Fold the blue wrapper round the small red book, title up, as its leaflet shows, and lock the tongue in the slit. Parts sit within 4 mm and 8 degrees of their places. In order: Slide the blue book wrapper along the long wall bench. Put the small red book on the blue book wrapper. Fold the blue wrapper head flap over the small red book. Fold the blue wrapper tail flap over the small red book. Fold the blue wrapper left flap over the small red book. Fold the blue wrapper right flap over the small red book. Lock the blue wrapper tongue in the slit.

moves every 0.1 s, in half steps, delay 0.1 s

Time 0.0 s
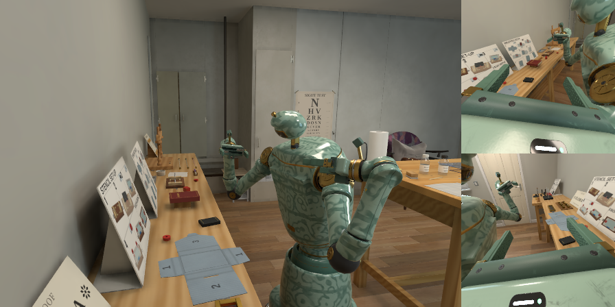C511 R510566583516507402402489483110e510633647 L573556479429507570566538564110e592621448

hold
R503496501 L503496501
R503490501e507486519 L503490501e522496500
R503480501e516474532 L503480501e540492505
R505472502e519466531 L505472502e541482507
R504464503e520458528 L504466503e540474509
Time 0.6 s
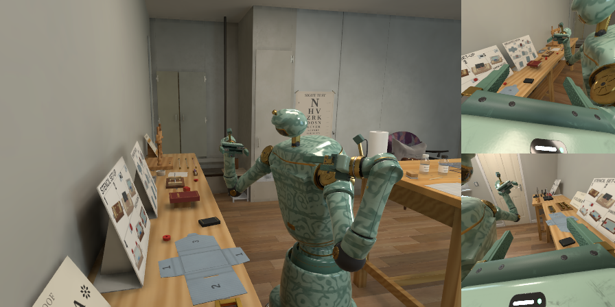C511 R510563583516507402402489483110e511630650 L573553479429507570566538564110e597619448

R501458502498500501500e520450528 L501458502499500503500e540466509
R503450501e515444526 L503450501e538458504
R503448501e510440524 L503448501e536452500
R501452502e511444522 L502452499e532454502
R501458502e512450516 L502458499e527460505
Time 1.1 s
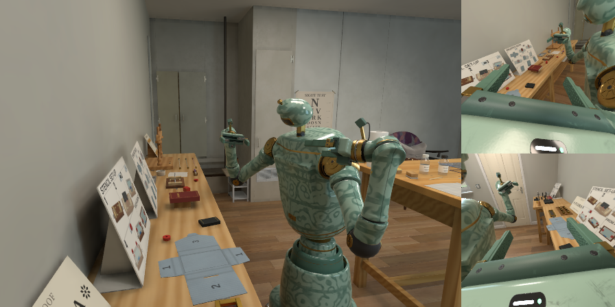C511 R511550583517507402402488483110e515616658 L574540480429506570566539564110e607609449

R503462501e513456514 L501462502e521464507
R500462500e512454512 L500462500e521462506
R500462500e512454512 L500462500e523462506
R503462501e512454512 L502462499e521462507
R501458502e511452513 L503460501e521458506
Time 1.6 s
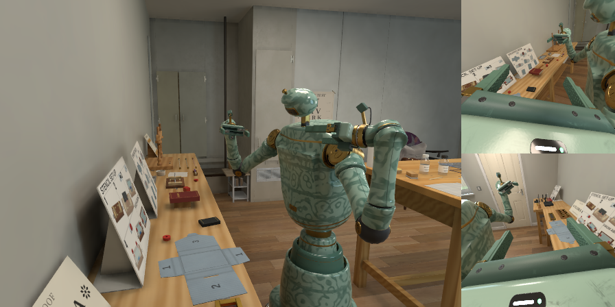C511 R511540583517507402402488483110e518603662 L574529480429506570566539564110e614598451

R500460500e511452513 L501460502e521458506
R500462500e512454512 L500462500e519460506
R500460500e510452511 L500460500e520458504
R500460500e509452509 L500458500e520456504
R501462502e512454510 L500462500e518458505
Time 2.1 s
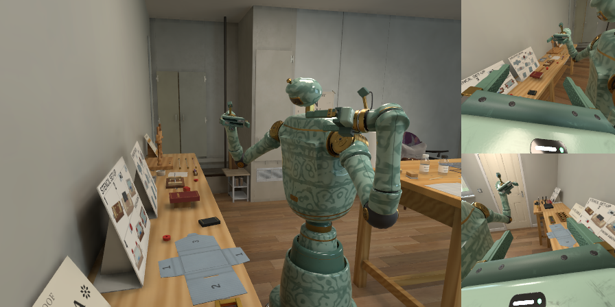C511 R511528583516507402402488483110e521590665 L574518480429506570566539564110e619587452

R501462502e512454510 L500464500e518460505
R500460500e507452510 L500460500e517458503
R500460500e507452510 L500460500e517458503
R500460500e509452509 L502460499e517456503
R500460500e509452509 L502460499e517456503
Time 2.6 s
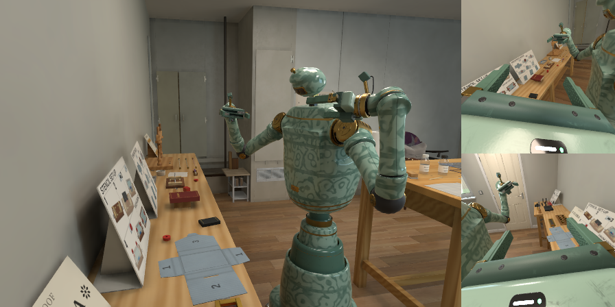C511 R511518583516507402402488483110e524577668 L574508479429506570566539564110e624575453

R500460500e509452509 L500460500e517456503
R500462500e509454509 L498462501e517456503
R500462500e507452510 L500462500e517456503
R500462500e507452510 L500460500e516456501
R500460500e507452510 L500460500e516456501
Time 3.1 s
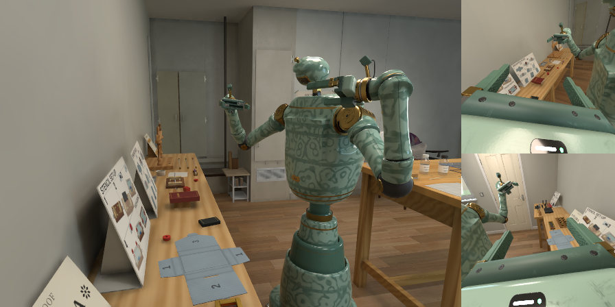C511 R510507583516507402402488483110e526563670 L574497479429506570566539564110e629563454

R501462502e507452510 L500462500499500498500e517456503
R500464500e508452512 L500464500e519456502
R500466500e508454512 L500466500e520462504
R500472500502500499500e512458512 L500472500e520468508
R500482500e510468511 L500482500502500499500e519476506
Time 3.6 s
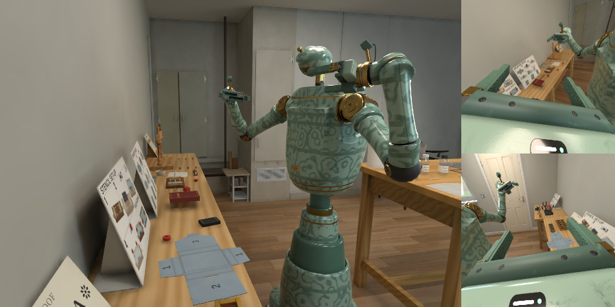C511 R510497583516507402402488483110e528550673 L573487479429507570567539564110e634551454

R500492500e505480511 L500490500e514488502
Re502492508 Le508494498
hold
L500498500
hold
hold
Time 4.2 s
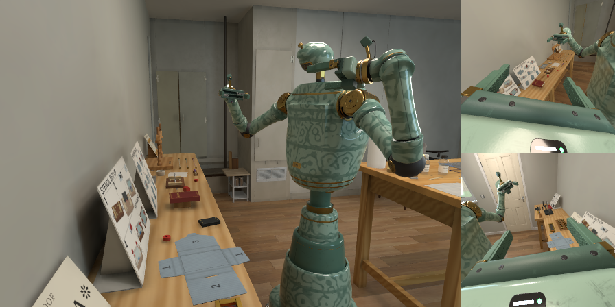C511 R510496583516507402402489483110e530545676 L573485479429507570567538564110e637547455

B501502499
B504507498
R499498498 B508515496
B512523493
B517530491
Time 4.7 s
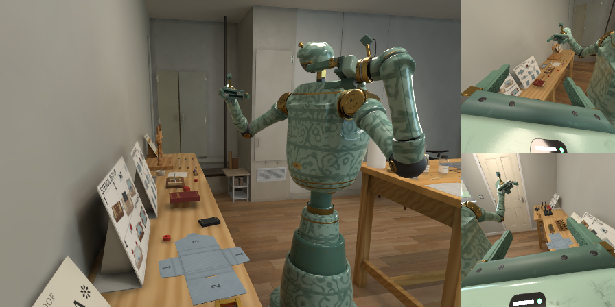C511 R509496579515507401402489484110e530545672 L572485475430507571567538563110e636547451

B521537489
B524543487
B526547486
B528551485
B531555484
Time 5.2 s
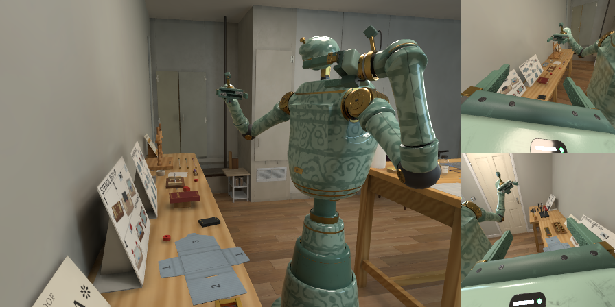C511 R506496558510507401401489489110e531545652 L563485451433507574570538560110e627547426

B532557483
B532557483
B532557484
B531555484
B529552484
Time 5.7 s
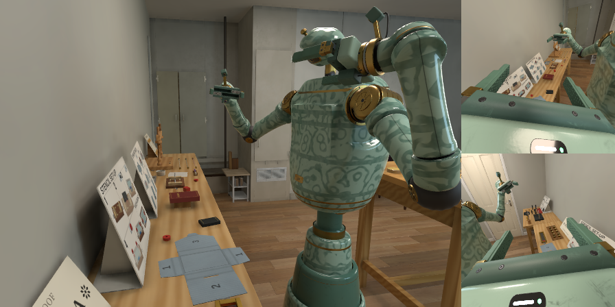C511 R500496529504507400401489495110e531545621 L550485418438507578574538555110e612547390

B527549486
B524544487
B521538489
B518532491
B514525493
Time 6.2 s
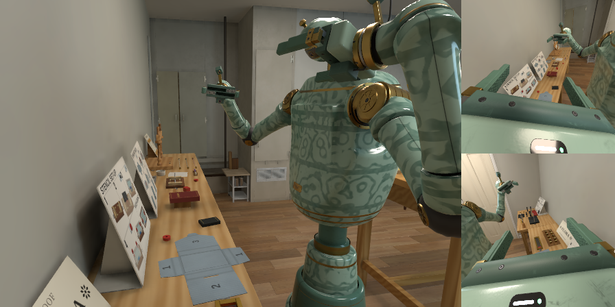C511 R494496507499508400401489500110e530545597 L539486394442507581577538552110e599547362

B509517495
B505509497
hold
hold
hold
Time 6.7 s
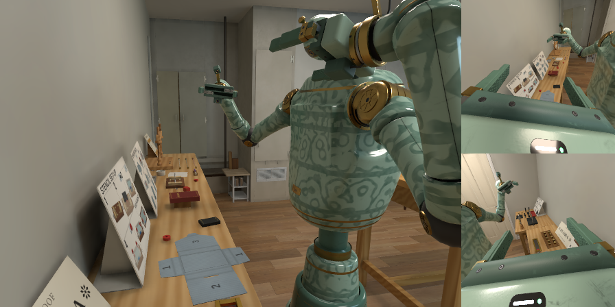C511 R492496502498507400401489501110e529545589 L536485388443507582577538551110e594547353

hold
hold
hold
hold
L490522512498500496500
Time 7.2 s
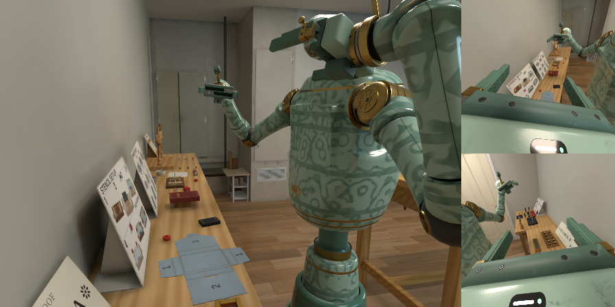C511 R492496502498507400401489501110e529545589 L536485388443507582577538551110e594547353

L478548524495500494500
L469568533493500490500
L464582540491500487500
L460588542489500487500
L460588542489500487500
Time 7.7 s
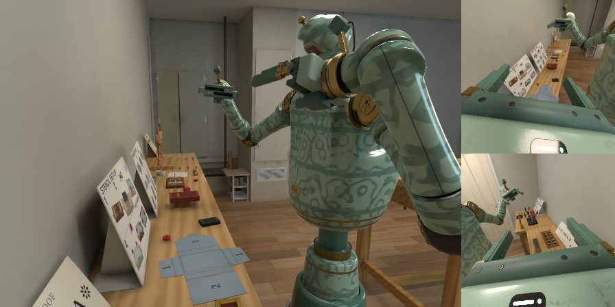C511 R492496502498507400401489501110e529545589 L528502396444516581581534548110e597553356

L460588542491498487500
L461588544488498486460e505518515
L463588543488500486460
L460588542489500487460
L459590540489498487488
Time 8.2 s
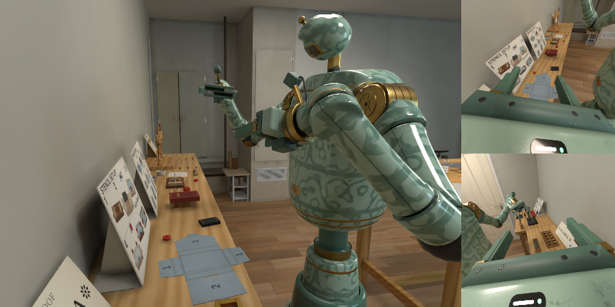C511 R492496502498507400401489501110e529545589 L517527408447530580585528545063e599558361

L461588539489498487500
L462588541490498485500e480516514
L462588541490498485500e473518518
L459588540489498487500e471516519
L459588540489498487500e468514520
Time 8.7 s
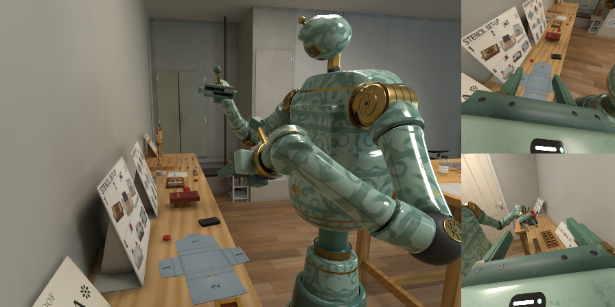C511 R492496502498507400401489501110e529545589 L506551420452543576588521544060e595562365

L461588539489498487500e466516526
L461588539489498487500e463518529
L461586539489498487500e460518531
L461586539489500487500e459516534
L461588539488500486500e458514536
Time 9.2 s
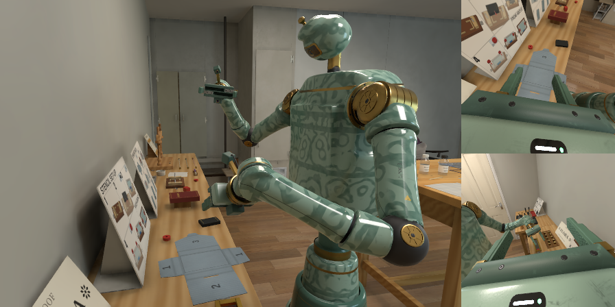C511 R492496502498507400401489501110e529545589 L495576432458556572590514542060e585567372

L462588541488498486500e456514542
L462586541489498487500
L461586539489498487500
L460588537489498487500
L460586537489498487500
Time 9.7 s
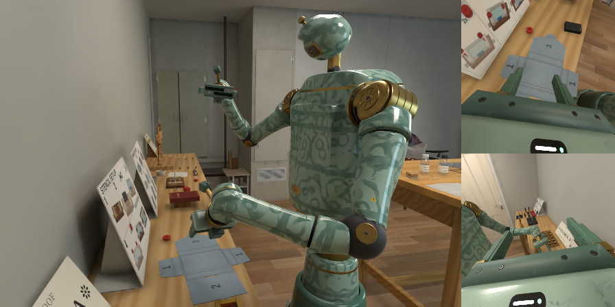C511 R492496502498507400401489501110e529545589 L485601444466567566591506541060e573571383

L464576535490498489500
L470564530491498491500e460502551
L480546519494498492500e473500540
L487526511
L493512504497500499500
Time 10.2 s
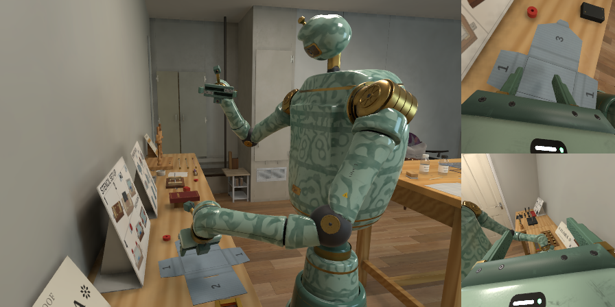C511 R492496502498507400401489501110e529545589 L477618452472574562591500541060e561571396

hold
hold
hold
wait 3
R500498496496496500500e501498502
R497498490491494500500e501494506
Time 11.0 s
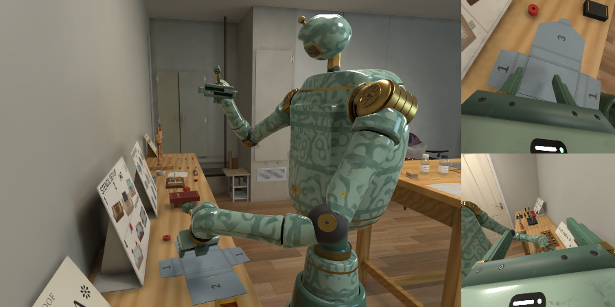C511 R492496501498507400401489501110e529545589 L476619452473575561591500541060e560571398

R494498487488492499500e502492508
R488500488485492496500e503490510
R477502489481496494500e507486514
R462506492477502489500e508486516
R445512496473508486500e509484518
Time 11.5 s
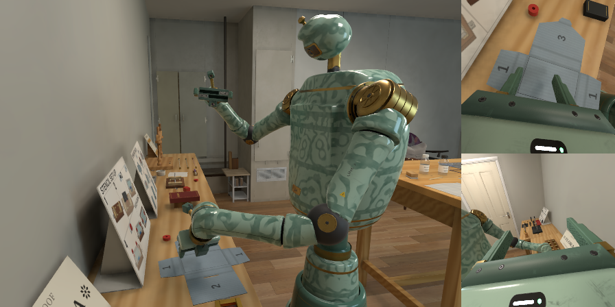C511 R488496498503492400400492497110e530543591 L476619452473575561591500541060e560571398

R425528501476518483500e509482518
R405548511480530478500e511480519
R388574526488540475500e515478522
R376604543497550470500e515476522
R375636563508558467500e518476523
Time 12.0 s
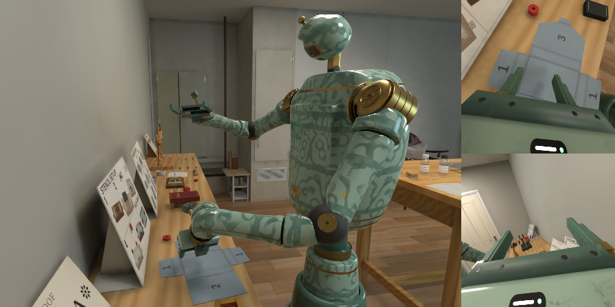C511 R462510502474477406404513523110e532537596 L476619452472574561591500541060e560571398

R386666585521562465500e518476523
R407688606533562462500e518476523
R435700626541558460500e519478520
R464698640547552459500e518476518
R494688648549544458500e518474518
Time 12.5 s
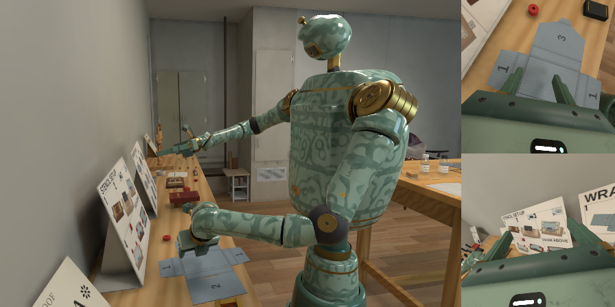C511 R437560530427518434439525575110e537532602 L476619452473575561591500541060e560571398

R520668646547536459500e514478515
R537644635543530461500e513480514
R546616618539522465500e512484510
R547586595531516472500
R541558569521512479500
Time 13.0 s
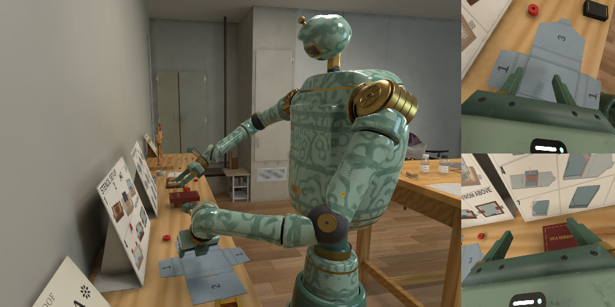C511 R445600568427563473469505595110e541526606 L476619452473575561591500541060e560571398

R524532540514506487500
R511512517
R504502503501502497500
hold
hold
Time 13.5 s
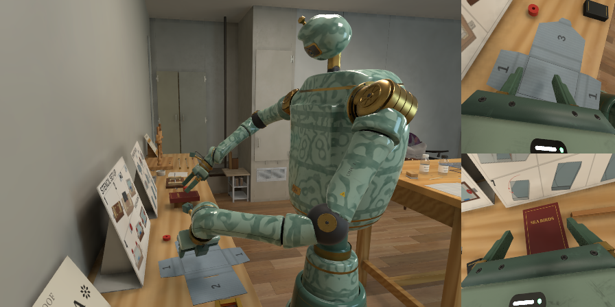C511 R450606575432571481473500596110e542525607 L476619452473575561591500541060e560571398

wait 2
R499498498
R499496498
hold
R502498499
hold
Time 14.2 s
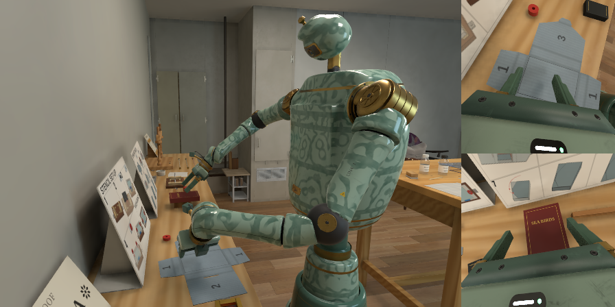C511 R450606575432571481474500596110e542524607 L476619452473575561591500541060e560571398

hold
R495518507500502500500 L503518505497500499500
R488538512502502499500 L503536512495502498500
R488544508 L501536511494502496500
R490538503503500501500 L500526504494500496500
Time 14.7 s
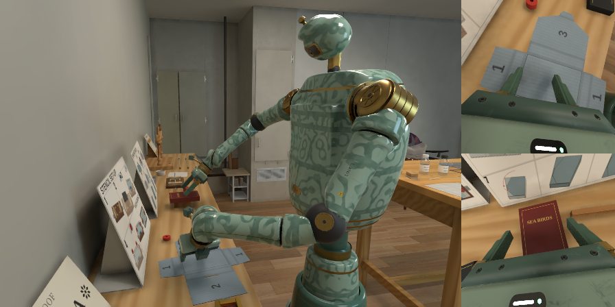C511 R448611577432571482474500597110e540527605 L477624454474576559592500540060e559571400

R496530502 L503514501496500500500
R500522500
R500512500
R500504500
hold
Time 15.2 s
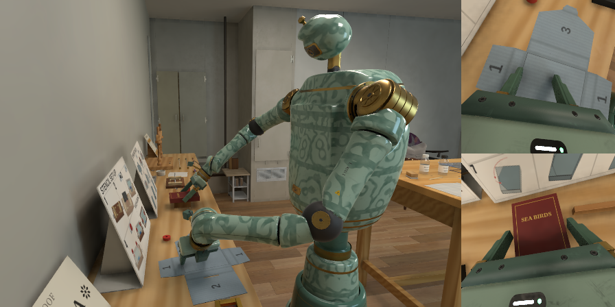C511 R447618577432571483474499597110e538533602 L476626454474578557591500540060e558571401

hold
R500498500500500500472 L502508499
L505510502
L516510510499504498500
L533510522499508498500
L553512527497512499500
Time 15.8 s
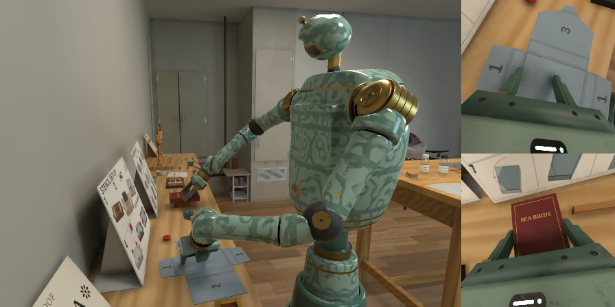C511 R447618577432571483474499597095e538533602 L477626455475578558592500539059e558571401

R503496496 L569512531497514499500
R509482482 L570512528499512498500e542520495
R516466465 L564512522499510498500
R525470450 L554512516498510501500
R530478439500500500500 L546512511497508499500
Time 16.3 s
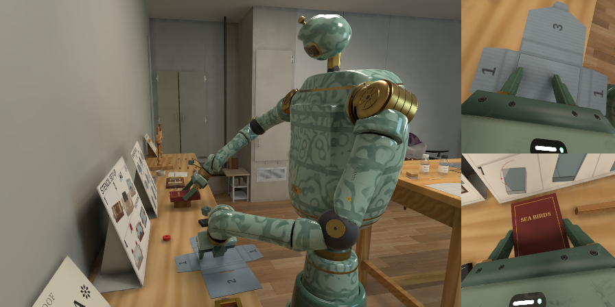C511 R449614573432571483474499597095e540532604 L492626462481578560595500530059e567575398

R531486431500502500500 L538512508499506498500
R532490429 L531510505
R536492424 L521500501500502500500
R538496419 L510486497500502500500
R539498416498502501500 L496472487503500501497
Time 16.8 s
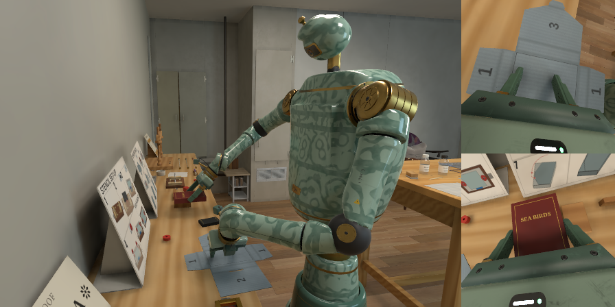C511 R458611554432572484475498597095e543536603 L500626464483578561597500526060e572576396

R540498414e504548476 L483466470505500502478
R541500411e503554470 L467474456507502501500
R541502411500500500500e502556463 L453484445507504501476
R543502410 L444488441508504503500
R545504409 L440494440508504503486
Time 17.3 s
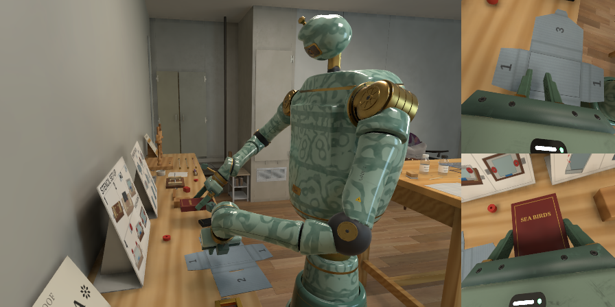C511 R469611530432571485476498597095e544549596 L493620454484574565597500525014e568572391

R544504407500502500500 L442500446505504502500e453478505
R544504407 L448504457505504502500
R545506409 L461506470
R545506409 L474506484503502501500
R543506410 L488504493
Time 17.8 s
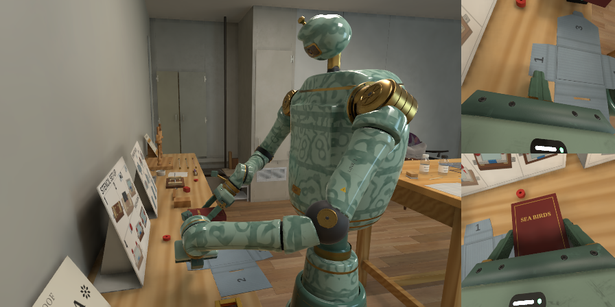C511 R482613505432572485477498597095e545566579 L478620441485570570598500521000e556566391

R544508412498502501500
R541508415
R540510418
R537512422
R534512428
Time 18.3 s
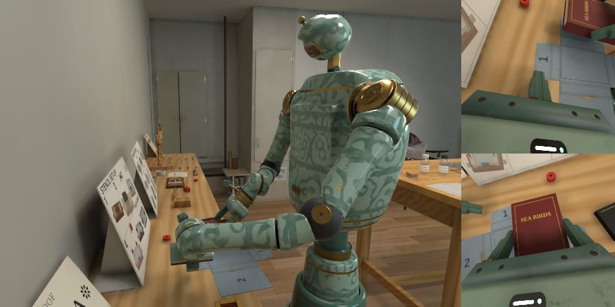C511 R493616480431571486478499598095e550578558 L477621440485570570598500520000e554565392

R531514436
R526516445
R520518459499500498500
R514518473
R506510486500500500500
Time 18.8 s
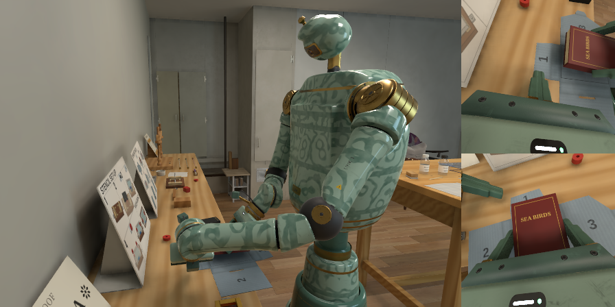C511 R501620464431571486478499598095e554582542 L477621440485570570598500520000e554565392

hold
hold
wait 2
L502500499
R501500502
hold
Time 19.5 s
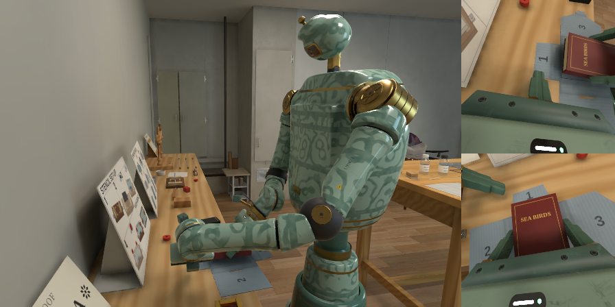C511 R501622462431571486478499598095e554582540 L477621440485570570598500520000e554565392

hold
hold
R504508500500492500500
R508518498500486500500
R506518499500488500500
R503514501
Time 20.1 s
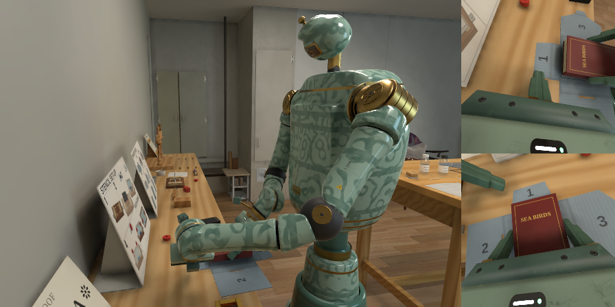C511 R502624462432571482473499596095e553581543 L477621440485570570598500520000e554565392

R500510500
R500508500
hold
hold
R503498501498500514500 L511510495500492500500
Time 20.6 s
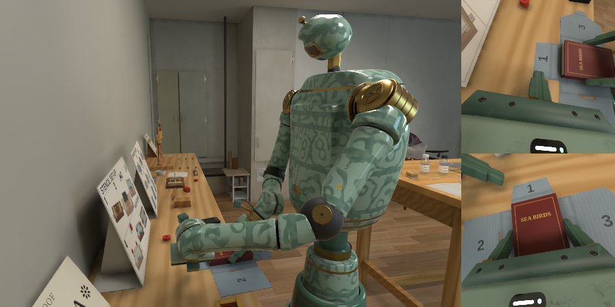C511 R502627462432571481471498596095e552581543 L477621440485570570598500520000e554565392

R505494502494502528500 L519520489500486500500
R508492503493500532500 L513520494501490502500
R510494502494500528500 L502516504
R505498502497500517500 L495510518
R501502502500500504500 L494504523
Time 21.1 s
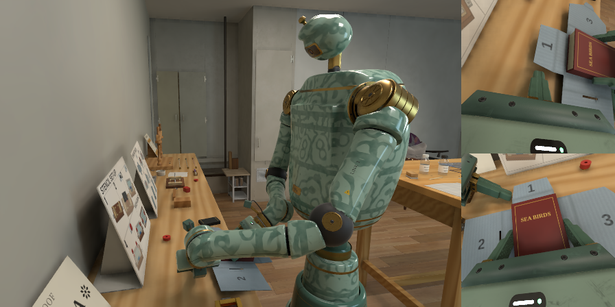C511 R503624462419554478472497596095e554582545 L480625439480569569596500527000e559568392

R498508501503500487500 L497500517
R496514500506500475500
R494518501507500470500 L505496502
R494518501506500472500 L511490504
R496514500505500482500 L517478507
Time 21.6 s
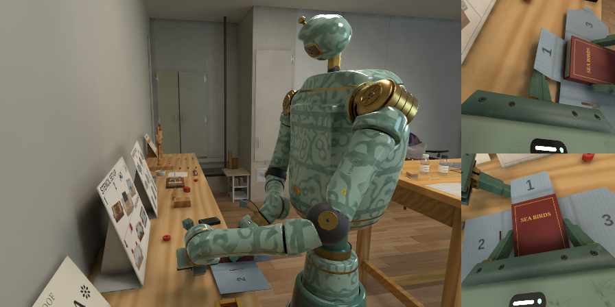C511 R503626462427566480471498596095e553581544 L479625443480570569596501527000e559568393

L522468509
L530468512497500499500
L533470517
L535472521496500497500
L533478522496502497500e522508494
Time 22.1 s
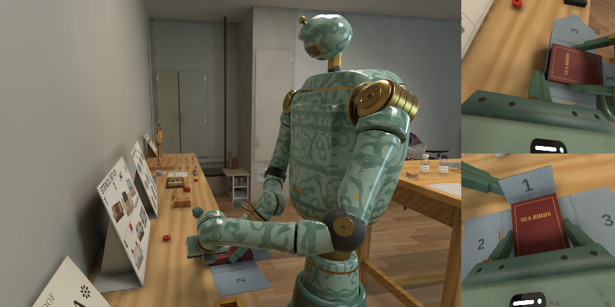C511 R503627462432571481472499596095e553581543 L486618446480571568596501527000e566570388

L531492523496502497500
L526502525496500497500
L525514523496500497500
L519522520497502499500
L513528514497502499500
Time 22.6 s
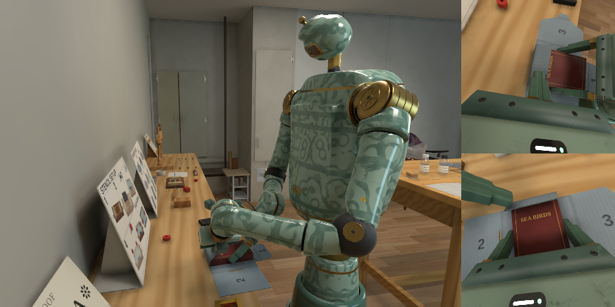C511 R503627462432571481472499596095e553581543 L494616452481574565596500527000e571572388

L509530509495500498500
L504518505
hold
hold
R498500501500500500500
hold
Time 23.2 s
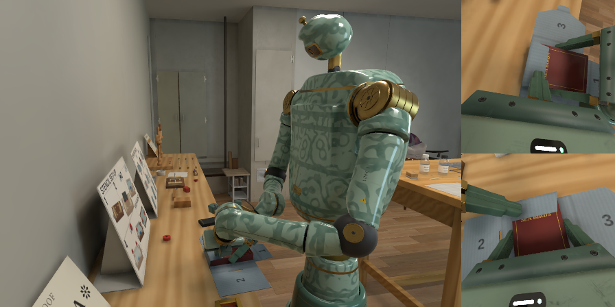C511 R503627462432571481472499596095e553581543 L496620454482576563596501527000e571573389

hold
hold
R500498500
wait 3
R500500500500500500515
hold
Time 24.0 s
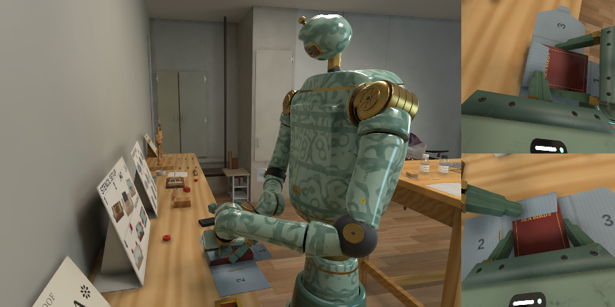C511 R502627462432571481472499596097e553581543 L496620454482575563596501527000e571573389

hold
hold
R504496503500498500497
R520482510500492500500
R536468518502484499488
R540464527502474499500
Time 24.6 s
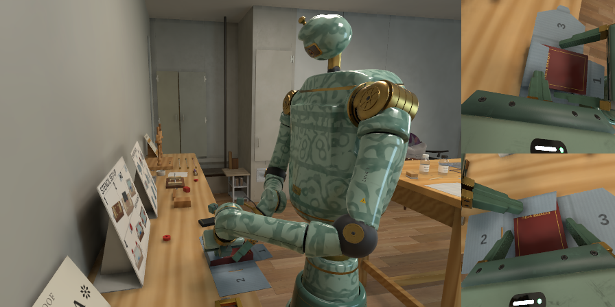C511 R506624463433571478467498595096e553581545 L496620454482575563596501527000e571573389

R540468532500466500488 L502510499
R536478532500464500500
R528486531500464500486
R526494530499462498500
R524498531501462497483
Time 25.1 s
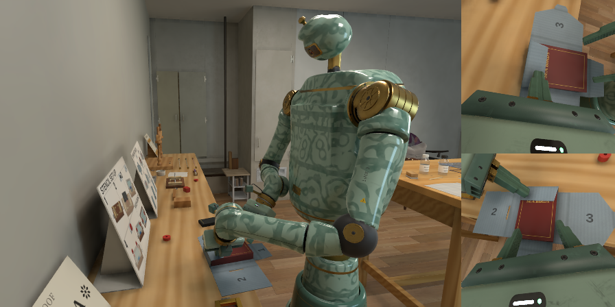C511 R516617473445571456436499577070e547573569 L496620454482575563596501527000e572573390

R524504531501464497500
R524508531501464497481
R524510531504462498500
R524514531504462498482
R522520531503464496500
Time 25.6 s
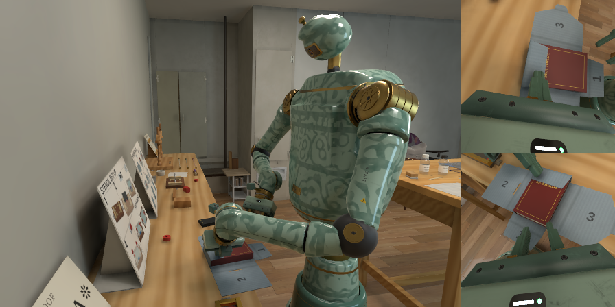C511 R522619481463573443416499553020e540562581 L496620454482575563596501527000e572573390

R519526531503464496491
R519532524504462498500
R518542518504462498495
R514556511505464497500
R511562499505464497500
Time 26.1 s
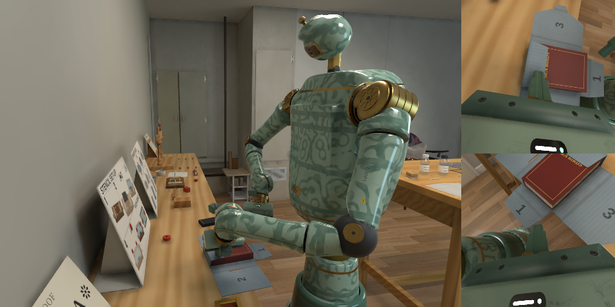C511 R528628487486576436402499521000e533552586 L496620454482575563596501527000e572573390

R512552479504466498500
R513532463504470498500
R511496463503474501500
R505462473503480501500
R497446486502484499500
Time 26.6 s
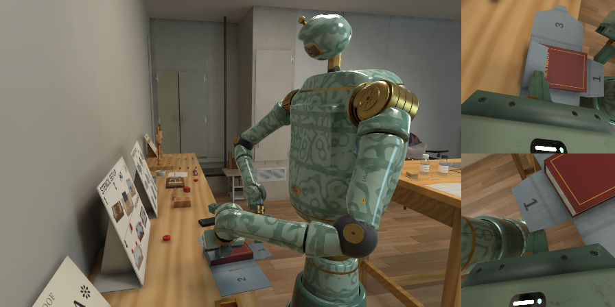C511 R531635481504578437400500493000e520551573 L496620454482575563596501527000e572573390

R487442491502488499500
R474448488499492498500 L500510500
R468458485499494498500
R468470485
R473480486e482476486
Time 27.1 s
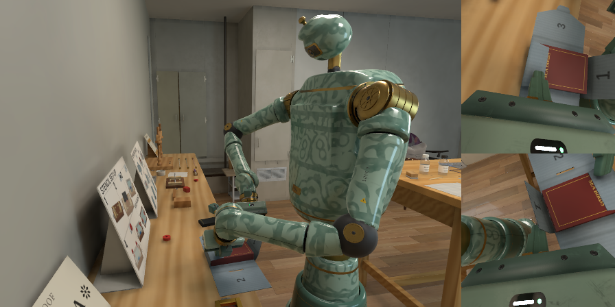C511 R525622477510578438401500484000e508536569 L496620454482575563596501527000e572573389

R485490492
R495496498
hold
hold
R481490489501500502500
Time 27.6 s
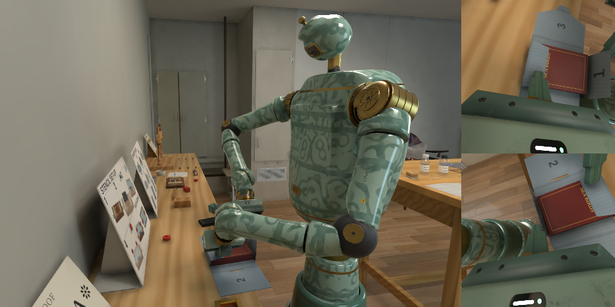C511 R523620476510578438401501484000e505533567 L496620454482575563596501527000e572573389

R465484479504500503500
R463498478505498502500
R463512480505498502500
R467512487504500503500
R468506493501500502526
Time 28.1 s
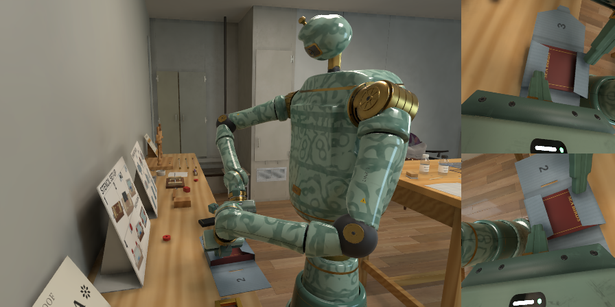C511 R515620472510580441401500483000e500527558 L496620454482575563596501527000e572573389

R469502495
R471500494500500500540
R471500492500500500526
R473502491500500500538
R471502492
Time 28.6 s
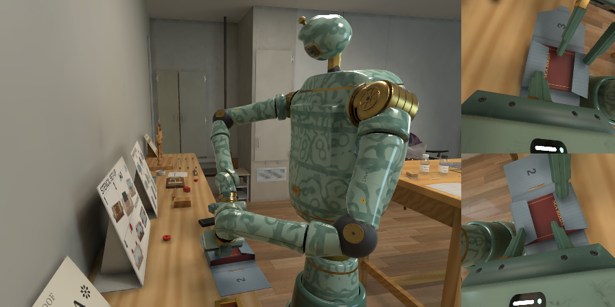C511 R506620470510580441401499483066e497522550 L496620454482575563596501527000e572573389

R474500493501502502525
R485502496
R495504498500500500500
R497508499
R500512500500500500487
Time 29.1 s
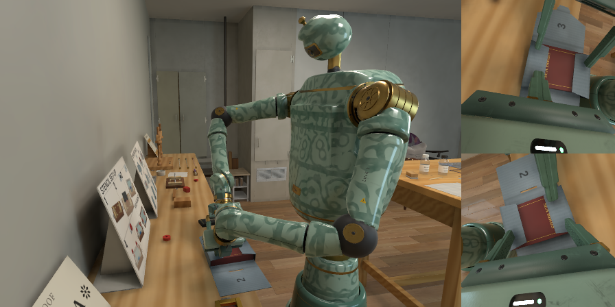C511 R502621468510580441401499483103e496519545 L496620454482575563596501527000e572573389

R501514502
R498518501
R498518501
hold
R498518501
hold
R498518501504500503490
R498514501
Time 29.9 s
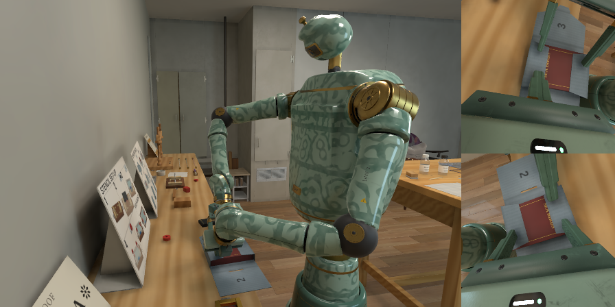C511 R502621468510579440401500483092e496519544 L496620454481575563596501527000e572573390

R498510501 L504506498
L515488490499496498500
L531468476499492498500
R498508501 L543464461500490500500
L557478448502486499500
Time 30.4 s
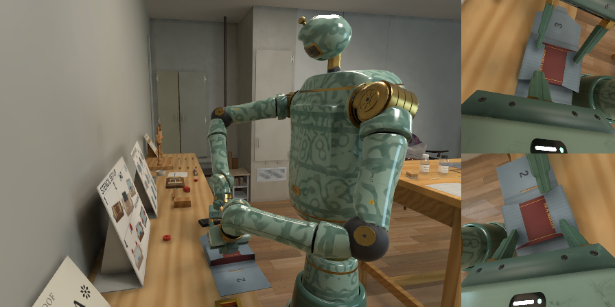C511 R502621468510580440401500483083e496519544 L501616450479576562595501531000e576573386

L564490440503482501500
L568498438503482501500e598490463
L568504438502482499500e601486470
L568508438502480499500
L568510440503478501500
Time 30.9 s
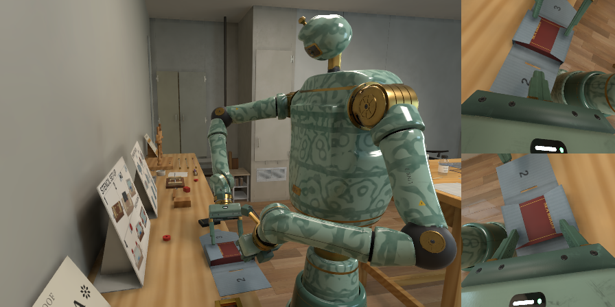C511 R502621468510580441401500483083e496519544 L519614434469575559588500547000e600571375

L568512440501476502500
L560518446501478502500
L551524455503482501500
L536528469502486499500
L523528482500492500500
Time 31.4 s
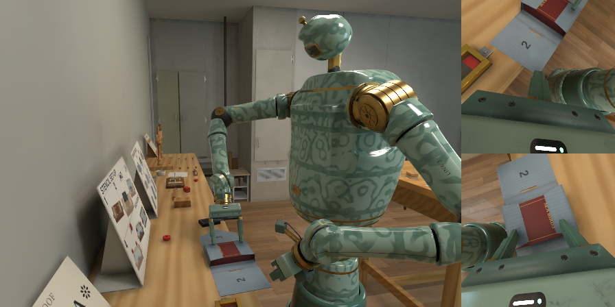C511 R502621468510580441401500483083e496519544 L536619420457573553577500563000e625562371

L509518491
hold
hold
hold
L496522502
L495546503
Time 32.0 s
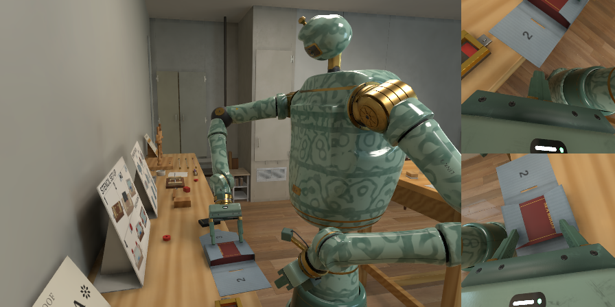C511 R502621468510580441401500483083e496519544 L538622418456573552576500565000e629561372

L492554506e489526528
L489548510
L487528520
L485504523
L488482517
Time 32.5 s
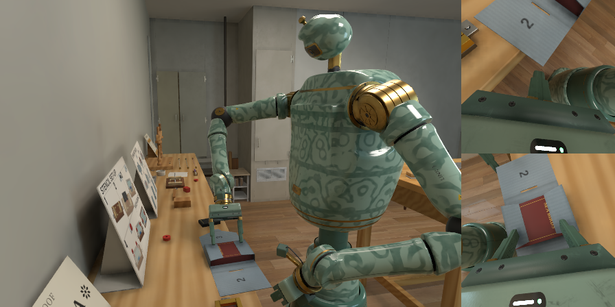C511 R502621468510580441401500483083e496519544 L535634421456573552576500565000e625567378

L495464507500504500500
L497450508500508500500
L493442517500510500500
L488436530500514500500
L484434544500518500500
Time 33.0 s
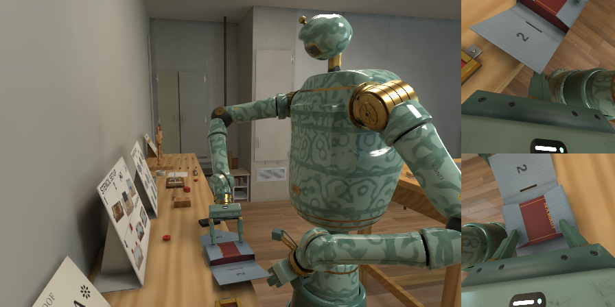C511 R502621468510580441401500483083e496519544 L533621426459573554580500560000e621565374

L475442559500522500500
L469454573500524500500e427528509
L462472581500524500500e417536525
L458486583500522500500e412532534
L452496575500520500500e413526540
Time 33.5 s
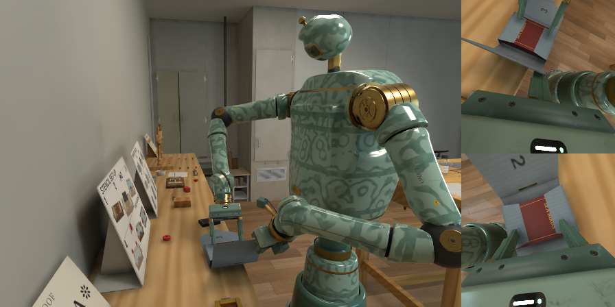C511 R502621468510580441401500483083e496519544 L526609442470574561590501544000e606570375

L446500567500516500500e415522544
L443506557500512500500
L446514549500506500500
L458520536500502500500
L473522527
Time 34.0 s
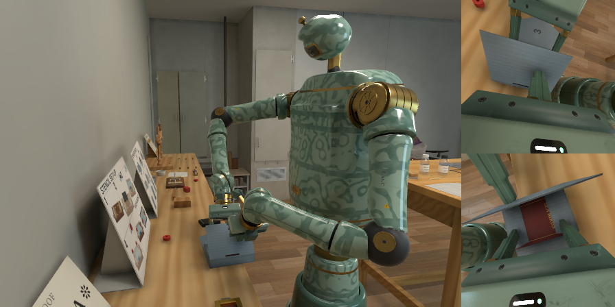C511 R502621468510580441401500483083e496519544 L511611460479574564595501531000e584576386

L486514513
L495504504
hold
hold
R498504501 L495506504
R497500508 L495512504
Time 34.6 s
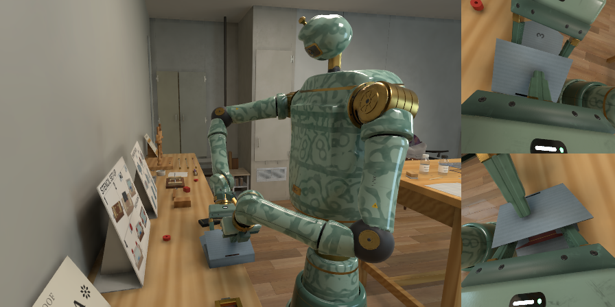C511 R502621468510580441401500483082e496519544 L508613463479574564595501531000e581576390

R490498529 L496520506
R484496554500502500492 L499528503
R480490568497514499500 L501534502497500499500
R482488569493528499481 L501528502497500499500
R486488567489536501500e555542627 L504522498
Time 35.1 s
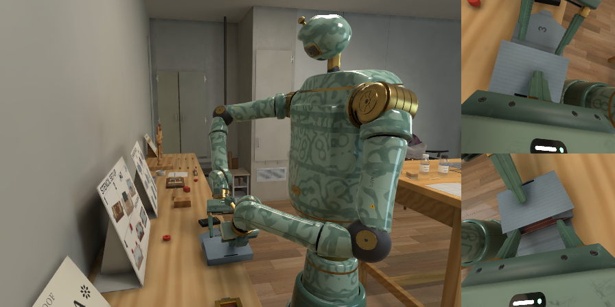C511 R498620480505579439400499491060e497518555 L507618464479574564595501530000e580577392

R489490563489536501480e569546618 L502516499
R489492559489536501500e580550608
R491494558492536502482
R491494554493538504500
R492496551491538504490
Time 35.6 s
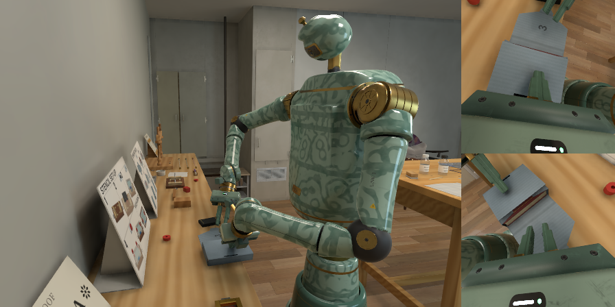C511 R496617497482573435403499526018e516530586 L507619464479574564595501530000e581577392

R492498548491538504500
R491500545491538504494
R490504538493538504500
R490508534493538504500
R489510528494538505500
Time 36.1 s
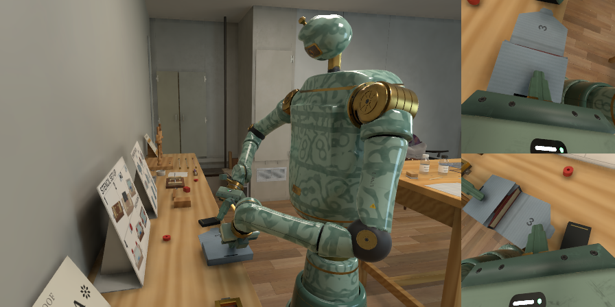C511 R494618510456568441419498558000e537540598 L507619464479574564595501530000e581577392

R487514524495536504500
R486522518497534504500
R487526511496528502500
R494518505498516501500
R498506501500506500500
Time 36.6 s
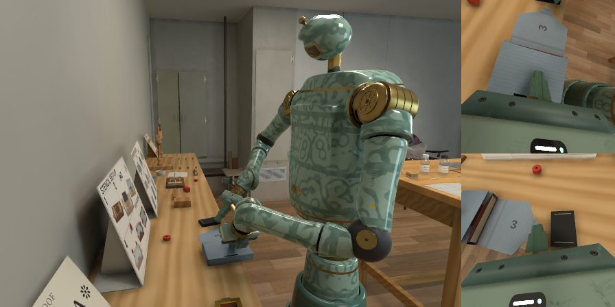C511 R491623516439565455439498579000e548549598 L507619464479574564595501530000e581577392

hold
hold
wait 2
R498502496
hold
hold
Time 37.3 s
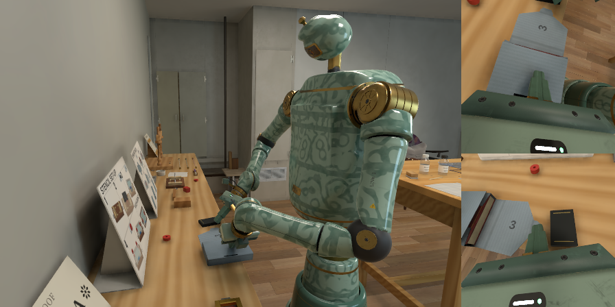C511 R491623516438565456440498580000e549551597 L507619464479574564595501530000e581577392

hold
R485512505500502500500
R474524511502504499500 L503512496
R481522507
R494516501
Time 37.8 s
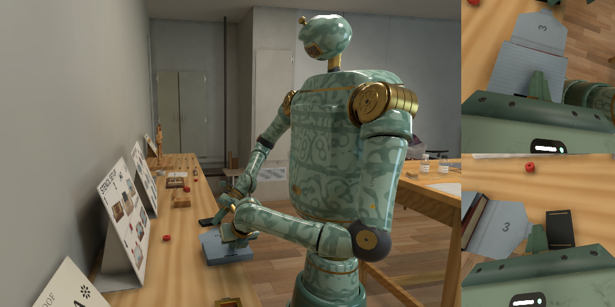C511 R487626517437565457442498581000e548552596 L507619464479574564595501530000e581577392

R500512500
R500510500
R500512500
hold
hold
R502506499
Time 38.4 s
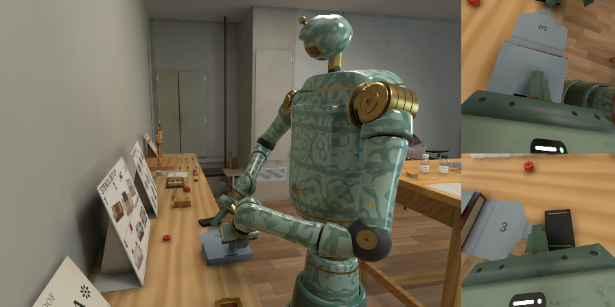C511 R487627517437564457442497581000e549553595 L507619464478574564595502530000e581577392

R504502498
R505502493
R506502490
R505502491499500498500
hold
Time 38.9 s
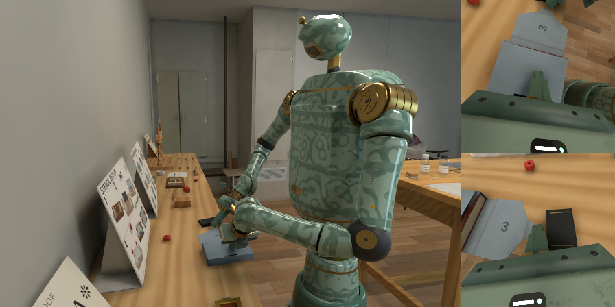C511 R488627516437565458442497581000e548553595 L507619464479574564595501530000e581577392

hold
R500494496
R501488493
R502484490
R504484485
R506486479
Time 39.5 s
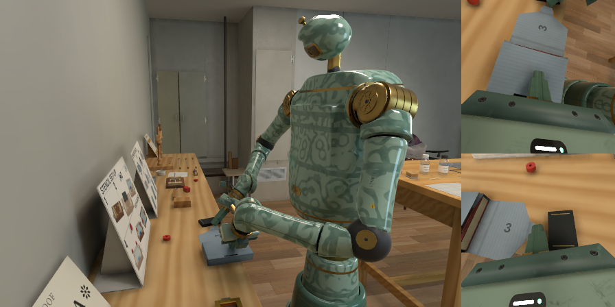C511 R488625515437565457442498581000e548552595 L507619464479574564595501530000e581577392

R507490474
R507502470
R506510472
R504518480
R502520486
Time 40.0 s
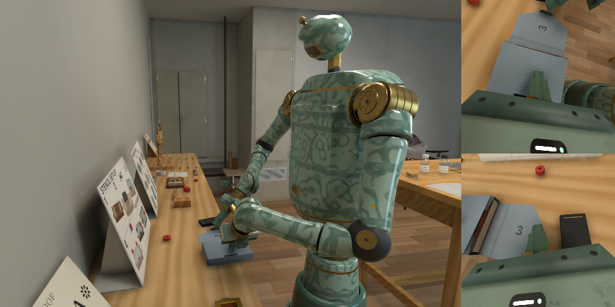C511 R490624509437565457442498581000e547555592 L507619464478574564595501530000e581577392

R501514493
R502502499
R510482511502494499500
R520462523501486497500
R542468531503476496500
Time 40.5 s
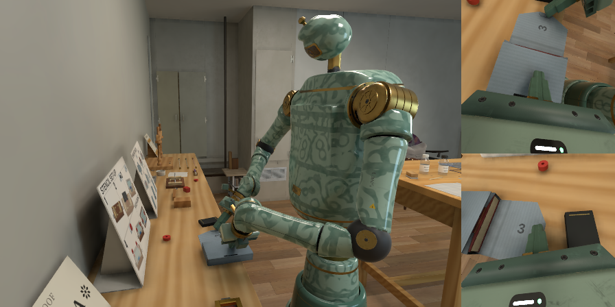C511 R491625508438565456440498580000e547556592 L507619464479574564595501530000e581577392

R560490531506468495500
R563508525505466493500
R555516517505470493500
R533512508503482496500
hold
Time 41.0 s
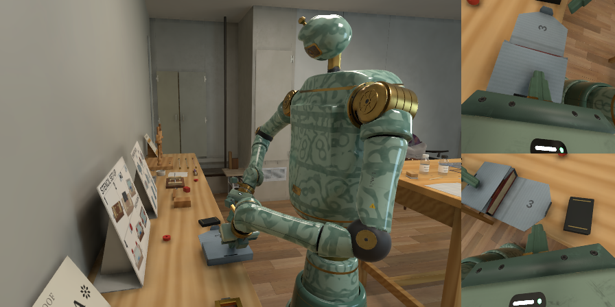C511 R506623516456571445420498561000e547542602 L507619464479574564595501530000e581577392

hold
hold
R513524498502494499500
R524548495502488499500
R529562486502484499500
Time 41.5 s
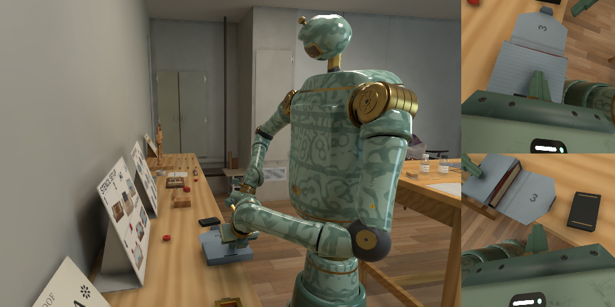C511 R508625516458571443419498558000e547543602 L507619465479574564595501530000e581577392

R531562476501484497500
R518540460502488499500
R502510450502494499500
R496478460502496499500
R498456477
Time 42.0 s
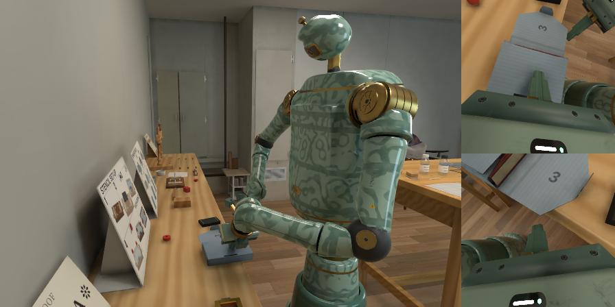C511 R513637507465572440412499548000e545552595 L507619465479574564595501530000e581577392

R499444489500496500500
R500434491499494498500
R497428481502490499500
R496426469502488499500 L505510496
R492438448502484499500 L505510496496500497500
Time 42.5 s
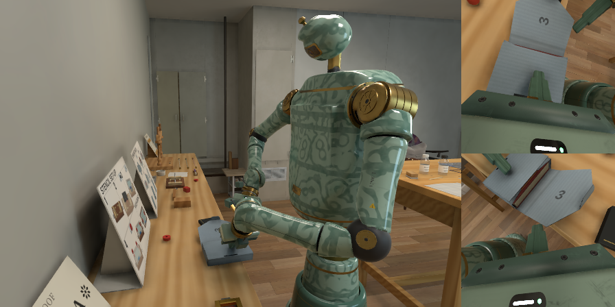C511 R513621503469573439410498543000e538543597 L507619464478574564595501531000e581577392

R490454429504480498500 L505510497
R485474420504480498500
R480490418504480498500e435508436
R475498426504482498500e441504433
R473500435504484498500e444496436
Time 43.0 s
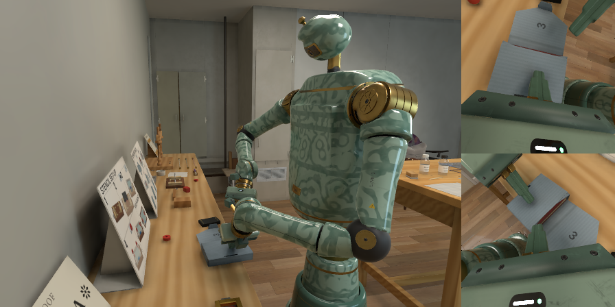C511 R509611484481575436404499527000e522541585 L507619464478574564595501531000e580577392

R479502448502488499500
R485504461502490499500
R491502478
hold
hold
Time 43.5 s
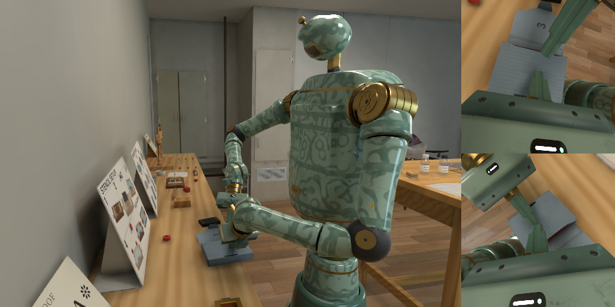C511 R504612471489576436401499517000e511540572 L507619464479574564595501531000e580577392

hold
hold
R501500502
hold
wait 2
R514502524498506501500
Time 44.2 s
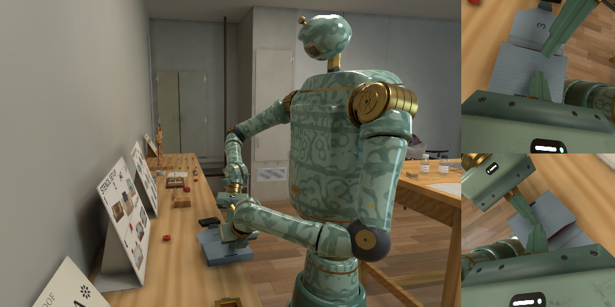C511 R504612471489576436401499517000e511540572 L507619464478574564595501531000e580577392

R527506551498514501500
R538510573498518501500
R541516584496522502500
R539524588495524503500
R535532585496522502500
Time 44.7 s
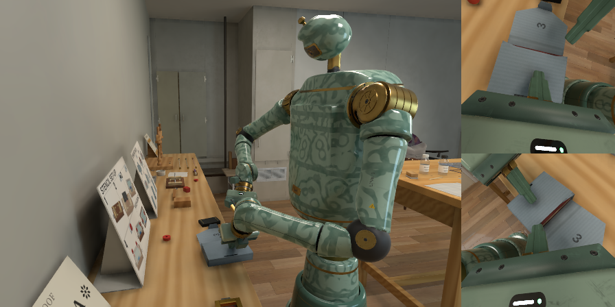C511 R513615489478574437405499532000e530544591 L507619464478574564595501531000e580577392

R529544577496520502500
R521558565496518502500
R512570543496514502500
R501574520498508501500
R485562501500504500500
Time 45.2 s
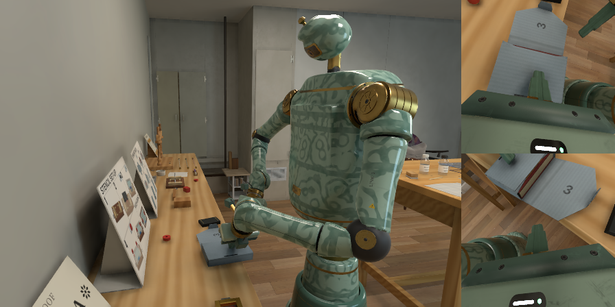C511 R519628505467572439411499546000e544547597 L507619464478574563595502531000e580577392

R470544493
R467524492
R471510492
R484502495
R494498496
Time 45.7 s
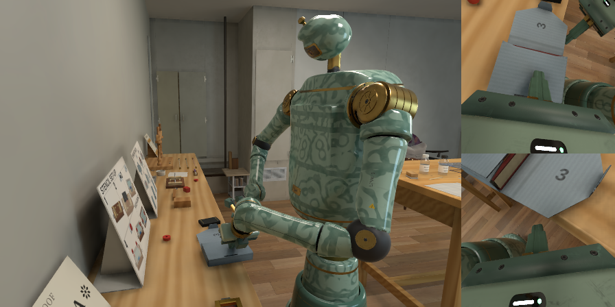C511 R512639504466572439412499548000e543553592 L507619464478574564595501531000e580577392

hold
R500500500
R498498501
R490488498500498500500
R483474493500494500500
R488460493500494500500
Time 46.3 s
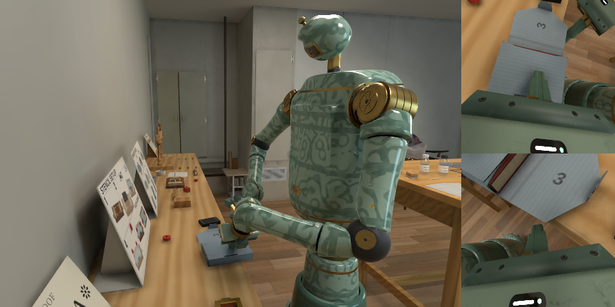C511 R510638504467572439412499547000e541552592 L507619464478574564595502531000e580577392

R496446495500496500500
R499432494500494500500
R498424487500490500500
R497422466502486499500
R496428442504482498500
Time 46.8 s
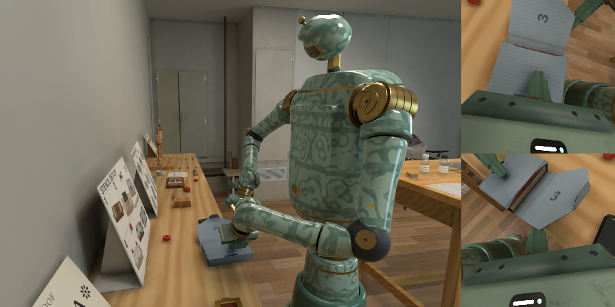C511 R508622502470572437409499541000e534541595 L507619464478574564595501531000e580577392

R495450422505478497500
R490474411505476497500e426496431
R479490412504478498500
R475496421504480498500
R478502437504484498500
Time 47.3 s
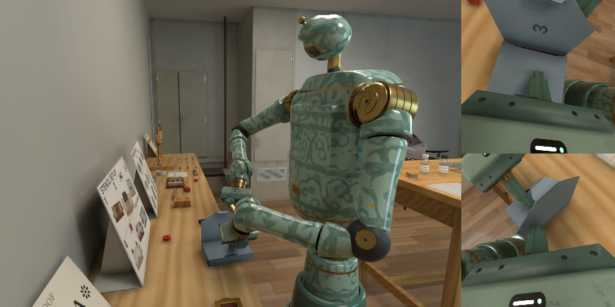C511 R505611481484575436403499523000e515537581 L507619464478574564595501531000e580577392

R483504452502488499500
R491504473
hold
hold
hold
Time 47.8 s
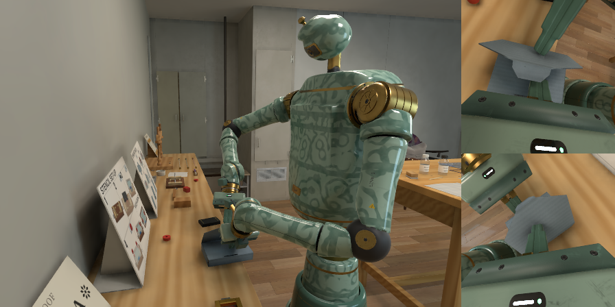C511 R502611471491576436401500514000e507534569 L507619464479574564595501531000e580577392

R500500496 L509500487501504497500
R500502491 L513490471502506499500
R500508487 L510488448500504500500e515488466
R504512485 L510490429495502498500e517484458
R505514487 L510494429492500497500
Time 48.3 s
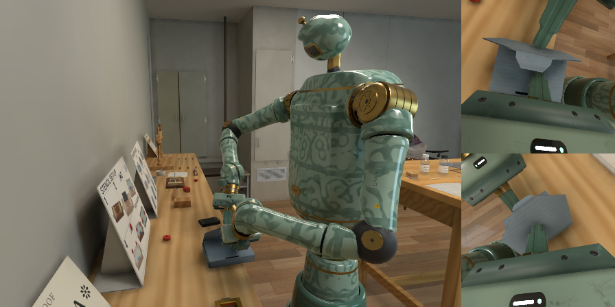C511 R502613468491576436401500514000e506536567 L509618456481574564596501528000e583575385

R505516487 L508500438489500496500
R504518489 L506502457
R503516492 L503504479
R503510496 L503504492
hold
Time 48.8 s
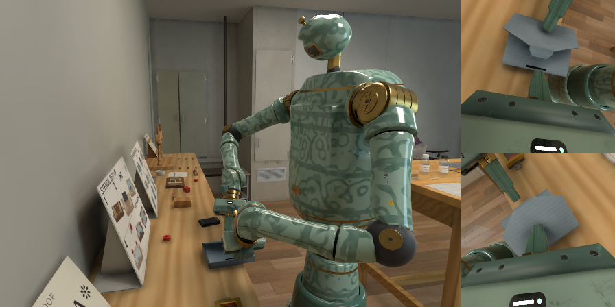C511 R503616466490576436401500514000e507539564 L510618444482578560596501527000e585572379

hold
hold
hold
hold
hold
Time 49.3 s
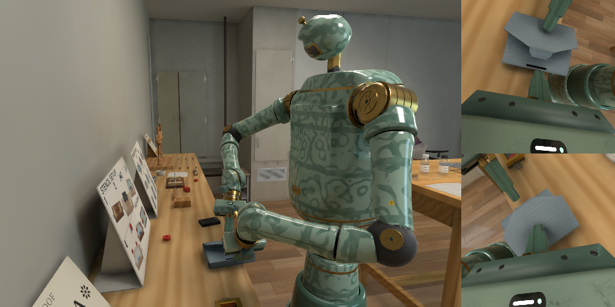C511 R503617466490576436401500514000e507539564 L511618444482578560596501528000e585572379

hold
hold
L500500500
hold
hold
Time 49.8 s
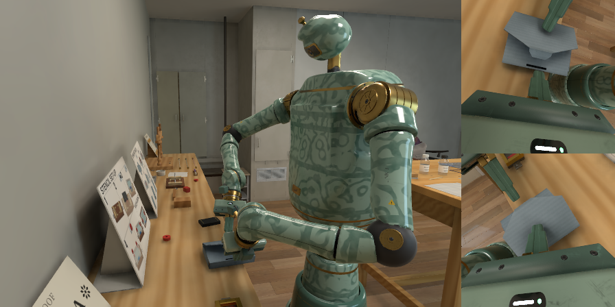C511 R503617466490576436401500514000e507539564 L511618444482578560596501528000e585572379

hold
L496514497513500503500
R501498497 L493528495523500506500
L495526498518500505500
R500498500 L497518508
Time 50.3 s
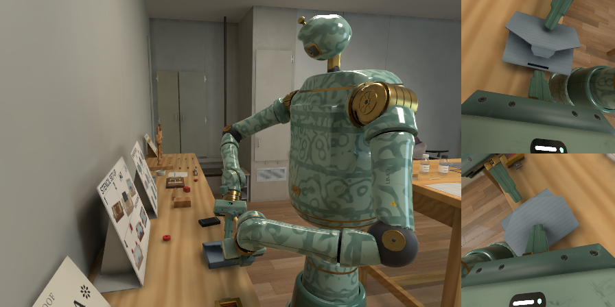C511 R503617466490576436401500514000e507539564 L510621443481572567596500528000e587573380

L495510513501500502500
R500500500 L495504513
R501500497 L498500510
R502500495 L499498507
R504502494 L498498505
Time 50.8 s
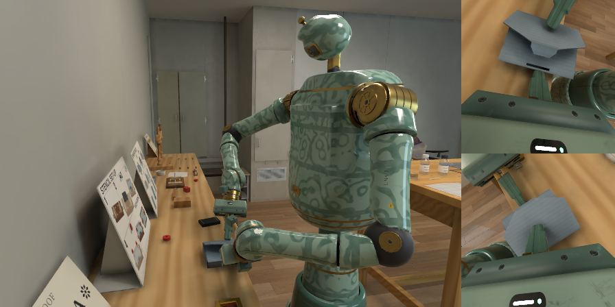C511 R503616466490576436401500514000e507539564 L509624446480570569596501528000e586574383

R504504494
hold
R501502497
hold
hold
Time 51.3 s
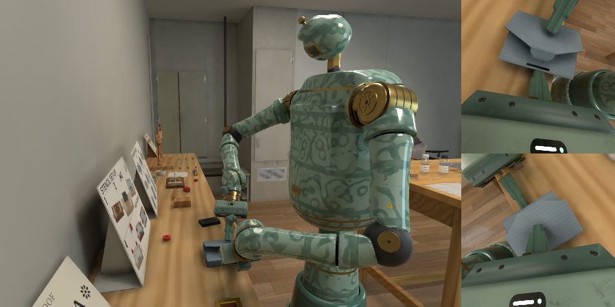C511 R503617465490576436401500514000e507540563 L508624446480570569596501528000e586574383

R500496500 L481482494500506500500
R501492502 L461466488500512500500
R499492503 L445462498
R499492503 L442466513500504500500
R501492502 L454482534e451498533
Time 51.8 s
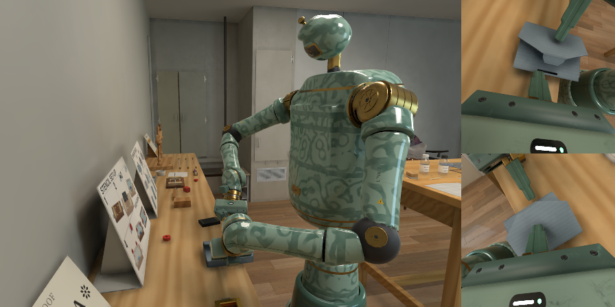C511 R503616465491576436401500514000e507539563 L501619445483570570597501522000e577572382

R500494500 L472500547e468508540
L486512540
L494518523
L498512510
hold
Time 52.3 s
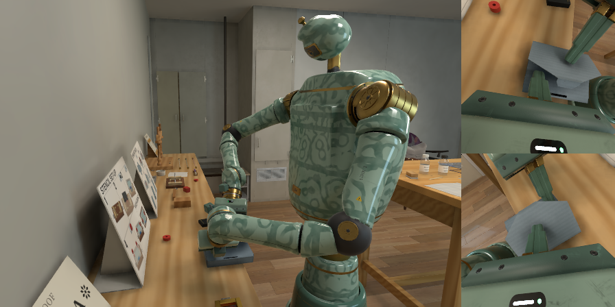C511 R503615465490576436401500514000e506538564 L493619454484570570598501521000e568572390

hold
R502500499 L501502502
R503500496 L501504502
R502500495 L499504507
R500502496 L498504510
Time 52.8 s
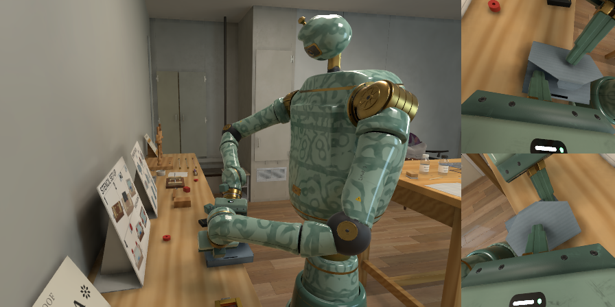C511 R503615465490576436401500514000e506538563 L493619455484570570598501521000e568572390

R501502497 L499504512
L501504511
hold
L502504504
L502504504
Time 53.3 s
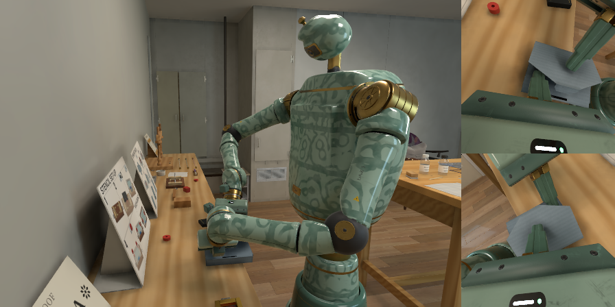C511 R503615464490576436401500514000e506539563 L492619456484570570598501522000e568573391

hold
R497498504
R485496523498498501500
R471496545496494502500
R463500561496492500500
R460506564496492500500
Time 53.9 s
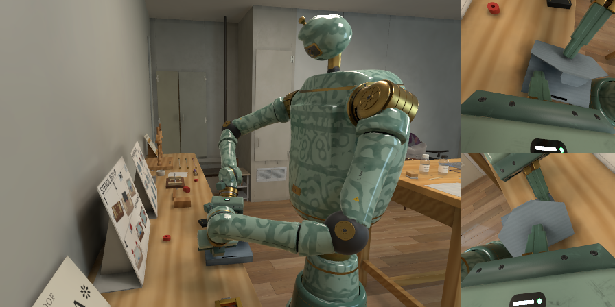C511 R499614471492575434401499511000e506535566 L492619457484570570598501522000e568573391

R459520562496490500500
R464532553496490500500
R475542526497492499500
R489546496e493524468
R500530478e500532478
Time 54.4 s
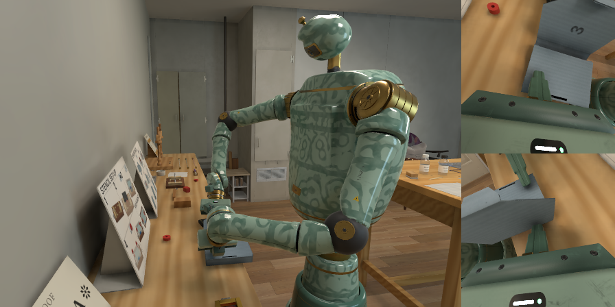C511 R490622483498572431400500503000e502525565 L492619457484570570598501522000e568573391

R505510469e500520482
R506502471
R503498479
R503500487
hold
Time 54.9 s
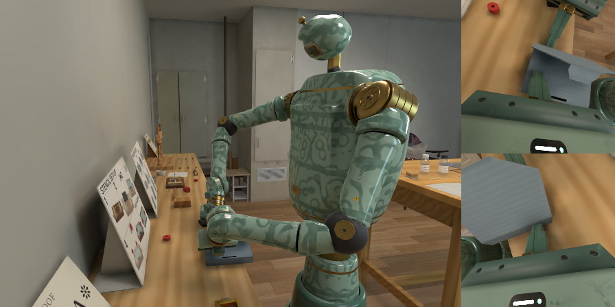C511 R491625477497573431400500503000e501529560 L492619457484570570598501521000e568573391

hold
hold
L502502504
hold
L500502504
L501502506
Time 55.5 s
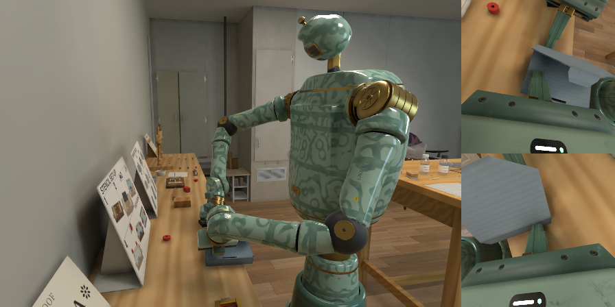C511 R491625477497573431400500503000e501529560 L492619457484570570598501521000e568573391

L501502506
L501502506
hold
L502504504
hold
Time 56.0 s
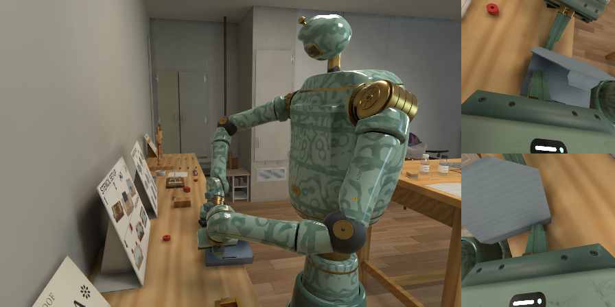C511 R491625477497573431400500503000e501530560 L492619458484570570598501521000e567573392

hold
R514490497506496499500
R530482497515492499500
R535482494522490500500
R538486490524488499500
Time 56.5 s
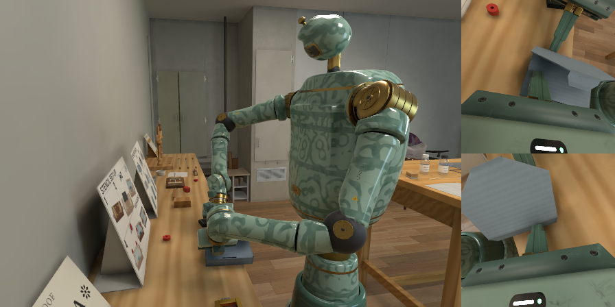C511 R495623477500578437400500500000e500525558 L492619458484570570598501521000e567573392

R536494496526488498500
R530500498524490499500
R520502499514494502500
R513502498
hold
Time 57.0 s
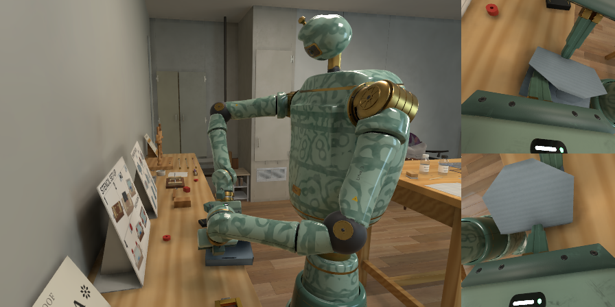C511 R501622475503588452400499492000e495514543 L492619458484570570598501521000e567573392

hold
R504502498
hold
L502500499500502500500
L504492489500516500500
L507484474499528498500
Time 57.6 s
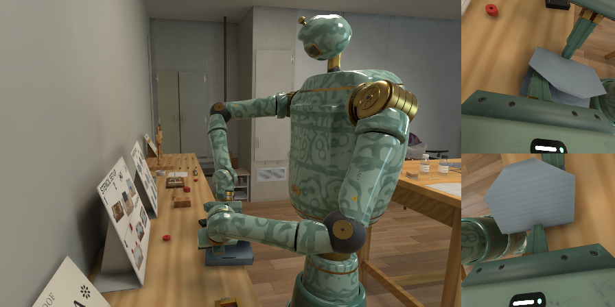C511 R502622475503588452400499492000e495514544 L493619457488570571599501516000e566572391

L513484454500522500500
L523492442500510500500
L542506446
L555522458e555508471
L548532479
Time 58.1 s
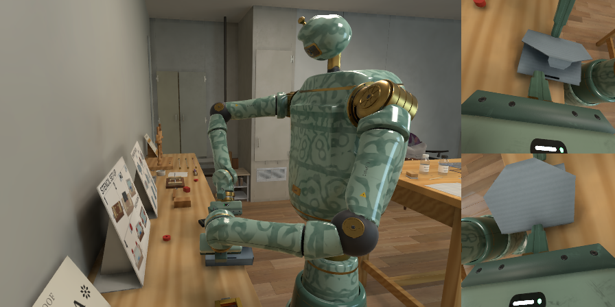C511 R502622475504588452400499492000e495514543 L500618445495570571600501506000e568568382

L531532496
L514520502
hold
hold
hold
L500502504500502500500
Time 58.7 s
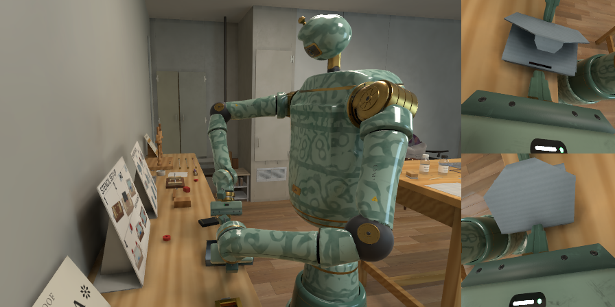C511 R502622475504588452400500491000e495514543 L506624444495570571600501506000e575571381

L501502511500504500500
L499500512
L501500511
L500500509
L502500508
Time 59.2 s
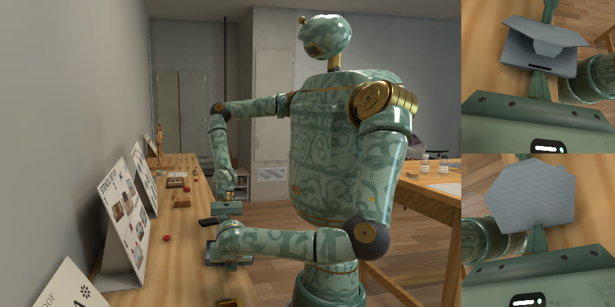C511 R502622475504588452400500491000e495514543 L506624446496570571600501504000e574571382

L500498504
hold
hold
L501500502
R501502497
R503492487495506498500
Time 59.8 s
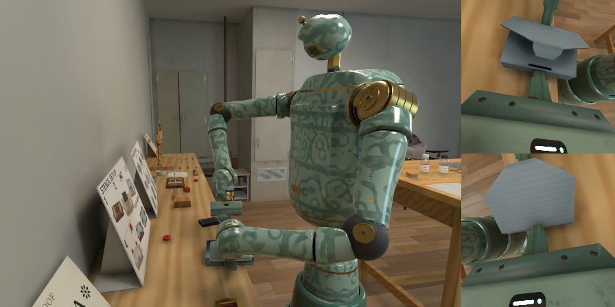C511 R502622475504588452400500491000e495514543 L506624447496570571600501504000e574571383

R504482476490512498500
R505476469487514500500
R507476463483514502500
R505478460481516503500
R502484459483518502500
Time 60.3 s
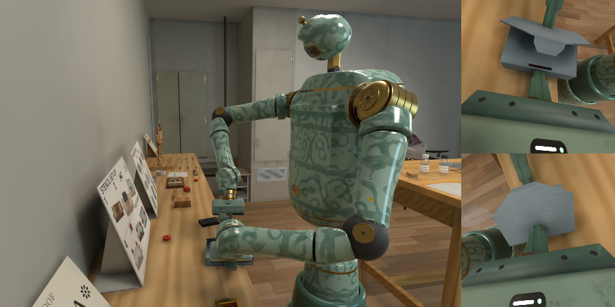C511 R503617468499583444400500501000e497521550 L506624447496570571600501504000e574571383

R503496470485516501500
R503506483489512501500
R501506493494506501500
hold
hold
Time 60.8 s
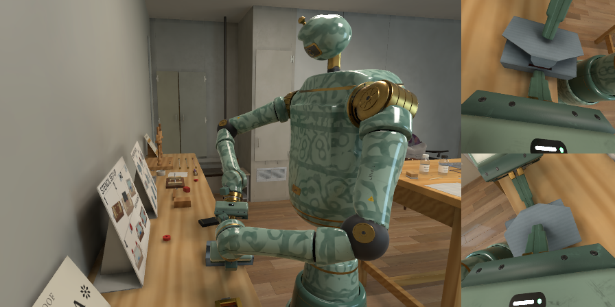C511 R504617462491576436401500513000e501533556 L506624447496570571600501504000e574571383

hold
R500502509 L502500499
R501504515 L503500496
R501504511
hold
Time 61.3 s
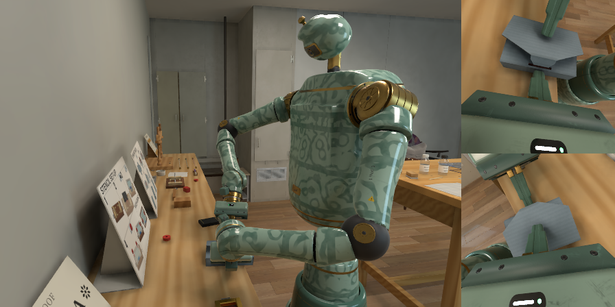C511 R503617463491576435401500514000e502533557 L506624447496570571600501504000e574571383

hold
hold
R501502506
R501502511
R500504509
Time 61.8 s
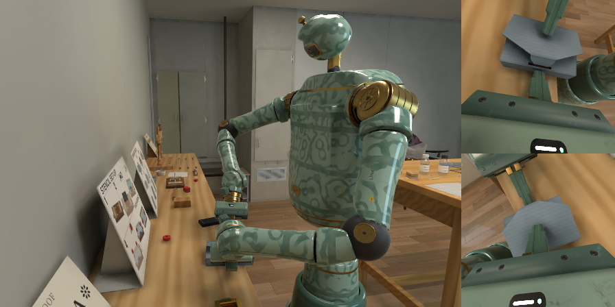C511 R504618464491576436401500513000e502533558 L506624446496570571600501504000e574571383

R500504504
R499504503
R501504502
hold
hold
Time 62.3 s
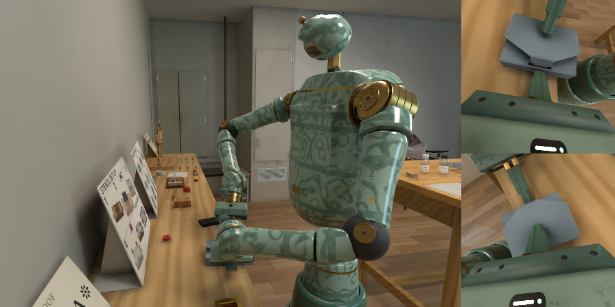C511 R503619465491576436401500513000e503534559 L506624446496570571600501504000e574571383

R500500500
hold
hold
R500500491
R500500482
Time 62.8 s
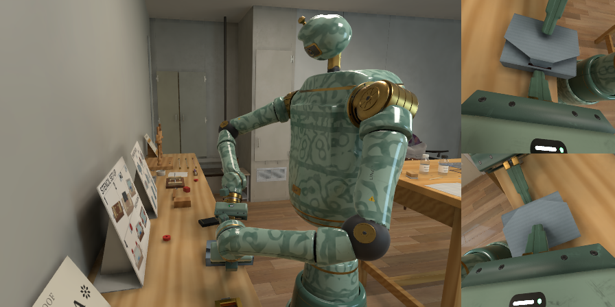C511 R503619466491576436401500513000e503534559 L506624447496570571600501504000e574571383

R501500479
R502500481
R502502490 L500498500
R501504497
R500504500
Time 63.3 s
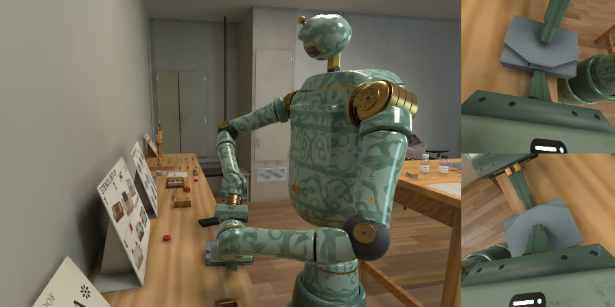C511 R504619461491576436401500513000e502535555 L506624446496570571600501504000e574571383

R500504500
R500506500
R501506502
hold
hold
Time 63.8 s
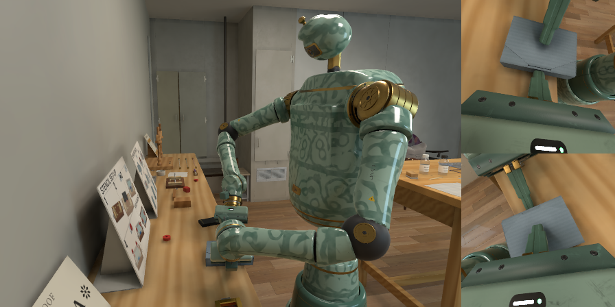C511 R503620461491576435401500513000e502536555 L506624446496570571600501504000e574571383

R487504500 L500480487498498501510
R473506500 L502458472498496501511
R460506500 L501444470497496499500
R449506500 L500438473497494499540
R443506501 L495434476499488498540e514488473
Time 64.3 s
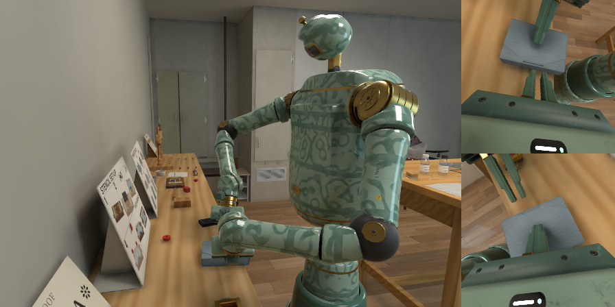C511 R499620461491575435401500513000e501533553 L506616442495571570600501507011e576568377

R443506501 L493434477499484498540e514490478
R447506501 L489442474496482500540
R453506501 L487450473496484500531
R461506501 L489472483497490499500
R468506502 L496492495
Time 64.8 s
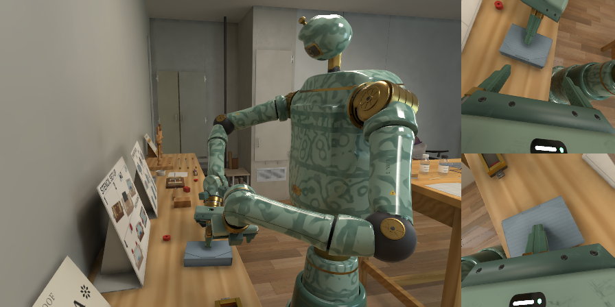C511 R486620460492575435401500513000e497526546 L504600435485574566598501521110e578564370

R480506501
R490506503
L500500500
hold
R495502503
R498486505
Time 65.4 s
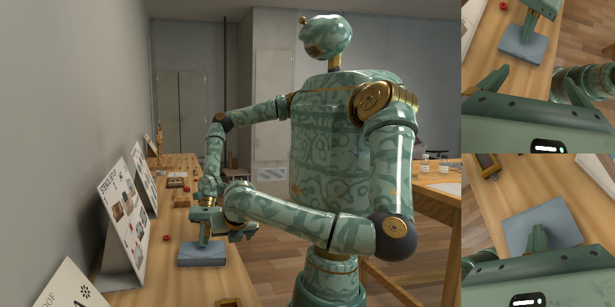C511 R482620460492575435401500513000e497525543 L504598434484574566598501522110e578564370

R503464512501502502513
R507446528498506501500
R509442545496508500540
R506450562496510500532
R507460573496512502540
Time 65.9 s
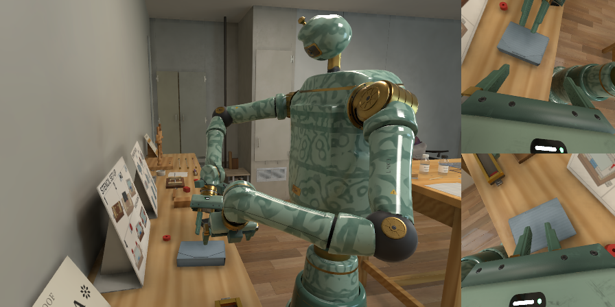C511 R482610466488575435402499517040e497518554 L504599434484574566598501522110e578564370

R507468574496512502536e537500593
R508474572496512500536e540498585
R508480565497510499500e536492569
R505484555498508501500e531490554
R502492532e519494531
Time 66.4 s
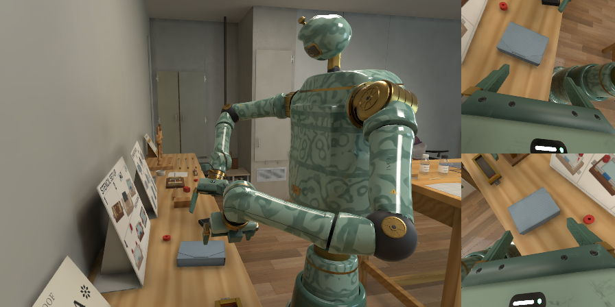C511 R484601486480573434404499528110e506516577 L504599434484574566598501522110e578564370

R502498508500502500500
R500500500
hold
hold
hold
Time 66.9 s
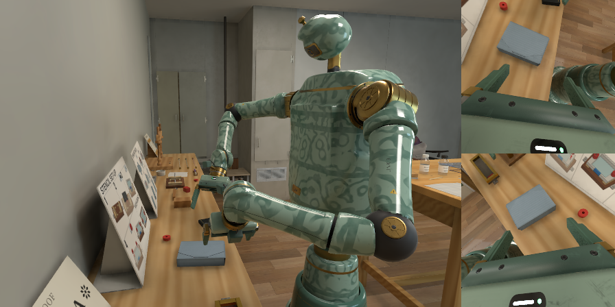C511 R484600490478572435405499531110e509515581 L504599434485574566598501522110e578563370

R502500499
hold
hold
hold
hold
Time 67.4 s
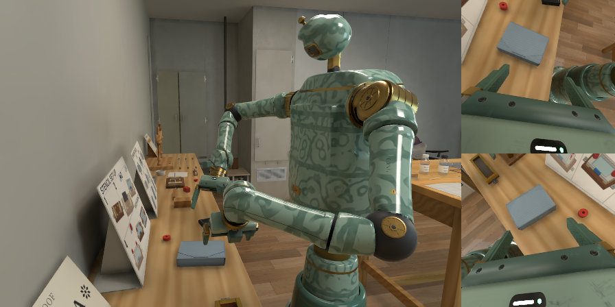C511 R484600490478572435405499531110e509515581 L504599434484574566598501522110e578563370

done
